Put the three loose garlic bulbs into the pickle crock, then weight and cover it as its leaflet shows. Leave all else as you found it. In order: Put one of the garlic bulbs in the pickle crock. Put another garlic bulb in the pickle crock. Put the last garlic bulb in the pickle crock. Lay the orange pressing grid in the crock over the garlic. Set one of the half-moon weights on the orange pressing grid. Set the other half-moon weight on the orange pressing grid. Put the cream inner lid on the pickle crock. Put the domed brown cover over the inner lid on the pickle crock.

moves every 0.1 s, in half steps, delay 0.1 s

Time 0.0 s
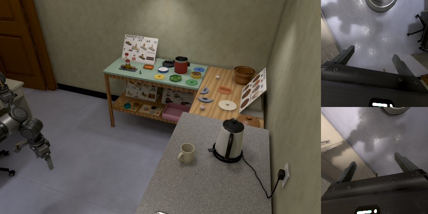C535 R360725449500600500423500564110e331655393 L283706530500600500423500563110e213645501

hold
R500496500 L500498500
R500490500e500490500 L500490500e500490500
R500480500e500480500 L498480499e500478500
R498470499e501470498 L498470499e499468502
R498462499e500462500 L498462499e500462500
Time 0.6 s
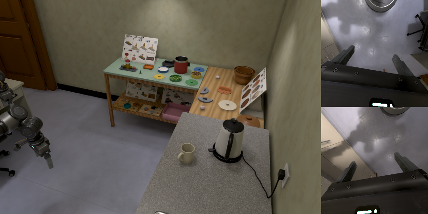C535 R360722449500600500423500564110e330653393 L283702530500600500423500563110e213643501

R500454500e497456501 L500454500e501458498
R500446500e494452504 L500448500e502458496
R500448500e496454503 L500448500e501458498
R497454501e499458502 L500454500e500458500
R497460501e500460500 L500460500e500458500
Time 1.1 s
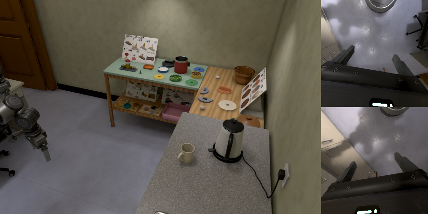C535 R360709449500600500423500564110e330642394 L283689530500600500423500563110e213632501

R500460500e500458500 L500460500e500458500
R500460500e501458498 L499460502e499458502
R500458500e500458500 L497458501e499458502
R500460500e502460501 L498460499e500458500
R500458500e500458500 L500458500e500458500
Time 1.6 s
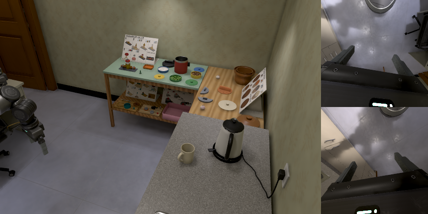C535 R360698449500600500423500564110e330630394 L283678530500600500423500563110e213620501

R500456500e500458500 L500456500e500458500
R500456500e500458500 L500458500e500458500
R498458499e500458500 L500458500e500458500
R498458499e500458500 L500458500e500458500
R499458502e500458500 L500458500e500458500
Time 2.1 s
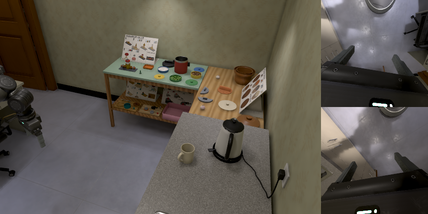C535 R360687449500600500423500564110e330619394 L283667530500600500423500564110e213609501

R499458502e500458500 L498458499e500458500
R500460500e500460500 L498460499e499458502
R500460500e500460500 L499460502e500460500
R500460500e500460500 L499458502e500460500
R500458500e500458500 L500458500e500460500
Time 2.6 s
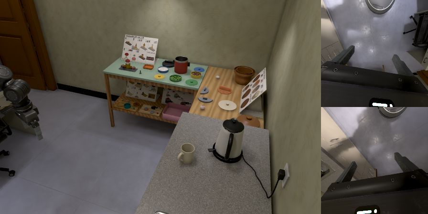C535 R360676449500600500423500564110e330608394 L283656530500600500423500563110e213598501

R500458500e500458500 L500460500e500458500
R498460499e501460498 L500462500e500458500
R498466499e505464498 L498468499e501460503
R500476500e506470496 L498476499e500464504
R500486500e504482497 L500486500e499478502
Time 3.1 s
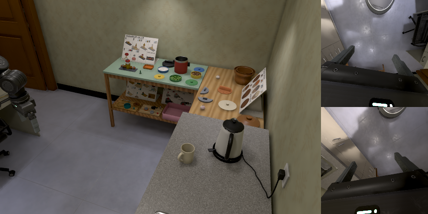C535 R360666449500600500423500564110e330597394 L283646530500600500423500563110e213587501

hold
hold
hold
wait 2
B501500500
L500498500 B504500500
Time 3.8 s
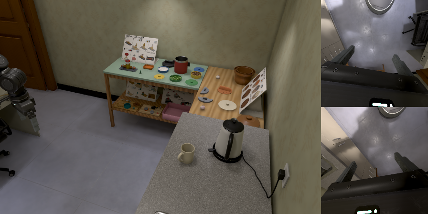C535 R360665449500600500423500564110e331595393 L283645530500600500423500563110e213584501

B508500500
B511500500
B514500500
B518500500
B521500500
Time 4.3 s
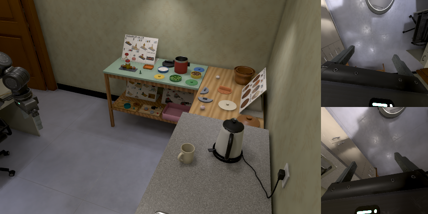C535 R363665453500600500423500564110e334595397 L286645533500600500423500563110e216584505

B524500500
B527500500
B531500500
B534500500
B536500499
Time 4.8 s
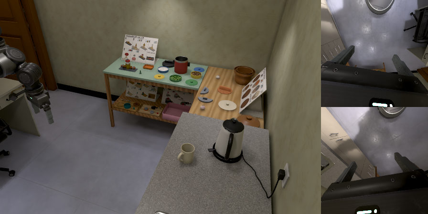C535 R371664463500600500423500564110e342595408 L295645544500600500423500563110e224584516

B539500499
B543500500
B546500500
B547500500
B550500500
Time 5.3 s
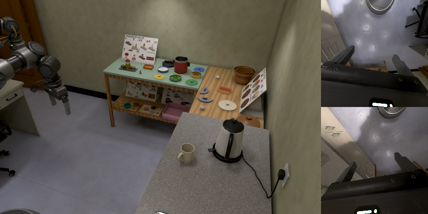C535 R385664480500600500423500564110e356595425 L309645561500600500423500564110e239584533

B553500500
B556500500
B558500499
B560500499
B561500500
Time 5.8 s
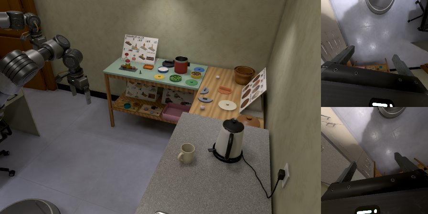C535 R404664503500600500423500564110e375595447 L328645584500600500423500564110e257584556

B565500500
B567500500
B568500500
B569500500
B571500499
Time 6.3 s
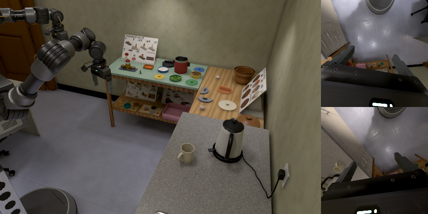C535 R426665530500600500423500564110e397595474 L350645611500600500423500564110e280584583

B572500499
B573500499
B573500500
B575500500
B574500500
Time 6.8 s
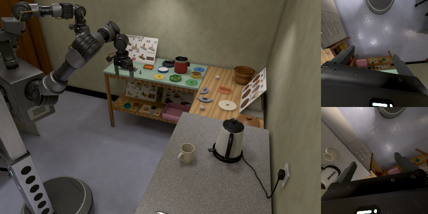C535 R452665560500600500423500564110e422595505 L375645641500600500423500564110e305584613

B576500499
B576500499
R500500500 B577500500
B575500500
B575500500
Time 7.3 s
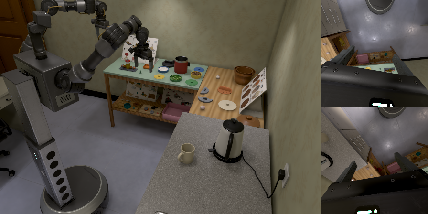C535 R478665592500600500423500564110e449595536 L402645673500600500423500564110e332584645

B575500499
B575500499
B575500500
B574500500
B574500500
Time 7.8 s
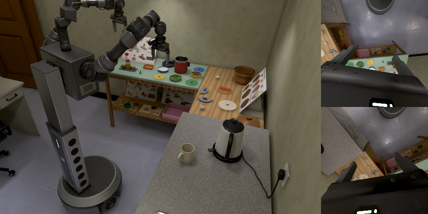C535 R504665623500600500423500564110e475595568 L428645704500600500423500564110e358584676

B571500500
B572500500
B570500499
B567500499
B565500499
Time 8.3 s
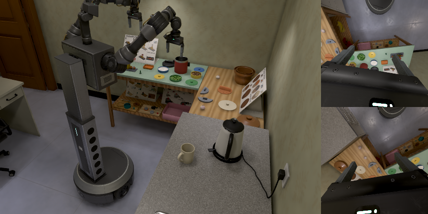C535 R530665654500600500423500564110e500595598 L454645735500600500423500564110e383584707

B565500500
B562500500
B561500500
B559500500
B556500500
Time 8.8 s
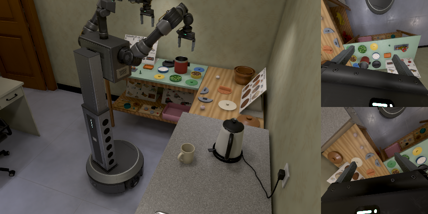C535 R552665680500600500423500564110e522595625 L476645762500600500423500564110e405584734

B553500499
B552500499
B550500500
B546500500
B543500500
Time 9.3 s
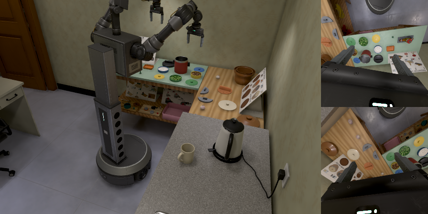C535 R571665702500600500424500564110e541595647 L495645784500600500423500564110e424584756

B541500500
B538500500
B535500500
B532500500
B528500500
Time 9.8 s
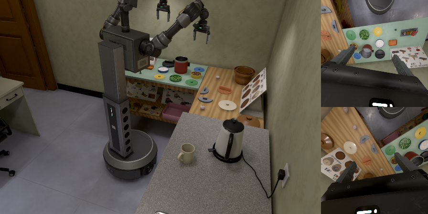C535 R585665719500600500424500564110e555595664 L509645801500600500423500564110e438584773

B526500499
B522500499
B518500500
B515500500
B513500500
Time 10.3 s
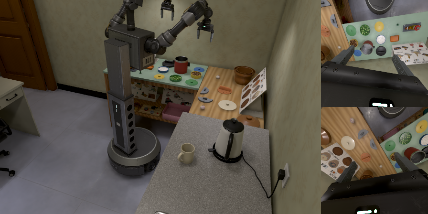C535 R594665729500600500424500565110e563595673 L518645811500600500423500564110e447584783

B509500500
B505500500
hold
hold
hold
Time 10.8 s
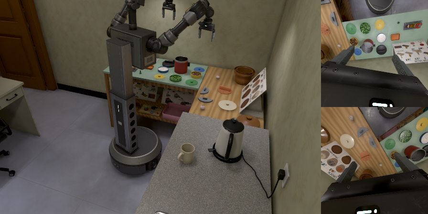C535 R596665732500600500424500565110e566595677 L521645814500600500424500564110e450584786

hold
hold
hold
B500500495
B500500481
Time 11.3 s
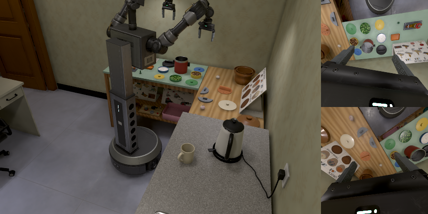C535 R596665732500600500424500565110e566595677 L520645814500600500424500564110e450584786

B500500463
R502500492 L503498493 B500500449
B500500444
B500500447
B500500457
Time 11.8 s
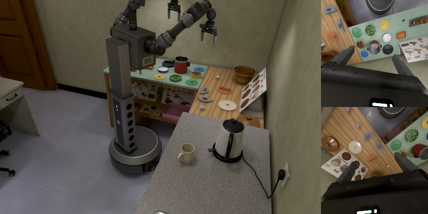C535 R597665710500600500433500575110e560595659 L534645801500600500433500574110e460584784

L495500506 B500500475
R496496509 B501500492
R497498512 L495500511 B503500495
B506500488
B509500478
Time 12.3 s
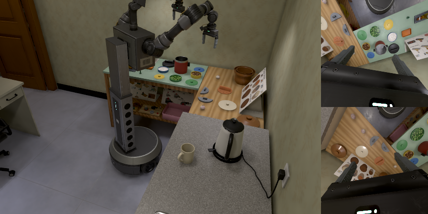C535 R597664696500600500440500580110e555595649 L542645793500600500440500580110e467584782

R503502493 B512500470
R504502491 B515499464
L502500496 B518499457
B521499451
L501502503 B523499445
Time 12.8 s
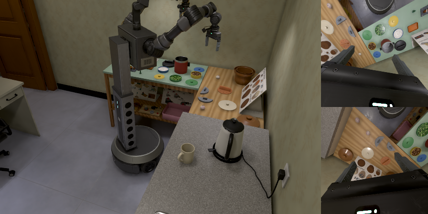C535 R600665680500600500450500587110e553595639 L557645783500600500450500587110e481584782

R500500500 B525499439
B527498435
L501498494 B530498430
B531498427
B532498424
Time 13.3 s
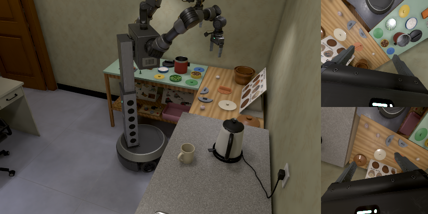C535 R601664651500600500472500596110e545595621 L583645761500600500472500596110e509584777

B533497420
B534497418
B534497419
B535497418
B535497418
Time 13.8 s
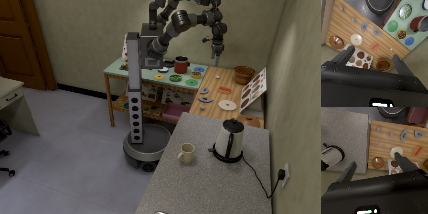C535 R590665610500600500506500600110e525595599 L610645720500600500505500600110e548584757

L498500499 B535497418
R498500499 B534497421
B533497423
B531497425
B530498429
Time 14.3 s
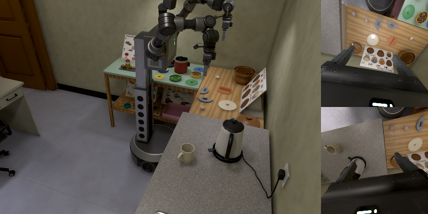C535 R571665580500600500533500594110e508595589 L620645680500600500533500594110e569584736

B529498433
B526498438
R501498503 B524498442
L498498504 B522498449
B519498454
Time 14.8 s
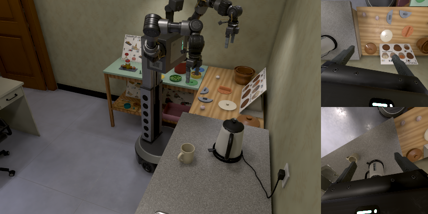C535 R547665559500600500556500583110e488595583 L620645643500600500556500583110e585584710

B517499460
R501500503 L500500504 B514499467
B511499473
R503498504 B508499478
B505499486
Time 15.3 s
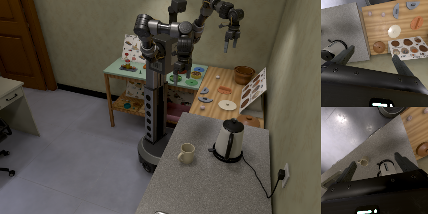C535 R532665550500600500567500574110e477595582 L616645623500600500567500574110e591584695

R501498503 L500498504
hold
hold
hold
hold
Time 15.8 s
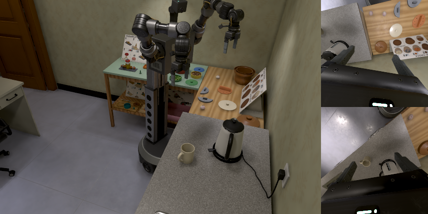C535 R530665549500600500569500573110e476595582 L615645620500600500568500573110e591584692

hold
L497518507499494502461 B500500500
L494538517499486502500
L493560528500476504500
L491576533499470506500
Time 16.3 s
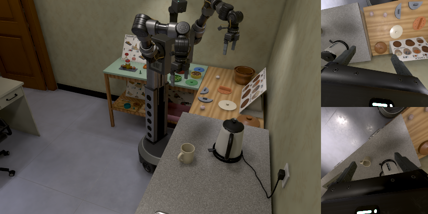C535 R529665549500600500569500573110e476595582 L614649621499600500565500576096e593583694

L488590539498466508500
L487596540498464508500
L485598540499462506500
L484600541501462507500
L484600543500462509500e589546510
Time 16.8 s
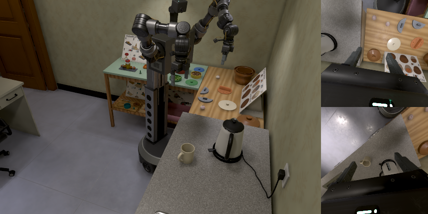C535 R529665549500600500569500573110e476595582 L611673631494600498537504593071e611586701

L484600541498462508500e590552508
L487600540498462508500
L487598540498462508500
L484598541498462508500
L483598540498462508500
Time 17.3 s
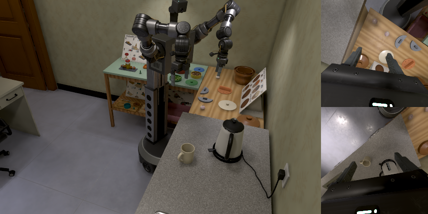C535 R530665549500600500569500573110e476595582 L607701642488599493502507600071e631599702

L484602541500462509500
L487598540501462507500e555582487
L486600542499462506500e555592487
L487600540498462508500e555604491
L487600540498462508500e548608492
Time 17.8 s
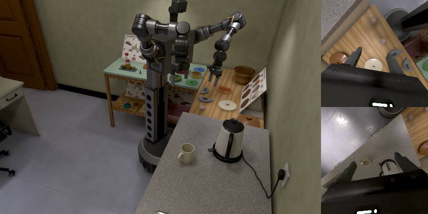C535 R529665549500600500569500573110e476595582 L603728653484598488466506594071e646620698

L485602540499462506500e545620495
L486602538499462506500e538626500
L486604533498462508500e534638512
L487604527499462506500e528642520
Re500500500 L490602522499464506500e514628522
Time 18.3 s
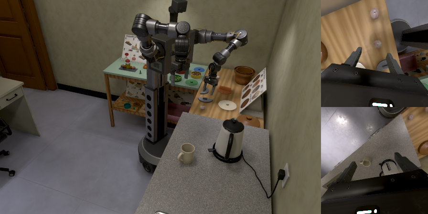C535 R529665549500600500569500573110e476595582 L599755663483597481435504576071e658653698

L491590514499468506500
L492576507500472504500e502594523
L495550497499482502500e502570523
L496536500499490502500e498548517
L499514497e499522511
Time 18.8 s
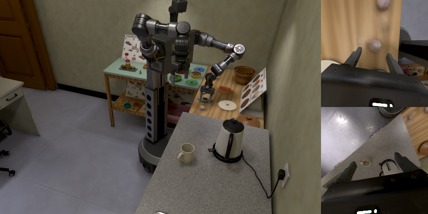C535 R529665549500600500569500573110e476595582 L596777666484596476417500556071e659681704

L500504500e502506505
hold
hold
hold
L493518497
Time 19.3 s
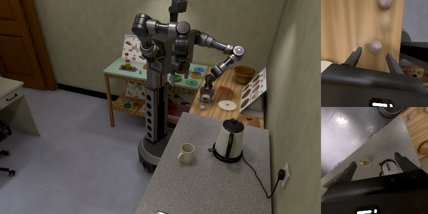C535 R529665549500600500569500573110e476595582 L596779666484596475416500554071e659683706

L486538491
L487550489
L491550487
L494540490
L496526494
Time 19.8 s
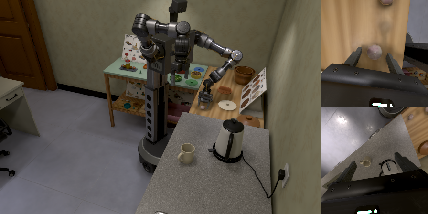C535 R529665549500600500569500573110e476595582 L594790663484596476416500554071e656692704

L499512497
hold
hold
L500500500500500500464
hold
hold
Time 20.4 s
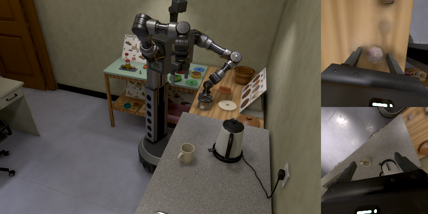C535 R529665549500600500569500573110e476595582 L593793663484596475416500554068e655695704

hold
hold
hold
hold
L500500500500500500490
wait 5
L500486500
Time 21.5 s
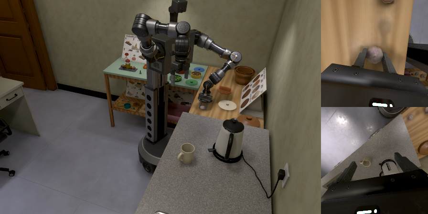C535 R529665549500600500569500573110e476595582 L593793663484596475416500554042e655695704

L501470503500498500500
L507452508500494500500
L517438515500490500500
L538434532500486500500e531440533
L556440549500484500500e538440563
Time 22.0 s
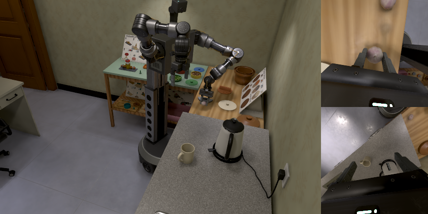C535 R529665549500600500569500573110e476595582 L596781665485595474413500550042e658688705

L567452564500482500500e542448592
L575464570500480500500
L579476571500482500500
L579482571500482500500
L579484571500482500500e505488649
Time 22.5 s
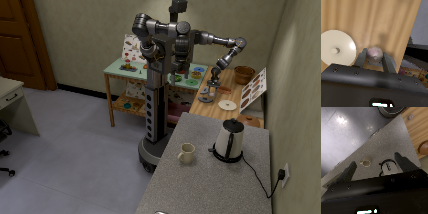C535 R530665549500600500569500573110e476595582 L615771683490595472406500534042e667675731

L579486571500482500500
L578488573500482500500
L579486571500482500500
L579486571500482500500
L579486571501482498500
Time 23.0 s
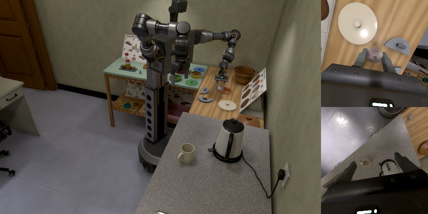C535 R529665549500600500569500573110e476595582 L636767702494595470402500518042e665671769

L580486574501480498500
L578486573502480501500
L579486571500482500500
L581486572500482500500
L581486572500482500500
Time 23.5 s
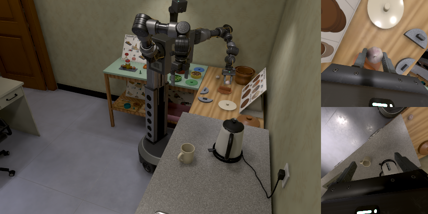C535 R529665549500600500569500573110e476595582 L658763722500595470400500500042e653667795

L581486572501480498500
L581486572501480498500
L579486571502482501500
L578486573502482501500
L579486571501482498500
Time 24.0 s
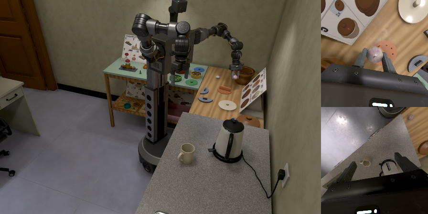C535 R529665549500600500569500573110e476595582 L679759742504595470401499483042e643666807

L580486574501482498500
L580486574501482498500
L581486572501480498500
L579488571500480500500
L579488571500482500500
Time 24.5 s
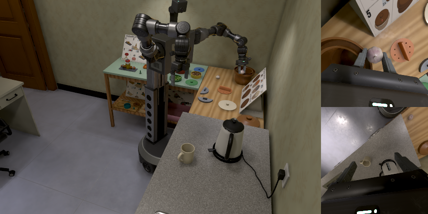C535 R529665549500600500569500573110e476595582 L701755762510595472406500466042e642666808

L573490569503484499500
L565494558503484499500
L552500548501488498500e526498468
L537504534501492498500e524494474
L524506520e516498481
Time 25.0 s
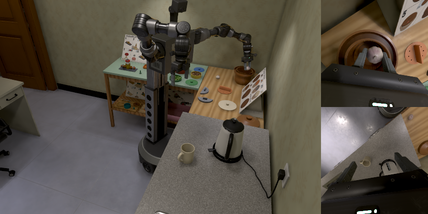C535 R530664549500600500569500573110e476595582 L718754778514595473411500454042e649666801

L509504509
L501502503
hold
hold
hold
L495500496500498500500
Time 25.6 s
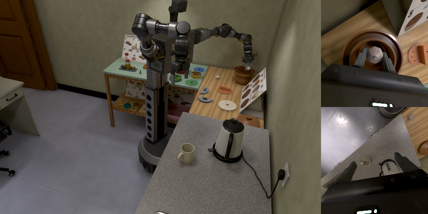C535 R529664549500600500569500573110e476595582 L720755780514595474412500453042e651666798

L493500492
L494506495
L496516498
L498528499
L500536500
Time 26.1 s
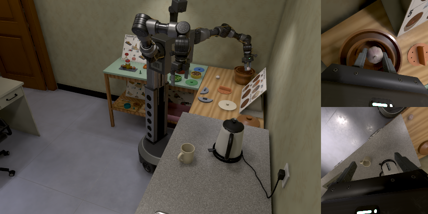C535 R529665549500600500569500573110e476595582 L719757779515595474412500452042e650666799

L500548500
L500556500
L500562500500500500500
L500562500
L500562500
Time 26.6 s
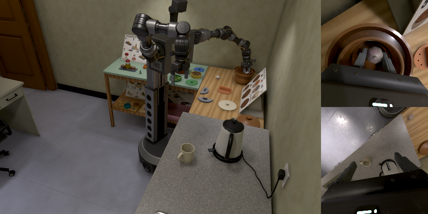C535 R529665549500600500569500573110e476595582 L719770778514595474412500452042e653671794

L500562500
L500558500
L499552502
L499538502
L499524502
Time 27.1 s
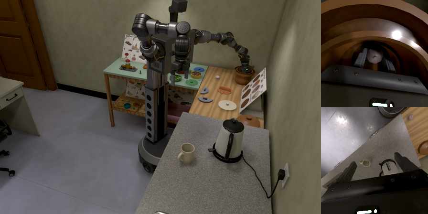C535 R529665549500600500569500573110e476595582 L719787778514595474412500452042e655681787

L500510500
hold
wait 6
L500498500500500500513
hold
hold
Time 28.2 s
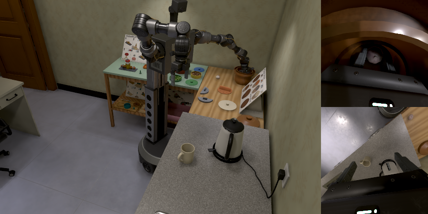C535 R529665549500600500569500573110e476595582 L719790778514595474412500452042e655684786

hold
hold
hold
L500490500
L500472500
L500448500
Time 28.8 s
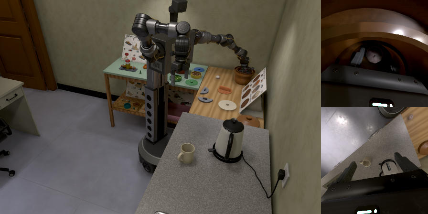C535 R529665549500600500569500573110e476595582 L719789779514595474412500452055e655684786

L500424500
L497406501
L498394499
L490394502500498500516
L473402509501492503500
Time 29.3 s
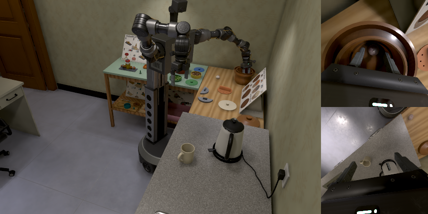C535 R529665549500600500569500573110e476595582 L719768779515595474412501452055e652670795

L447426521501484503500
L420458532499478502500e413508587
L400482541499476502500e398524591
L393496542499474502500
L392502543499474502500
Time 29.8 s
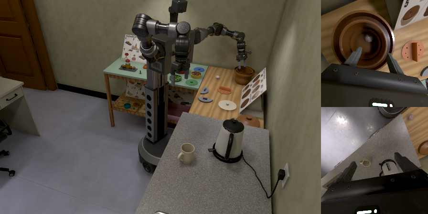C535 R529665549500600500569500573110e476595582 L703752785518596477420500439071e633668816

L392506543500474500500e393522561
L396506541500474500500e391522551
L396508541499474502500e389524542
L398518542499476502500e391524532
L403534540499476502500
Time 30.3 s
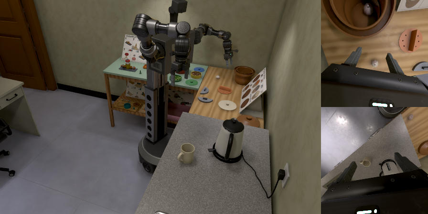C535 R529664549500600500569500573110e476595582 L672753797524596483439501420071e598675833

L412552535500474500500
L431570529500476500500e422542505
L453580519500478500500
L474580512499480502500
L490564506499486502500
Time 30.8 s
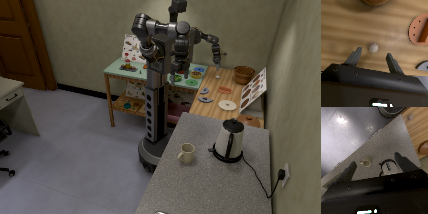C535 R529665549500600500569500573110e476595582 L653770805527596488458500409071e580686834

L497544501500492500500
L498524499
L500508500
hold
L500500500
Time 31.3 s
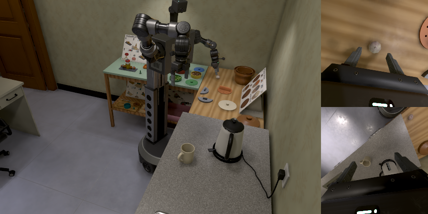C535 R529665549500600500569500573110e476595582 L652779805527596489463500407071e580689833

hold
L500500500
Le496506498
hold
hold
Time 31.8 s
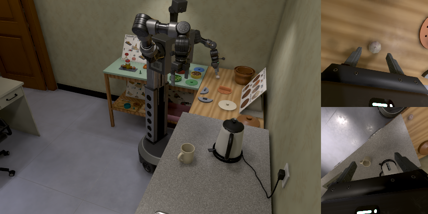C535 R529665549500600500569500573110e476595582 L652779805527596489463500407071e579690833

hold
L506520496
L510540494
L512550493
L513550495e513536486
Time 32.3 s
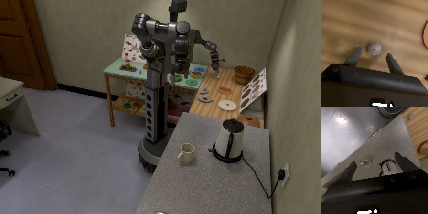C535 R529665549500600500569500573110e476595582 L654784804527596489463500407071e581693832

L511540496
L506524496
L504510497
hold
hold
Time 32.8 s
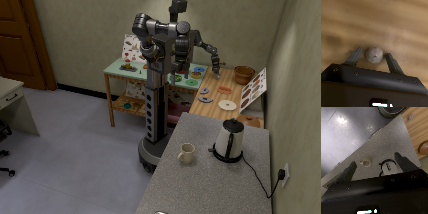C535 R529665549500600500569500573110e476595582 L656792803527596489463500407071e584699830

L499500502500498500464
hold
L500500500500500500500
hold
hold
hold
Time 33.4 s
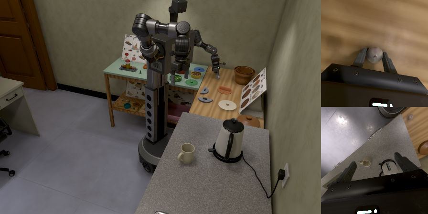C535 R529665549500600500569500573110e476595582 L656792803527596489464500407044e584699830

hold
hold
L500486500500500500490
L500468500500496500500
L503446499500488500500e497474510
L506428501500480500500e499468511
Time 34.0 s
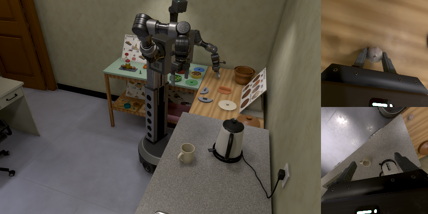C535 R530665549500600500569500573110e476595582 L656787804528596490466500406043e584697830

L516410499500474500500e512458512
L527400495500468500500e528452511
L546404493500466500500e553450506
L564412491500466500500e580436499
L582432486499466502500e601436489
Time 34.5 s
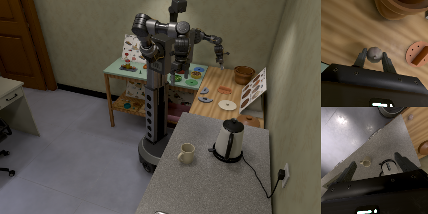C535 R529665549500600500569500573110e476595582 L664763803530595498492500400042e589685833

L595448482500466500500e614436475
L603468481502466501500e618450462
L608482479502466501500
L611490478501466498500
L607494481501466498500
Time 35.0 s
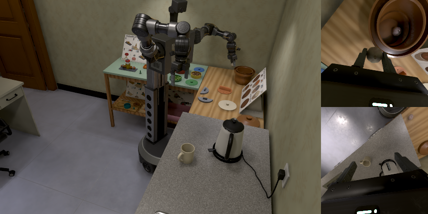C535 R529665549500600500569500573110e476595582 L690752798528596507524500403042e618671826

L606496483501466498500
L603498481500468500500
L587502485501472498500
L571504487501478498500
L547508494501486498500
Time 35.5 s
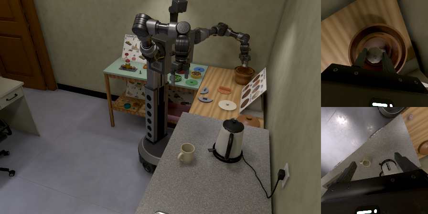C535 R530665549500600500569500573110e476595582 L717753793525596515551500414042e644665806

L528508498501494498500
L513506502
L504502502500498500500
hold
hold
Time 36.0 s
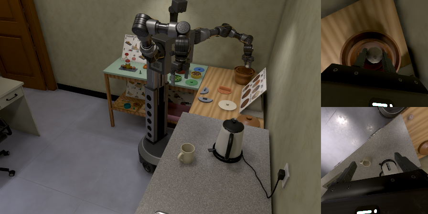C535 R529664549500600500569500573110e476595582 L722754792525596516556500417042e651665797

hold
hold
hold
L497500501
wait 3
L498508499
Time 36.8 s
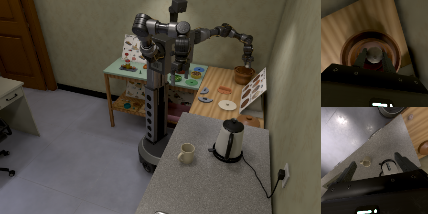C535 R529665549500600500569500573110e476595582 L722754792525596516556500417042e651665798

L498518499
L500526500
L500534500
L500546500
L500556500
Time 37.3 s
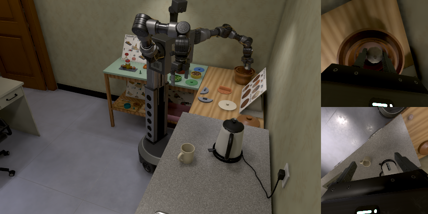C535 R529665549500600500569500573110e476595582 L722760792524596516556500417042e652666796

L500562500
L500564500
L500562500
L500560500
L500558500
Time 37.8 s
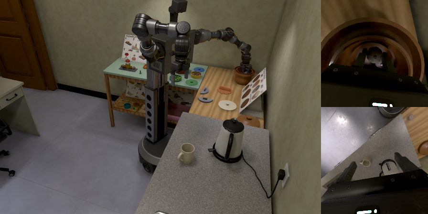C535 R529665549500600500569500573110e476595582 L722777792524596516556500417042e656673789

L498552499
L498538499
L500524500
L499510502
hold
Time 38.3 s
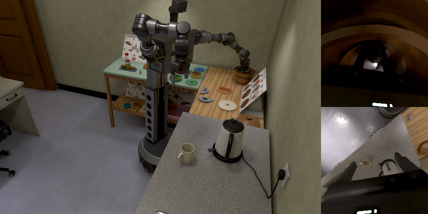C535 R530665549500600500569500573110e476595582 L722789792524596516556500417042e658681783

hold
hold
L500500500500500500513
hold
hold
hold
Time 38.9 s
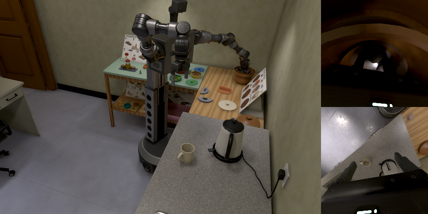C535 R529665549500600500569500573110e476595582 L722789792524596516556500417044e658681783

L500496500
L500480500
L500460500
L498436499
L498414499
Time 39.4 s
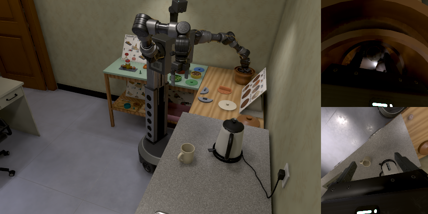C535 R530665549500600500569500573110e476595582 L722783792525596516556500417055e656675788

L498400499
L496394498502500501516
L485400484501502503500
L470414465498504504500
L447446443498504504500
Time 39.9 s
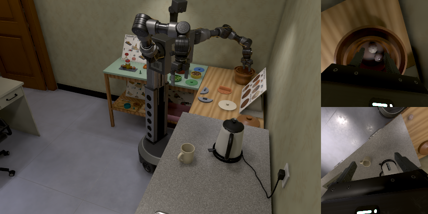C535 R529665549500600500569500573110e476595582 L721759791525596516555500416061e651666797

L431476427500506504500
L422492418499506506500
L422500413497506505500
L419506414497506505500
L421508415499506506500
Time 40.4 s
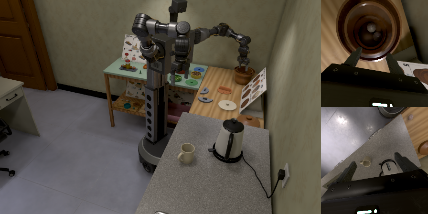C535 R529665549500600500569500573110e476595582 L703752772523596514550500414071e647665802

Re500500500 L419510414499506506500e523494471
L419510414497506505500e526492464
L421508415497506505500
L418508416498506508500
L418508416498506508500
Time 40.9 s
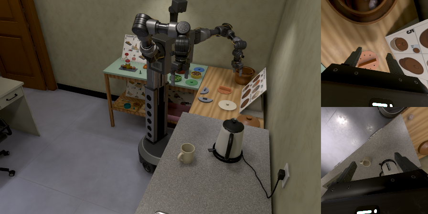C535 R529665549500600500569500573110e476595582 L682753749520597511545501411071e653664795

L419508414497506505500e543492421
L419508414497506505500e543484407
L419508414499506506500e540486395
Re498502499 L419508414499506506500e538482381
L419508414497506505500e530486374
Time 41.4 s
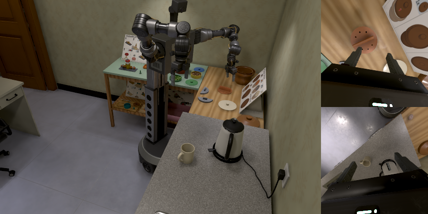C535 R529664549500600500569500573110e476595582 L661755727516598509540502408071e664661773

L422506418497506505500e520494372
L419508419499506506500
L418508416499506506500e501498356
Re500500500 L420506417497506505500e487488356
L421506415497508505500e479492365
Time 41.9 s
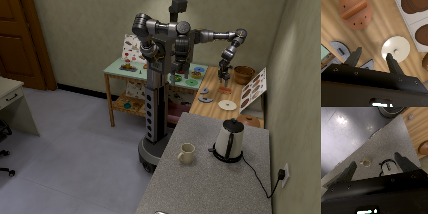C535 R530664549500600500569500573110e476595581 L640757704513599507535502406071e669660736

L422506418500508504500
L423504416498506504500
L422506418497506505500
L420506417497506505500
L421506420497506505500e443510401
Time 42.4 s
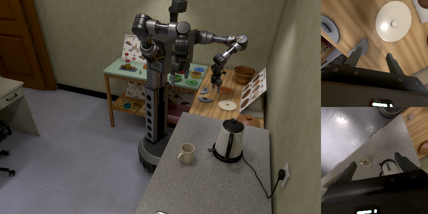C535 R529665549500600500569500573110e476595582 L619759681509599505529502404071e660661702

L422506418497506505500e440506409
L421506415497506505500
L423506416498506504500
L424508419498506504500
L424512419497508505500
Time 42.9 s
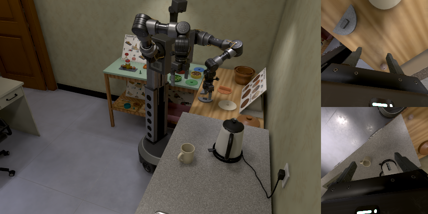C535 R529665549500600500569500573110e476595582 L598761659505600503524502403071e644663678

L424516419496508505500
L425528421498506504500e423522443
L430540428498506504500
L448552446496506503500
L468556465496504503500e468556489
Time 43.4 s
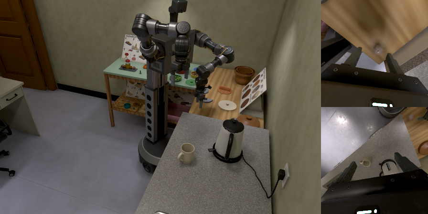C535 R529665549500600500569500573110e476595582 L578767637502600502517502402071e624670662

L484546483
L495534496
L503518499
L502506501
hold
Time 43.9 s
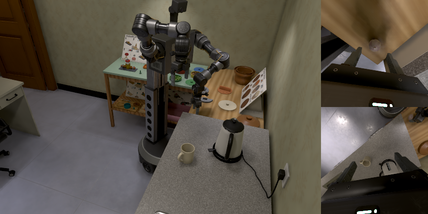C535 R530665549500600500569500573110e476595582 L573778632500600501515501401071e618680660

hold
hold
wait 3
L502500501
hold
hold
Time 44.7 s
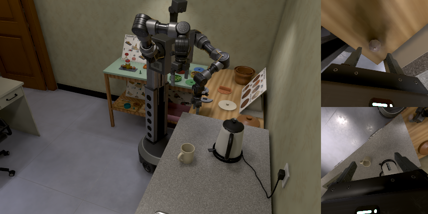C535 R529665549500600500569500573110e476595582 L574778632501600500515500401071e619680660

L500500500
hold
L500504500
L504520502
L506538501
L506550501499502502500
L504554500
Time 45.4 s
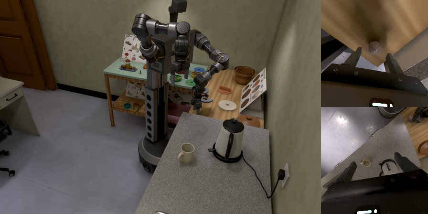C535 R529665549500600500569500573110e476595582 L574782632500600501515500401071e618683661

L503542499
L499528502e495528506
L499512502e501520507
L500504500e501508503
hold
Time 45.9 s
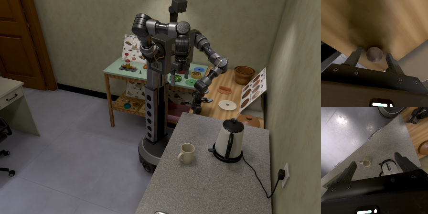C535 R529665549500600500569500573110e476595582 L575792632500600500515500401071e617691663

L500500500500500500464
hold
hold
hold
hold
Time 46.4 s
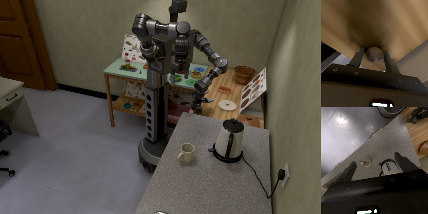C535 R529665549500600500569500573110e476595582 L575792632500600500515500401050e617691663

hold
hold
hold
L502486501500500500490
L504470506
L514458522
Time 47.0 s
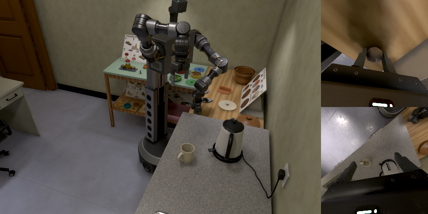C535 R529665549500600500569500573110e476595582 L575790633500600500515500401043e618690663

L527452540500504500500
L545456564500506500500
L556464581500506500500
L564474589500506500500e576474554
L563480590502506501500e573476560
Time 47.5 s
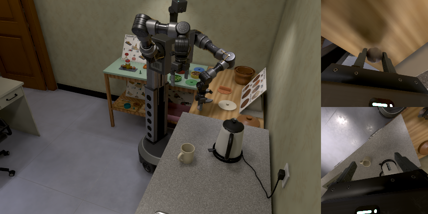C535 R529665549500600500569500573110e476595582 L585779648500600499511499401042e632683670

L564482593502506501500e572478568
L562484592503506499500
L565482591501506498500
L564484593500506500500
L562484592502506501500
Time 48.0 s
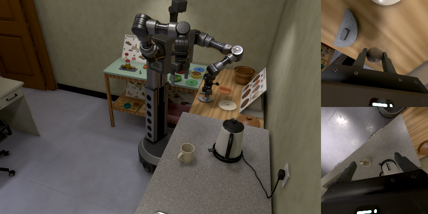C535 R529665549500600500569500573110e476595582 L602774673500600500505500400042e651677689

L564484593502506501500
L563484590500506500500e549478615
L563484590500506500500
L565484591
L565484591500504500500
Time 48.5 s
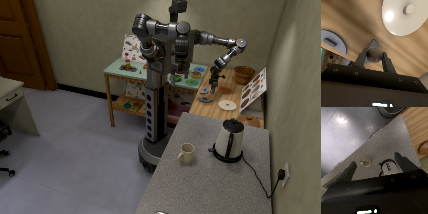C535 R529665549500600500569500573110e476595582 L619770697500600500499500400042e666672720

L566484590500506500500
L566484588501506498500e493490661
L570484589501506498500
L570484589501506498500
L571484588500506500500
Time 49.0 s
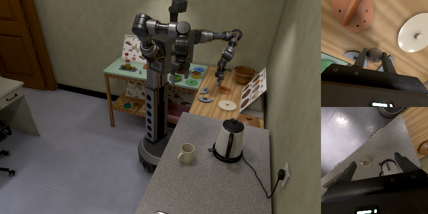C535 R530665549500600500569500573110e476595582 L638765722500600500494500400042e666668764

L573484584500506500500
L572484581501506498500
L573484582501506498500
L576484581502506501500
L578484578500506500500
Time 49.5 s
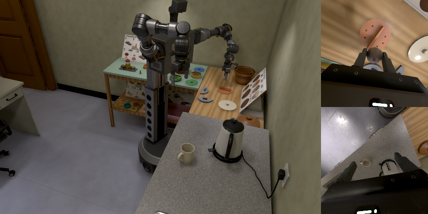C535 R529665549500600500569500573110e476595582 L657761744500600500489499401042e652665797

L581484577501506498500
L581484575501506498500
L584484574501508498500
L586484570501508498500
L587484569503506499500
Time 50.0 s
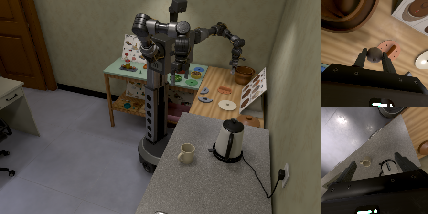C535 R529665549500600500569500573110e476595582 L679757765500600499483499402042e643665808

L588484565503506499500
L592484562501506498500
L590488557501506498500
Re500500500 L579492547e539490452
L568496539503504499500
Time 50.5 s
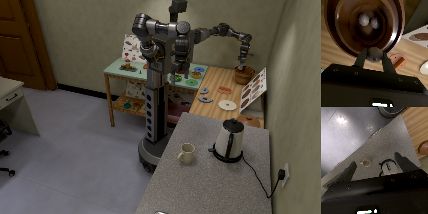C535 R529665549500600500569500573110e476595582 L702753782499600499478499403042e647665802

L547502527504504497500
L528510516
L513506506
hold
hold
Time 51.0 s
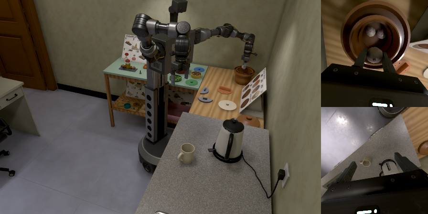C535 R530665549500600500569500573110e476595582 L711754788500600500476500403042e654664793

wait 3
L500500500
L498500499
hold
hold
L500500500
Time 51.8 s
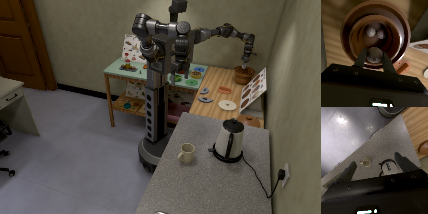C535 R529665549500600500569500573110e476595582 L711754788500600500476500403042e654664793

hold
L500502500
L500508500
L500516500
L501526498
L501536498
L500548500
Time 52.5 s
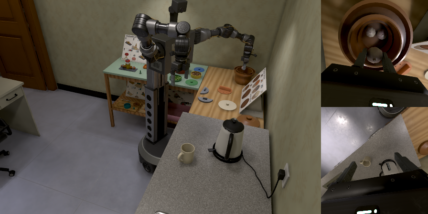C535 R529665549500600500569500573110e476595582 L711758788500600500476500403042e655665792

L500558500
L500562500
L500562500
L501562503
L500562500
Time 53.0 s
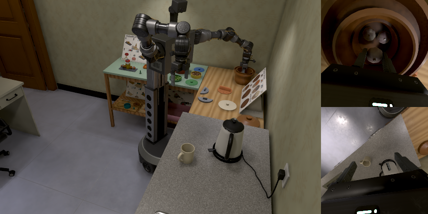C535 R529665549500600500569500573110e476595582 L711773787500600500476500403042e657672787

L500558500
L500552500
L500538500
L500524500
L500510500
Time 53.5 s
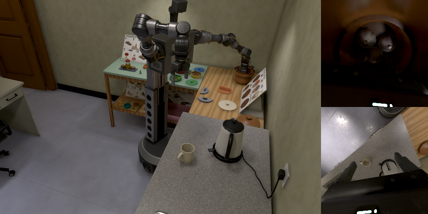C535 R530665549500600500569500573110e476595582 L711788787500600500476500403042e659682781

hold
hold
hold
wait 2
L502498501
hold
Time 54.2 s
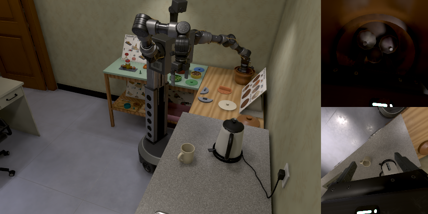C535 R529665549500600500569500573110e476595582 L711789787500600500476500403042e659683780

hold
hold
L500500500500500500513
hold
hold
hold
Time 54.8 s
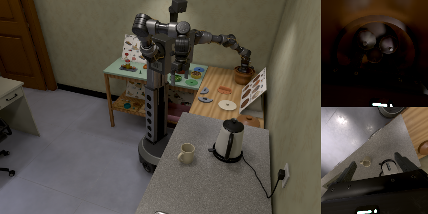C535 R529665549500600500569500573110e476595582 L712789788500600500476500403055e659683780

L497490501
L497472501
L500448500
L500428500
L498412499
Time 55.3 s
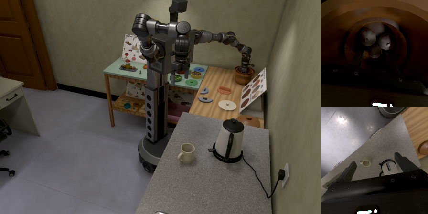C535 R530665549500600500569500573110e476595582 L712781788500600500476500403055e658678783

L498400499
L492396494499502502486
L480404486499504502500
L460424467498506499500
L435454446499508497500
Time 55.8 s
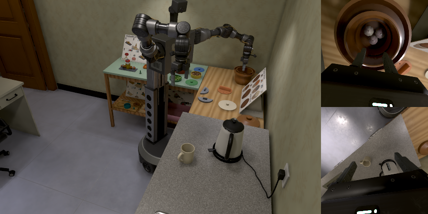C535 R530665549500600500569500573110e476595582 L709756785501600500474500403042e653665794

L420480435499510497500
L416494430498510499500
L416500430498510499500
L412502429496510498500
L414508430496510498500
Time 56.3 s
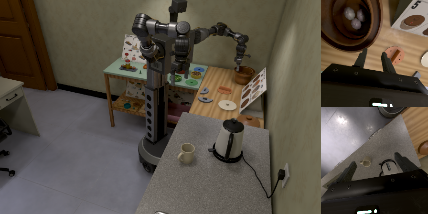C535 R529665549500600500569500573110e476595582 L688751768505600499465500406041e643665807

L412512429496510498500
L415522428498510499500
L421536433499510497500
L431554440497510496500
L442574450496510498500e536508458
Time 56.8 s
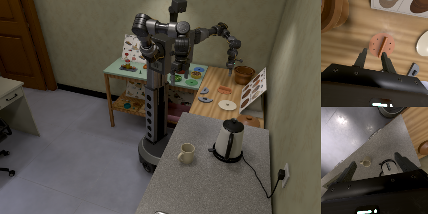C535 R529665549500600500569500573110e476595582 L666757749508600497456501410041e644665806

L461580466498508499500
L479572479498506499500
L489562490498506499500
L497542496
L498522499
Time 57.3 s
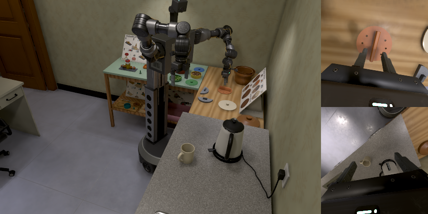C535 R530665549500600500569500573110e476595582 L659776742509599495451500413041e652669796

L499508502
hold
hold
hold
hold
L501518498
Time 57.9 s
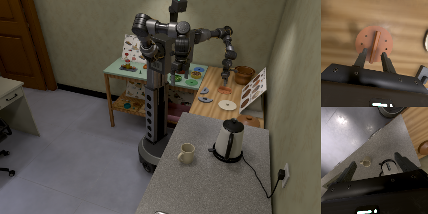C535 R529665549500600500569500573110e476595582 L659778742509599495451500413041e653670795

L503534499
L504542500
L505540498
L504532497
L501520498
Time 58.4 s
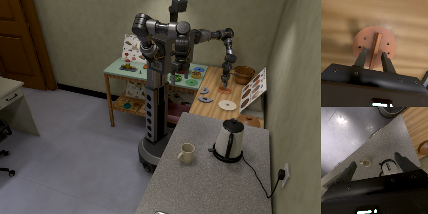C535 R530665549500600500569500573110e476595582 L660787742509599495451500413041e655674790

L500510500
hold
hold
L500498500498500499460
hold
hold
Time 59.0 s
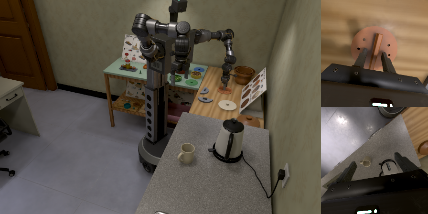C535 R529665549500600500569500573110e476595582 L660789742509599495451500413040e655674790

hold
hold
hold
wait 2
L500486500
L500470500
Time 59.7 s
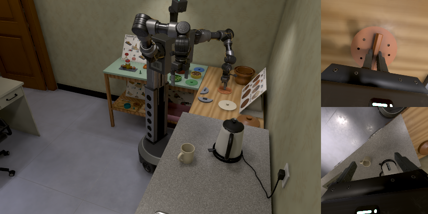C535 R529665549500600500569500573110e476595582 L660788742509599494450500413013e655674790

L500446500500496500500
L502426501500492500500
L506408505500490500500
L511396510500488500500
L519394516500486500500
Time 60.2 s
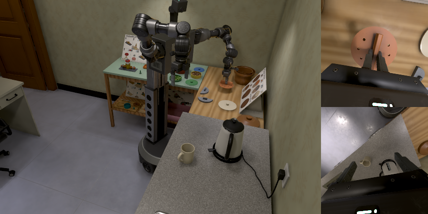C535 R529665549500600500569500573110e476595582 L661770743510599495456499410013e651669797

L529398523502486501500
L543410534502488501500
L558422546500488500500
L570446556501486498500
L580466565501486498500
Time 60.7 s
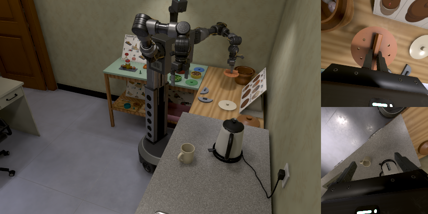C535 R529665549500600500569500573110e476595582 L672746752510599496467499406013e643664808

L585488568500486500500
L587502569500486500500
L587508569501488498500
L587510569501488498500
L584512570503486499500
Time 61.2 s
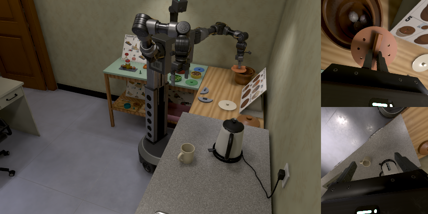C535 R530665549500600500569500573110e476595582 L695745770510599497479499402013e641664809

L582512564503486499500
L569514555501490498500
L556514545502492496500
L537512529502494496500
L521510517
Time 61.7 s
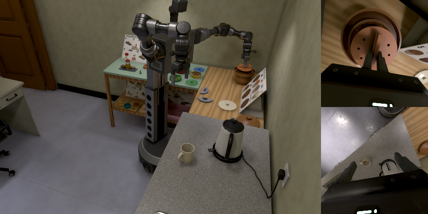C535 R530665549500600500569500573110e476595582 L713750785511599499489500401013e648664801

L509506509
hold
hold
hold
hold
L498506499
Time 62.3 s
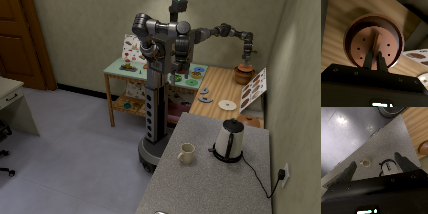C535 R530665549500600500569500573110e476595582 L715751787511599499489500401013e650665799

L498516499
L498524499
L500530500
L500540500
L500548500
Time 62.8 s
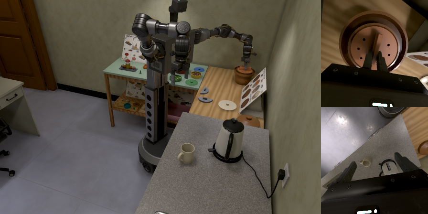C535 R530665549500600500569500573110e476595582 L715758787511599499489500401013e651666798

L498548499500500500500
L497542501
L498530499
L498518499
L500506500
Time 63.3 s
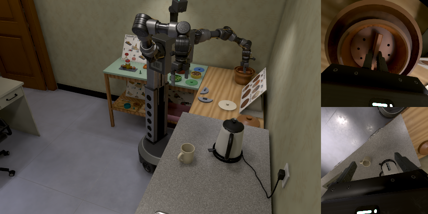C535 R530665549500600500569500573110e476595582 L715770787511599499489500401013e653671794

hold
hold
hold
L500500500500500500518
hold
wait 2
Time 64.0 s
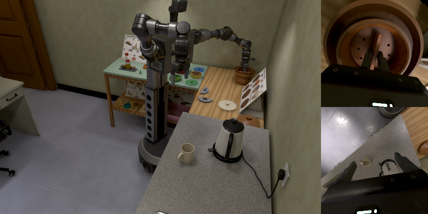C535 R529665549500600500569500573110e476595582 L715770787511599499489500401026e653671794

L499492502
L499474502
L498452499500500500535
L498432499
L484422492501502503500
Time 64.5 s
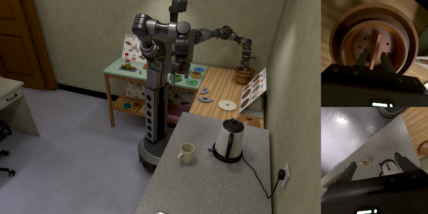C535 R530665549500600500569500573110e476595582 L715765787511599499489500401046e652669796

L460424481502506505500
L435444469502508505500
L415476459502510505500
L405502454501510507500
L405518454501510507500
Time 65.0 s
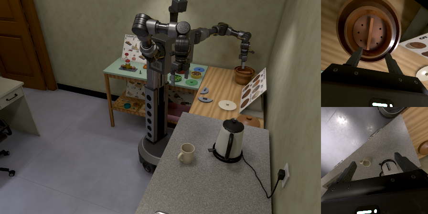C535 R529665549500600500569500573110e476595582 L702749781508600500484501401066e644664806

L405526454501510507500
L405530454501508507500
L403532453501508507500
L405532454501510507500
L404532456501510507500
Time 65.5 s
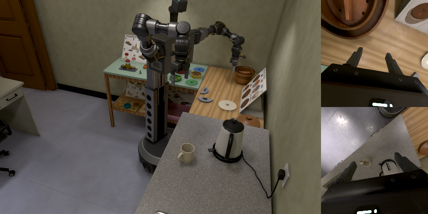C535 R529665549500600500569500573110e476595582 L675756767503600501475502403066e639664811

L403532453501510507500
L405532454501510507500
L406532455499508506500
L406530455499508506500
L406530455501510507500e540520455
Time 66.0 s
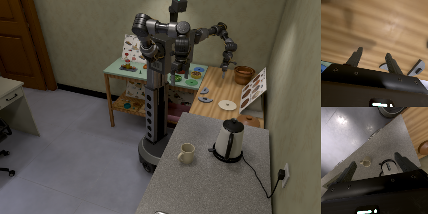C535 R529665549500600500569500573110e476595582 L652764756499600502467502406066e643666807

L407530457501510507500e544522441
L408530456501510507500
L410530456502510505500
L412532457502508505500
L418532463502508505500
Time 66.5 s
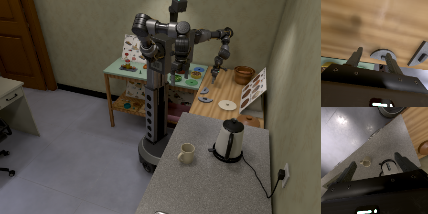C535 R529665549500600500569500573110e476595582 L627772744494600504458501409066e655674790

L433528470500506504500
L451524476500504504500
L469520487
L485514495499502502500
hold
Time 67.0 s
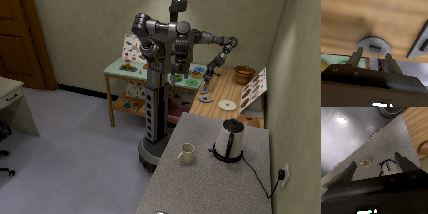C535 R529665549500600500569500573110e476595582 L611779736490599505454500411066e661687770

L500500500
hold
hold
hold
L499522502
L498542504e492520498
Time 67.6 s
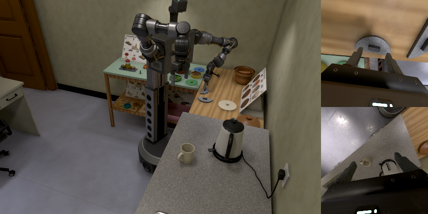C535 R529665549500600500569500573110e476595582 L610780736490599505454500411066e661687770

L498544504
L499530502
L499514502
L499504502
hold
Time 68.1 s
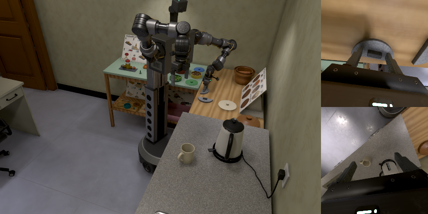C535 R530665549500600500569500573110e476595582 L610789737490599505454500411066e660692771

L500500500501500498460
L500500500501500498460
L500500500500500500460
L500500500500500500470
hold
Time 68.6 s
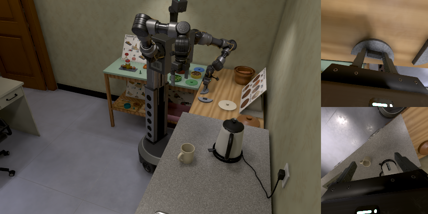C535 R529665549500600500569500573110e476595582 L610789737490599505454500411041e660692770

hold
hold
hold
L500486500
L500468500500496500500
L509448500500486500500
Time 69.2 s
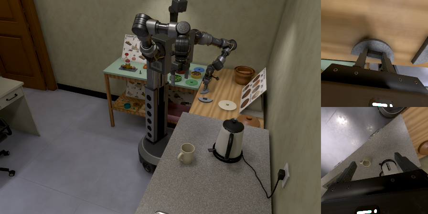C535 R530665549500600500569500573110e476595582 L610786737490599505455500411039e660690770

L521432502500476500500
L545426504500470500500
L566430505500466500500
L583442507500462500500
L592454507500462500500
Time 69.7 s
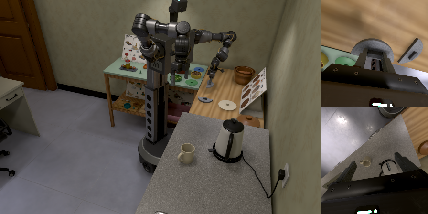C535 R529665549500600500569500573110e476595582 L622769738489599502478500402039e659677781

L596464509500462500500
L599470510500462500500
L599472510500462500500
L599472512501462498500
L599472515501462498500
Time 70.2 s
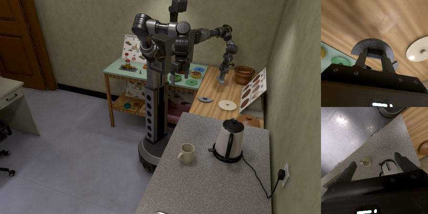C535 R529665549500600500569500573110e476595582 L648761741488599498514500401039e652667796

L598472518501462498500
L598470523501464498500
L596470527501464498500
L594470530500462500500
L593470536500462500500
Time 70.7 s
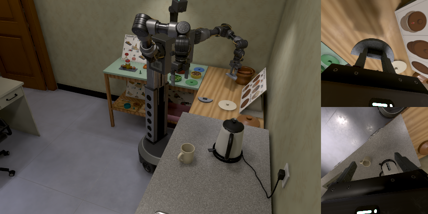C535 R530665549500600500569500573110e476595582 L675753747490599495548500412039e650665798

L590472544501462498500
L586470546501462498500e510488489
L582470555501462498500e509488486
L579470563501462498500e510492485
L569472573503462499500e510490485
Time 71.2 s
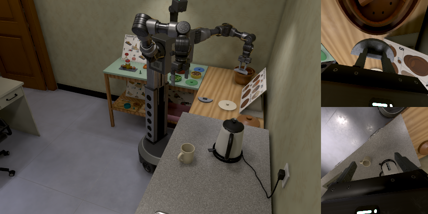C535 R530665549500600500569500573110e475594581 L698746760492599491576500434039e652663796

L557472579503464499500e508486484
L549474588501464498500e506484487
L540480593501462498500e507488486
L532496595503462499500e513500477
L525516590503464499500e519514465
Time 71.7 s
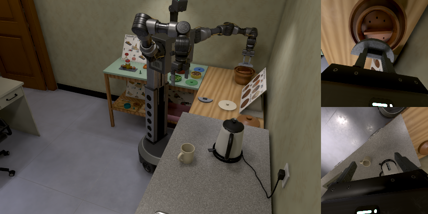C535 R530664549500600500569500573110e475594581 L712740783496599488594500465039e655660792

Re501502503 L518538564503468499500e517524468
L510554538502474501500e510526478
L505548518502484501500e506526487
L501528507503492499500e501518498
L497512501e496510503
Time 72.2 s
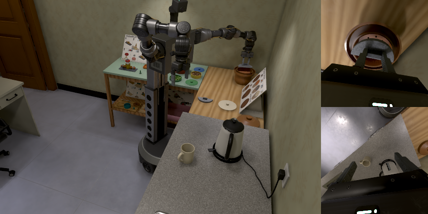C535 R530665549500600500569500573110e476595582 L715750795498599488599500488039e659666785

L497500501500498500500e500500500
hold
hold
hold
L498508499
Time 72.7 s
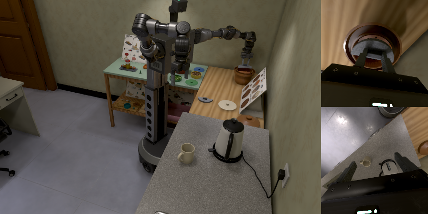C535 R530665549500600500569500573110e476595581 L715751795499599489599500489039e659667785

L498516499
L497522501
L500526500
L500536500
L500544500
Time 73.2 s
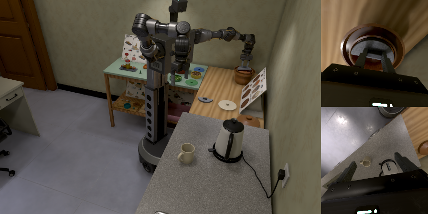C535 R530665549500600500569500573110e476595581 L715758795499599489599500489039e659669784

L500544500
L500538500
L500526500
L499514502
hold
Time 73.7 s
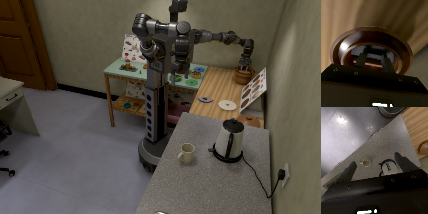C535 R530665549500600500569500573110e476595581 L715768795498599489599500489039e659677781

hold
hold
L500500500500500500510
L500500500500500500508
hold
hold
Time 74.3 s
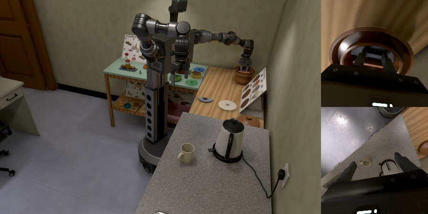C535 R529665549500600500569500573110e476595581 L715768795498599489599500489048e660678780

L500498500
L498482499
L498460499501500498494
L496434498501504498500
L490420493500510500500
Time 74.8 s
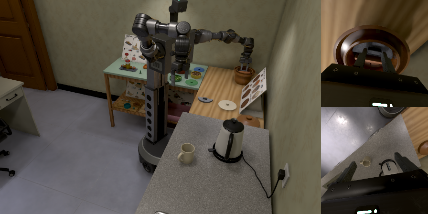C535 R530665549500600500569500573110e476595581 L715763795499599489599500489041e659674783

L468430474500520500500
L448442455500530500500
L432466443501536498500
L420490432501538498500
L414508425501538498500
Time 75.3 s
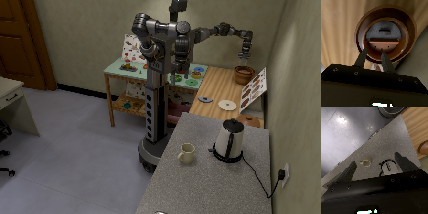C535 R529665549500600500569500573110e476595581 L703748785498600491594498466041e649664800

L415518423501536498500
L415524423500536500500
L416526426500536500500
L416526426500538500500
L413528427500538500500
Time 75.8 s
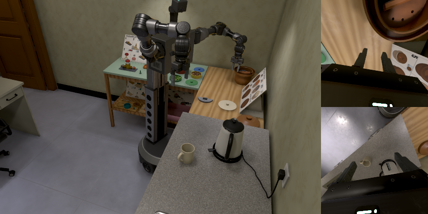C535 R529665549500600500569500573110e476595581 L681753765498600493577497436041e641664809

L416528426500536500500
L414526425500536500500
L415526428500536500500
L418526427500536500500
L418526427500538500500e548510437
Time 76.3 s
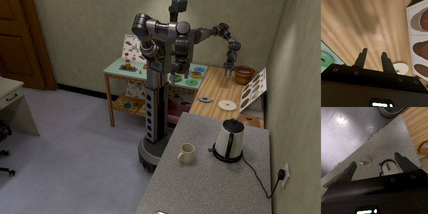C535 R529665549500600500569500573110e476595581 L659760745498600495551497414041e646666804

L416524426501538498500
L419522428501536498500
L417526429502536501500
L417526429503536499500
L417524429501536498500
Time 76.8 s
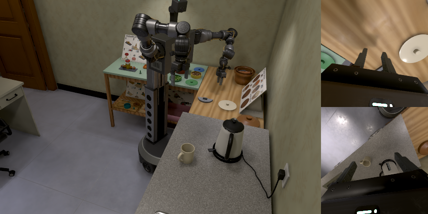C535 R529665549500600500569500573110e476595582 L637767726498600498518498402041e660671780

L418524427501538498500e532534338
L418526427501536498500e519534327
L419526428501536498500
L420526432501536498500
L431526440501532498500
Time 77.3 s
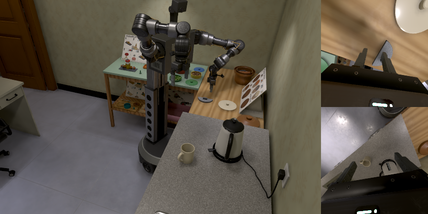C535 R529665549500600500569500573110e476595582 L615774706499600499484499401041e667682737

L444524451501526498500e465526383
L458522467500518500500e471512417
L476518480500510500500e481512457
L489512490
hold
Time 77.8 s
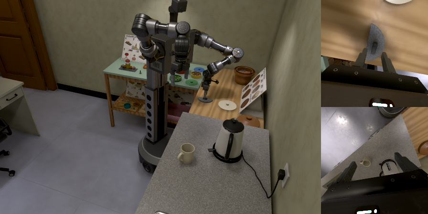C535 R529665549500600500569500573110e476595582 L603780696500600500466500406041e659689710

hold
hold
hold
L503514504500502500500
L506528505
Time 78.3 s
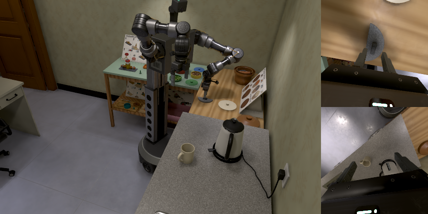C535 R529665549500600500569500573110e476595581 L603780696500600500466500406041e659690710

L505534504
L503532504
L501524503
L500516500
hold
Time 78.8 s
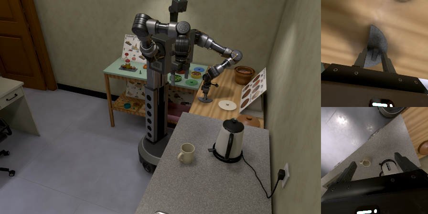C535 R529665549500600500569500573110e476595581 L604788697500600500466500406041e658696715

hold
hold
L502500501500500500460
hold
L500500500
hold
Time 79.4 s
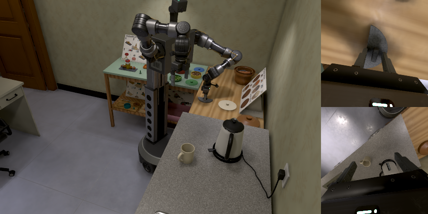C535 R529665549500600500569500573110e476595581 L604789697500600500466500406041e658696715

hold
hold
hold
hold
hold
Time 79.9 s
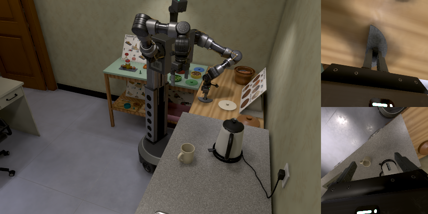C535 R529665549500600500569500573110e476595581 L604789696500600500466500406013e658696715

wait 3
L500486500
L502468501
L508448506
L517434515500498500500
L539428530500496500500
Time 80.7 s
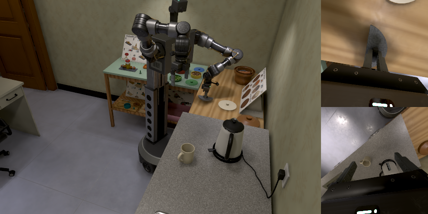C535 R530665549500600500569500573110e476595581 L605783697500600500466500406013e660692714

L560432545500494500500
L575446556500494500500e535430621
L581458562500496500500e525438645
L585466563500496500500e509450660
L585472563500494500500e492458658
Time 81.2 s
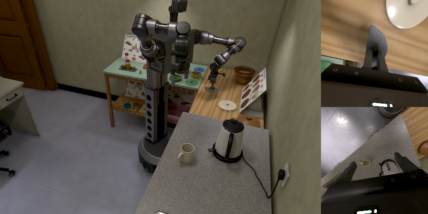C535 R530665549500600500569500573110e476595582 L621767709500600500470500405013e668674740

L587476564501494498500
L586476566501494498500
L588476565500494500500
L587476564500494500500
L587476564
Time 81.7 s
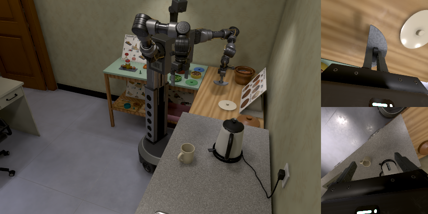C535 R529665549500600500569500573110e476595582 L645761727500600500475500403013e661666779

L587476564501496498500
L585476563501494498500
L587474564501494498500
L587476564501494498500
L588476565501494498500
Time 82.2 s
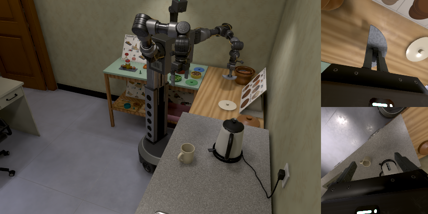C535 R529665549500600500569500573110e476595582 L668754744500600500479500402013e651664798

L588476565500494500500
L587476564501494498500
L588478562501496498500
L589478563501496498500
Re501500498 L587484560501494498500e520488472
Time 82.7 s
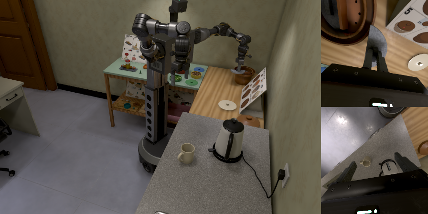C535 R530665549500600500569500573110e476595582 L691749762500600499484499401013e648663801

L584492561503494499500e528486460
L573502551
L556514540503498499500
L535520524
L517520511502498496500
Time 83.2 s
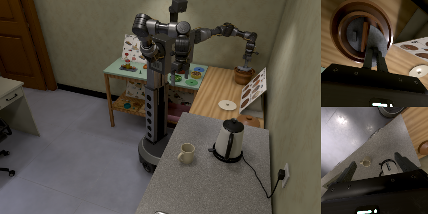C535 R530665549500600500569500573110e476595582 L711748777499600499488499401013e655662791

L505512503
hold
hold
hold
hold
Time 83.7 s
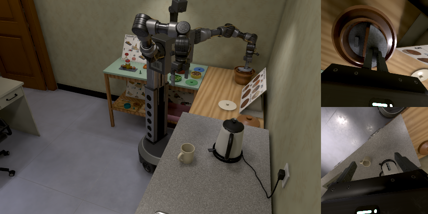C535 R529664549500600500569500573110e476595582 L713752779501600500489500401013e656663790

hold
L499506497500502500500
L499514497499504502500
L500522500
L500528500500500500500
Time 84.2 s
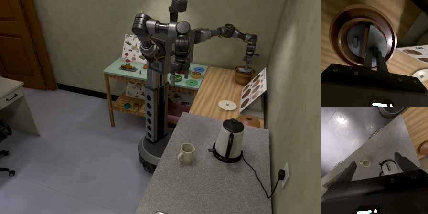C535 R529665549500600500569500573110e476595582 L713754778500600500488500401013e657663788

L500538500
L498544499
L497544501
L499536502
L500524500
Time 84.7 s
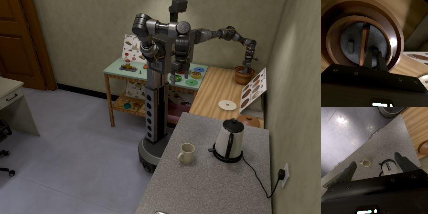C535 R530665549500600500569500573110e476595582 L713765778500600500488500401013e658668786

L501514498
hold
L498500499
hold
hold
hold
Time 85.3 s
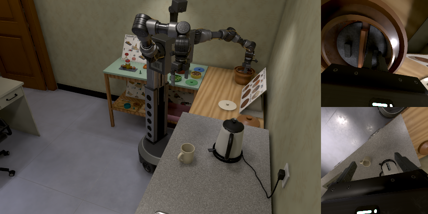C535 R529665549500600500569500573110e476595582 L714769778500600500488500401013e659670784

hold
hold
L499500502
hold
hold
L499502502500500500510
L499502502500500500509
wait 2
L500490500
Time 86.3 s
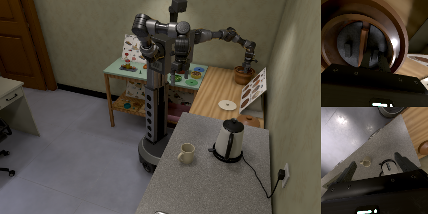C535 R529665549500600500569500573110e476595582 L713769778500600500488500401022e659670784

L498472499
L499448497500500500529
L498428495500502500500
L487424480500504500500
L470434452500506500500
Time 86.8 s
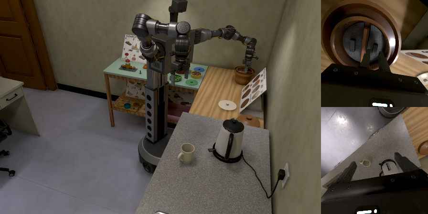C535 R530665549500600500569500573110e476595581 L713759778500600500487500401025e657666788

L456456430500508500500
L448486415502508501500
L444508409501508503500e502494492
L442522408499508502500
L442528408499508502500
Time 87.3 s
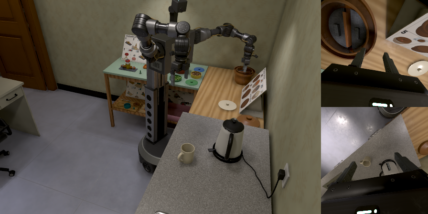C535 R529664549500600500569500573110e476595581 L702750760501600501481501402051e655662792

L442532410499508502500
L443532410497508501500
L443532410497508501500
L442530408500508500500e528506442
L443530410500506500500e526506437
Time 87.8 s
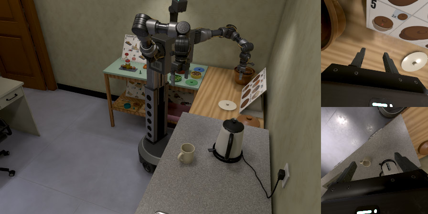C535 R529665549500600500569500573110e476595581 L687758735500600500473500404051e659664783

L445530411499508502500e525512430
Re500498500 L444530413499508502500e522516426
L443530412500508500500e521518419
L445530411498508499500e517522419
L445528411497508501500e512524415
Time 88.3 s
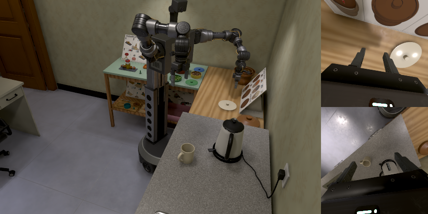C535 R529665549500600500569500573110e476595581 L672767711500600501467501406051e666667764

L444530413500508500500e509522409
L445532411500508500500
L448532415500508500500
L451532423500506500500
L458530435500506500500
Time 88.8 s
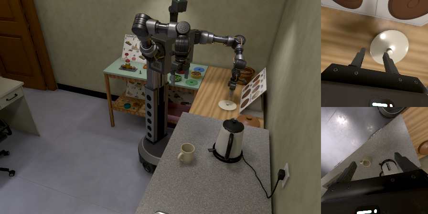C535 R529665549500600500569500573110e476595582 L657775688500600500460500408051e668674739

L471524455
L483520472
L491514487498502499500
hold
hold
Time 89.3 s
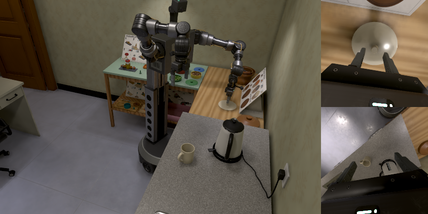C535 R529665549500600500569500573110e476595582 L650781676500600500457500410051e666680726

L500500500
hold
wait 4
L502498501
hold
hold
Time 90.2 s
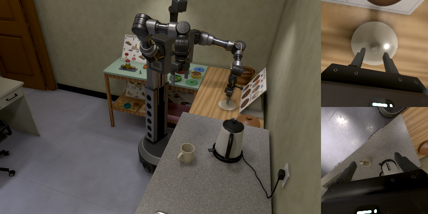C535 R529665549500600500569500573110e476595582 L650781676500600500456500410051e666680726

hold
L500522500
L502542501
L502542501
L500530500
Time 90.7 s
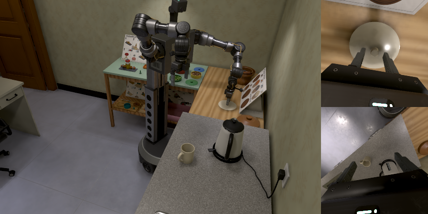C535 R529665549500600500569500573110e476595582 L651787676500600500457500410051e665683725

L498514499
hold
hold
L500500500500500500460
L500500500499500502460
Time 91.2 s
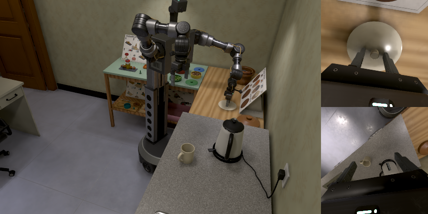C535 R529665549500600500569500573110e476595582 L650790676500600500456500410051e664686725

L500500500499500502463
hold
hold
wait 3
L500486500
L501468503500502500500
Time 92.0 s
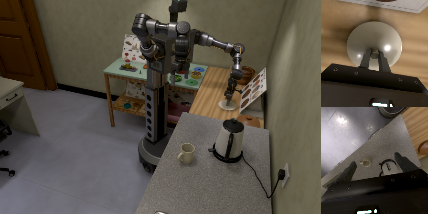C535 R529665549500600500569500573110e476595582 L650790676500600500456500410023e664686725

L503444504500508500500e511456505
L505424509500514500500
L513408524500520500500
L522404542500524500500
L534414559500524500500
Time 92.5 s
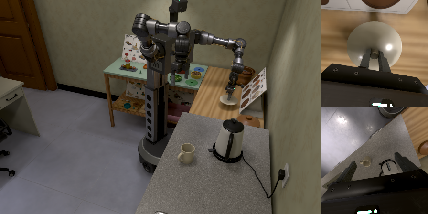C535 R529665549500600500569500573110e476595582 L652774679500600500448500415023e667674730

L544428575500524500500
L549446586502524501500
L550460589502524501500
L553468592500524500500
L555474593500524500500e483480599
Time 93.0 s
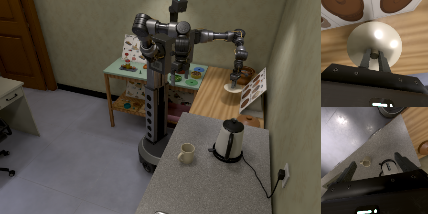C535 R530665549500600500569500573110e476595582 L663757699500600500430500429023e668663753

L556476596501524498500e478484592
L556476596501524498500e474490585
L555476593500524500500e472490580
L555476593500524500500
L554476595501524498500
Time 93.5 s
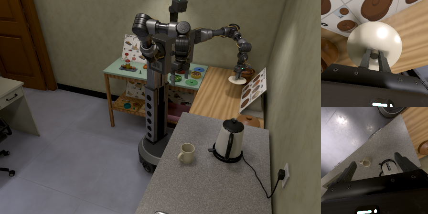C535 R530664549500600500569500573110e476595582 L678751724500600500415499447023e662659778

L555476593501524498500
L554476595500524500500
L555476593500524500500
L555476593501526498500
L557476594501526498500
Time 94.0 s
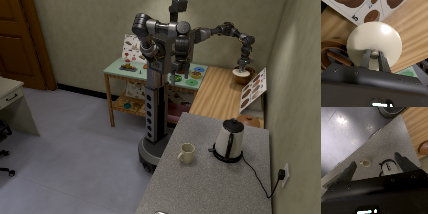C535 R530665549500600500569500573110e476595581 L693745750499600499406499467023e654660793

L555480593503524499500
L555486593503524499500
L555498593501524498500
L551512587501522498500
L541530567503520499500
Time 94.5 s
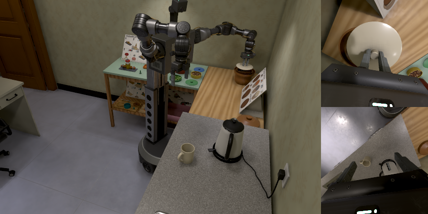C535 R530665549500600500569500573110e476595581 L708742776499600499400499490023e653660795

L529542545503518499500e518504467
L516538521501512498500
L505526507501506498500
L500512500
hold
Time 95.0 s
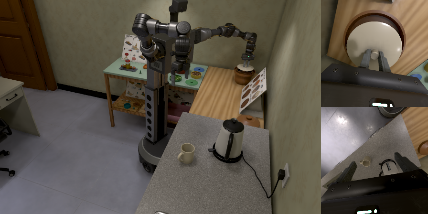C535 R530665549500600500569500573110e476594581 L715752787500600500400500503023e656662789

hold
hold
L498498499
hold
hold
hold
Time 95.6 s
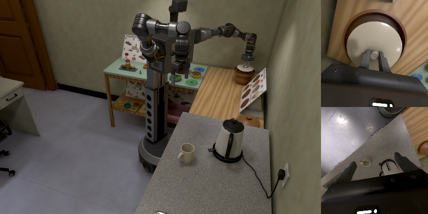C535 R530665549500600500569500573110e476594581 L714753787500600500400500503023e657662789

hold
hold
L499494497
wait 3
L498506499
L498514499
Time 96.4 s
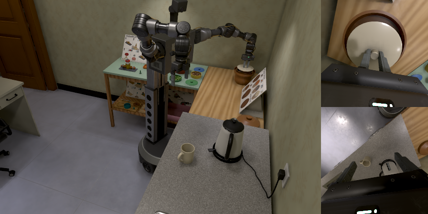C535 R530665549500600500569500573110e476594581 L714752786500600500400500503023e657662789

L498518499
L498518499
L499512497
L498506499
L498502499
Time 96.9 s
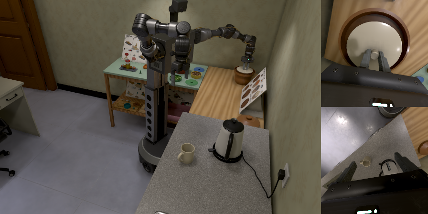C535 R530665549500600500569500573110e476594581 L714758786500600500400500503023e657664788

hold
hold
hold
L500498500
hold
hold
hold
L500496500
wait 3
L498500499500500500519
hold
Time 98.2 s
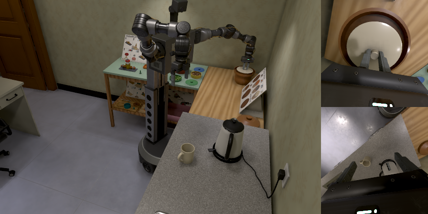C535 R530665549500600500569500573110e476594581 L714758786500600500400500503023e657664788

hold
hold
L500496500
L500480500
L498462495500500500527
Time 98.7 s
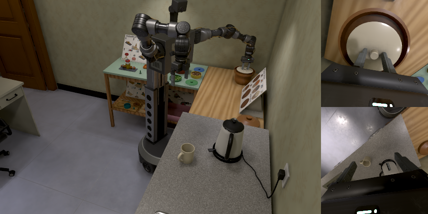C535 R529665549500600500569500573110e476594581 L714758786500600500400500503042e657664788

L489452472498496499500
L479452447496492498500
L469468423496490498500
L463486402494488499500
L460500394494488499500
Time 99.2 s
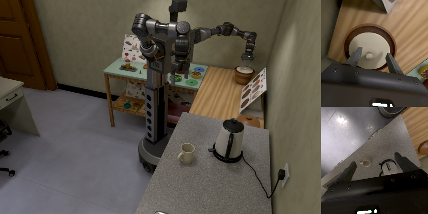C535 R529665549500600500569500573110e476594581 L710747776501600498400501498069e654661793

L458508393494488499500
L458510393494488499500
L460510394494488499500
L458510393494486499500e517494468
L459510396494486499500
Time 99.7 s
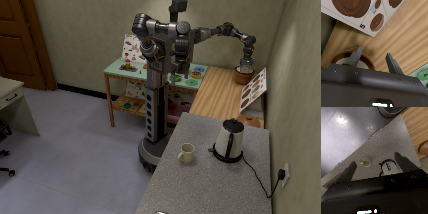C535 R529665549500600500569500573110e476594581 L700748747504600494401503487069e655661791

L460510394494488499500
L458512393494488499500
L458510393492488498500
L461510397494488499500
L460510394494488499500e524500427
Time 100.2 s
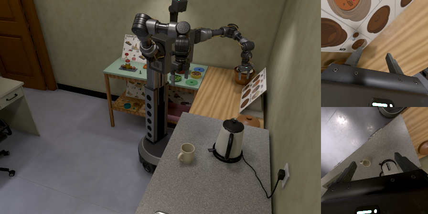C535 R529665549500600500569500573110e475594581 L689751719506599489403503475069e661661779

L460510394494488499500e524498423
L463508393493488497500
L464510396495488497500
L464510396494488499500
L466508395494488499500
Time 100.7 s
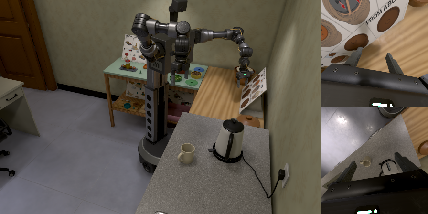C535 R529665549500600500569500573110e476594581 L679754690510598485407503463069e668662757

L468510391495488497500
L472510393495488497500e498506399
L473510391492488498500
L476508393493488497500
L478508394495488497500
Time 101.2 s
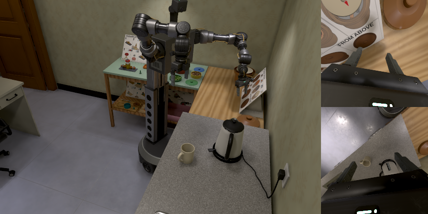C535 R529665549500600500569500573110e476594581 L671757661513597481412502453069e668665730

L483508392495488497500
L491510391495488497500
L499510388493486497500
L512510393493486497500
L523516402495488497500
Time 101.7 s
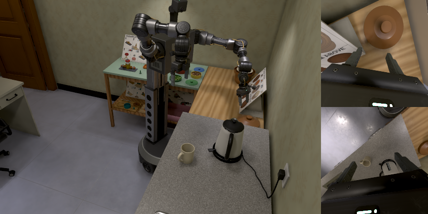C535 R529665549500600500569500573110e476594581 L668760631518596478418502442069e660670703

L528528425495490497500
L525538448495494497500
L520536472496496498500
L512526488
L506512496
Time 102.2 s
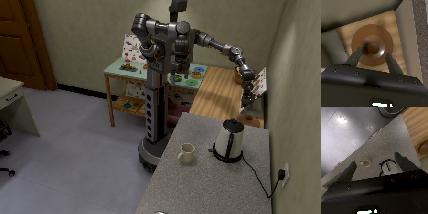C535 R529665549500600500569500573110e475594581 L673767613520595476423500436069e649677686

hold
L501500503
hold
hold
hold
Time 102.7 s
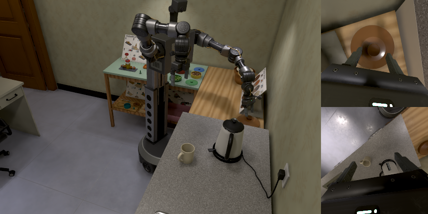C535 R529665549500600500569500573110e475594581 L674769612521595475424500436069e648679685

hold
L500500500
L500502500
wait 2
L502502501
L503520499500498500500
L504538495
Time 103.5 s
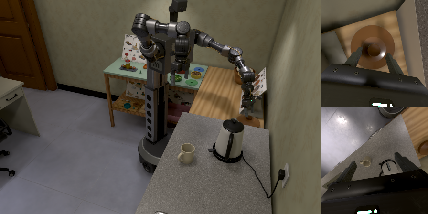C535 R529665549500600500569500573110e475594581 L674770612521595475424500435069e648679685

L505538494
L504526495
L502512496
L500504500
hold
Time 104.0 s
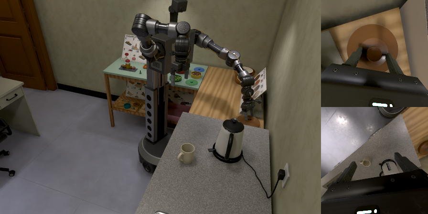C535 R529665549500600500569500573110e475594581 L675777611521595476424500435069e643685681

L500500500500500500460
L500500500500500500460
L500500500500500500460
hold
L500500500500500500473
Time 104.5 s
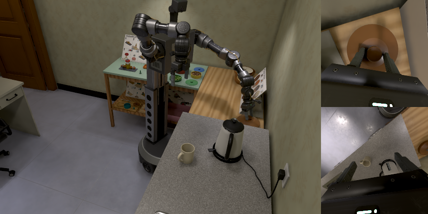C535 R529665549500600500569500573110e476594581 L675777611521595476424500435048e643685681

hold
hold
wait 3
L500486500
L500468500
L502440501
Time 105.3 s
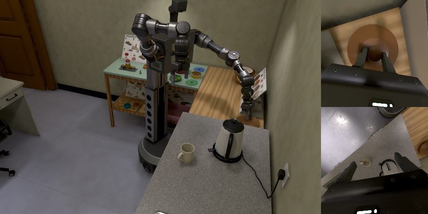C535 R529665549500600500569500573110e475594581 L675777611521595476424500435041e643685681

L499416502
L493398505498498499500
L489388508
L480388515500498500500e526420528
L469396523500498500500
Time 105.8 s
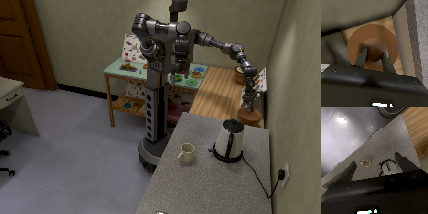C535 R530665549500600500569500573110e476594581 L674756612521595476425500434041e651670687

L450420543
L435450562500498500500
L437474580
L449486595500498500500e532474567
L468492607e532470576
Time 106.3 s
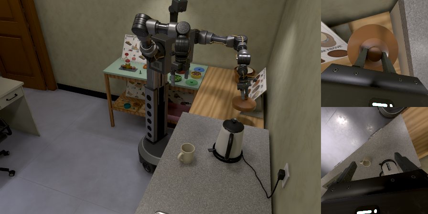C535 R529665549500600500569500573110e475594581 L661739625522594476426501433041e658658699

L484492610499498502500e532478586
L499492613e531492597
L510492612502498501500e528508603
L519490612e523508609
L525492610500498500500e516502614
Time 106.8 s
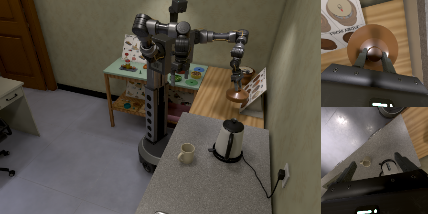C535 R530665549500600500569500573110e476595582 L658737654522595476427500431041e667655723

L530494608500496500500e509500620
L534492608e500500620
L538492605e491500620
L539490603500498500500
L542490602
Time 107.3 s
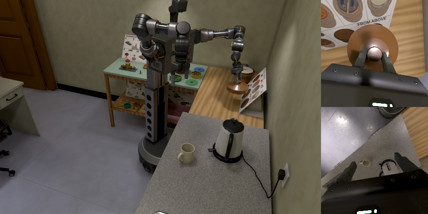C535 R530665549500600500569500573110e476595582 L666736683523595477428500430041e668656755

L544490601500496500500
L547492600
L548492599
L547492600501498498500
L547490600501496498500
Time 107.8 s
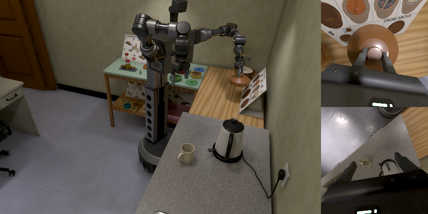C535 R530665549500600500569500573110e476595582 L678735711522595477430500429041e658659786

L548490599
L548490599
L547492600499496497500
L548490599
L546490598500496500500
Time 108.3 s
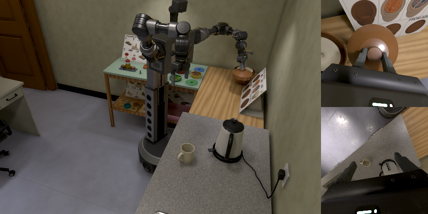C535 R530665549500600500569500573110e476595582 L693734741524595478431500427041e643663808

L546490598
L548492599
L548492599501498498500
L546492598501496498500
L545494595
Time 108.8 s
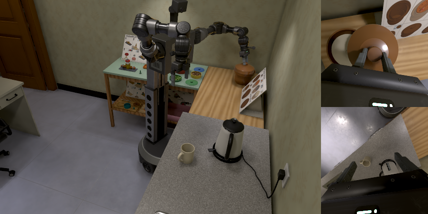C535 R530665549500600500569500573110e476595582 L705732765523595478432500426041e637664813

L540496584
L532500567501498498500
L521504544
L511506523
L505500509
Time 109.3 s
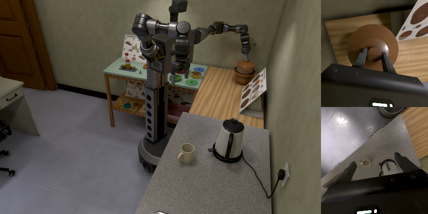C535 R530664549500600500569500573110e476595582 L714733785524594478433500425041e638663812

hold
L498494499500498500500
hold
hold
hold
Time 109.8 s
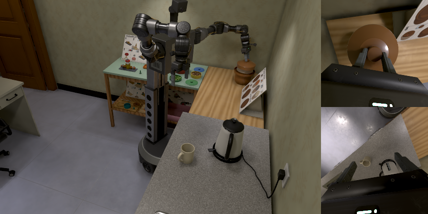C535 R530665549500600500569500573110e476595582 L715734787524595479434500425041e638663812

hold
L497494496
L495492496
hold
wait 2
L497504501
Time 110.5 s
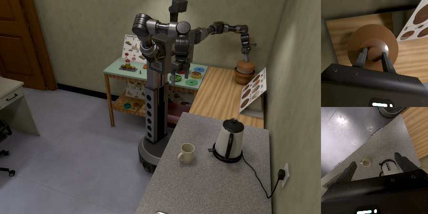C535 R530665549500600500569500573110e476595582 L715734786524595479434500425041e638663812

L497514501
L497524501
L497532501
L497542501
L497546501
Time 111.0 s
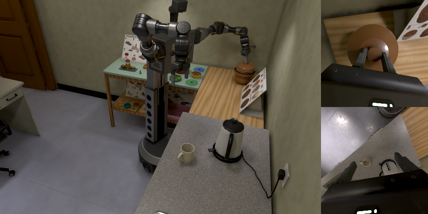C535 R530665549500600500569500573110e476595582 L715740786525595478434500425041e638664812

L498534499
L497520501
L496506500
hold
hold
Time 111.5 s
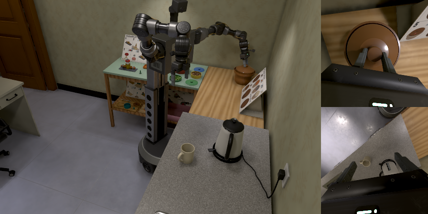C535 R530665549500600500569500573110e476595582 L715749786524595478434500425041e639664811

L500498500
hold
hold
L500502500500500500518
hold
hold
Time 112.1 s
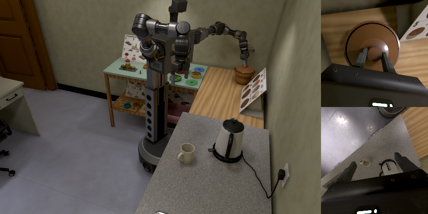C535 R529665549500600500569500573110e476595582 L715749786524595478434500425041e639664811

hold
L500502500
hold
L500496500
L500482500
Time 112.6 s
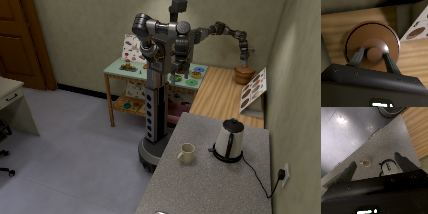C535 R529665549500600500569500573110e476595582 L715749786524595479434500425059e639664811

L500466500500500500531
L496448498
L490434497
L469432491
L446438483
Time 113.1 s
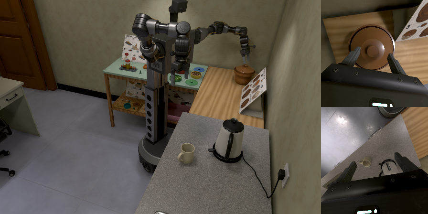C535 R530665549500600500569500573110e476595582 L713737786525594478434500425086e638663813

L433456478
L433476478e455488534
L443488481e463482526
L460494485e476484517
L479496492e487490509
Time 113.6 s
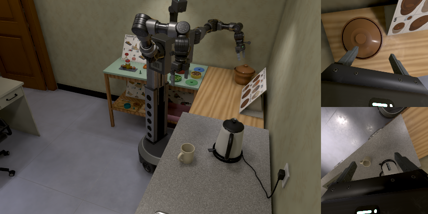C535 R529665549500600500569500573110e476595582 L697728781525595479434501425090e627661821

L493500497e496496505
Le499500502
hold
hold
hold
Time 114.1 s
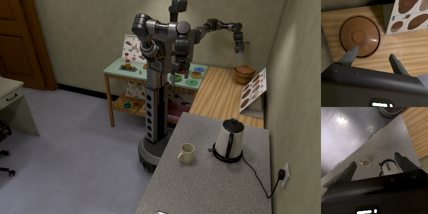C535 R529665549500600500569500573110e476595581 L696728780525595479434500425090e625659822

hold
L500500500
hold
hold
hold
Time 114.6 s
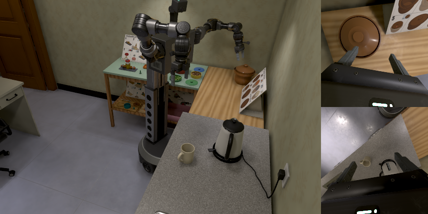C535 R529665549500600500569500573110e476595581 L696728780524595479434500425090e625659822

L500500500
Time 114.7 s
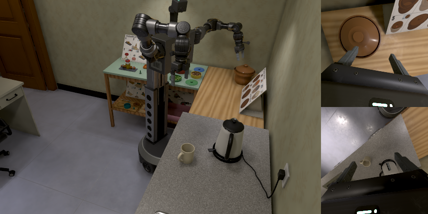C535 R529665549500600500569500573110e476595581 L696728780524595479434500425090e625659822

done
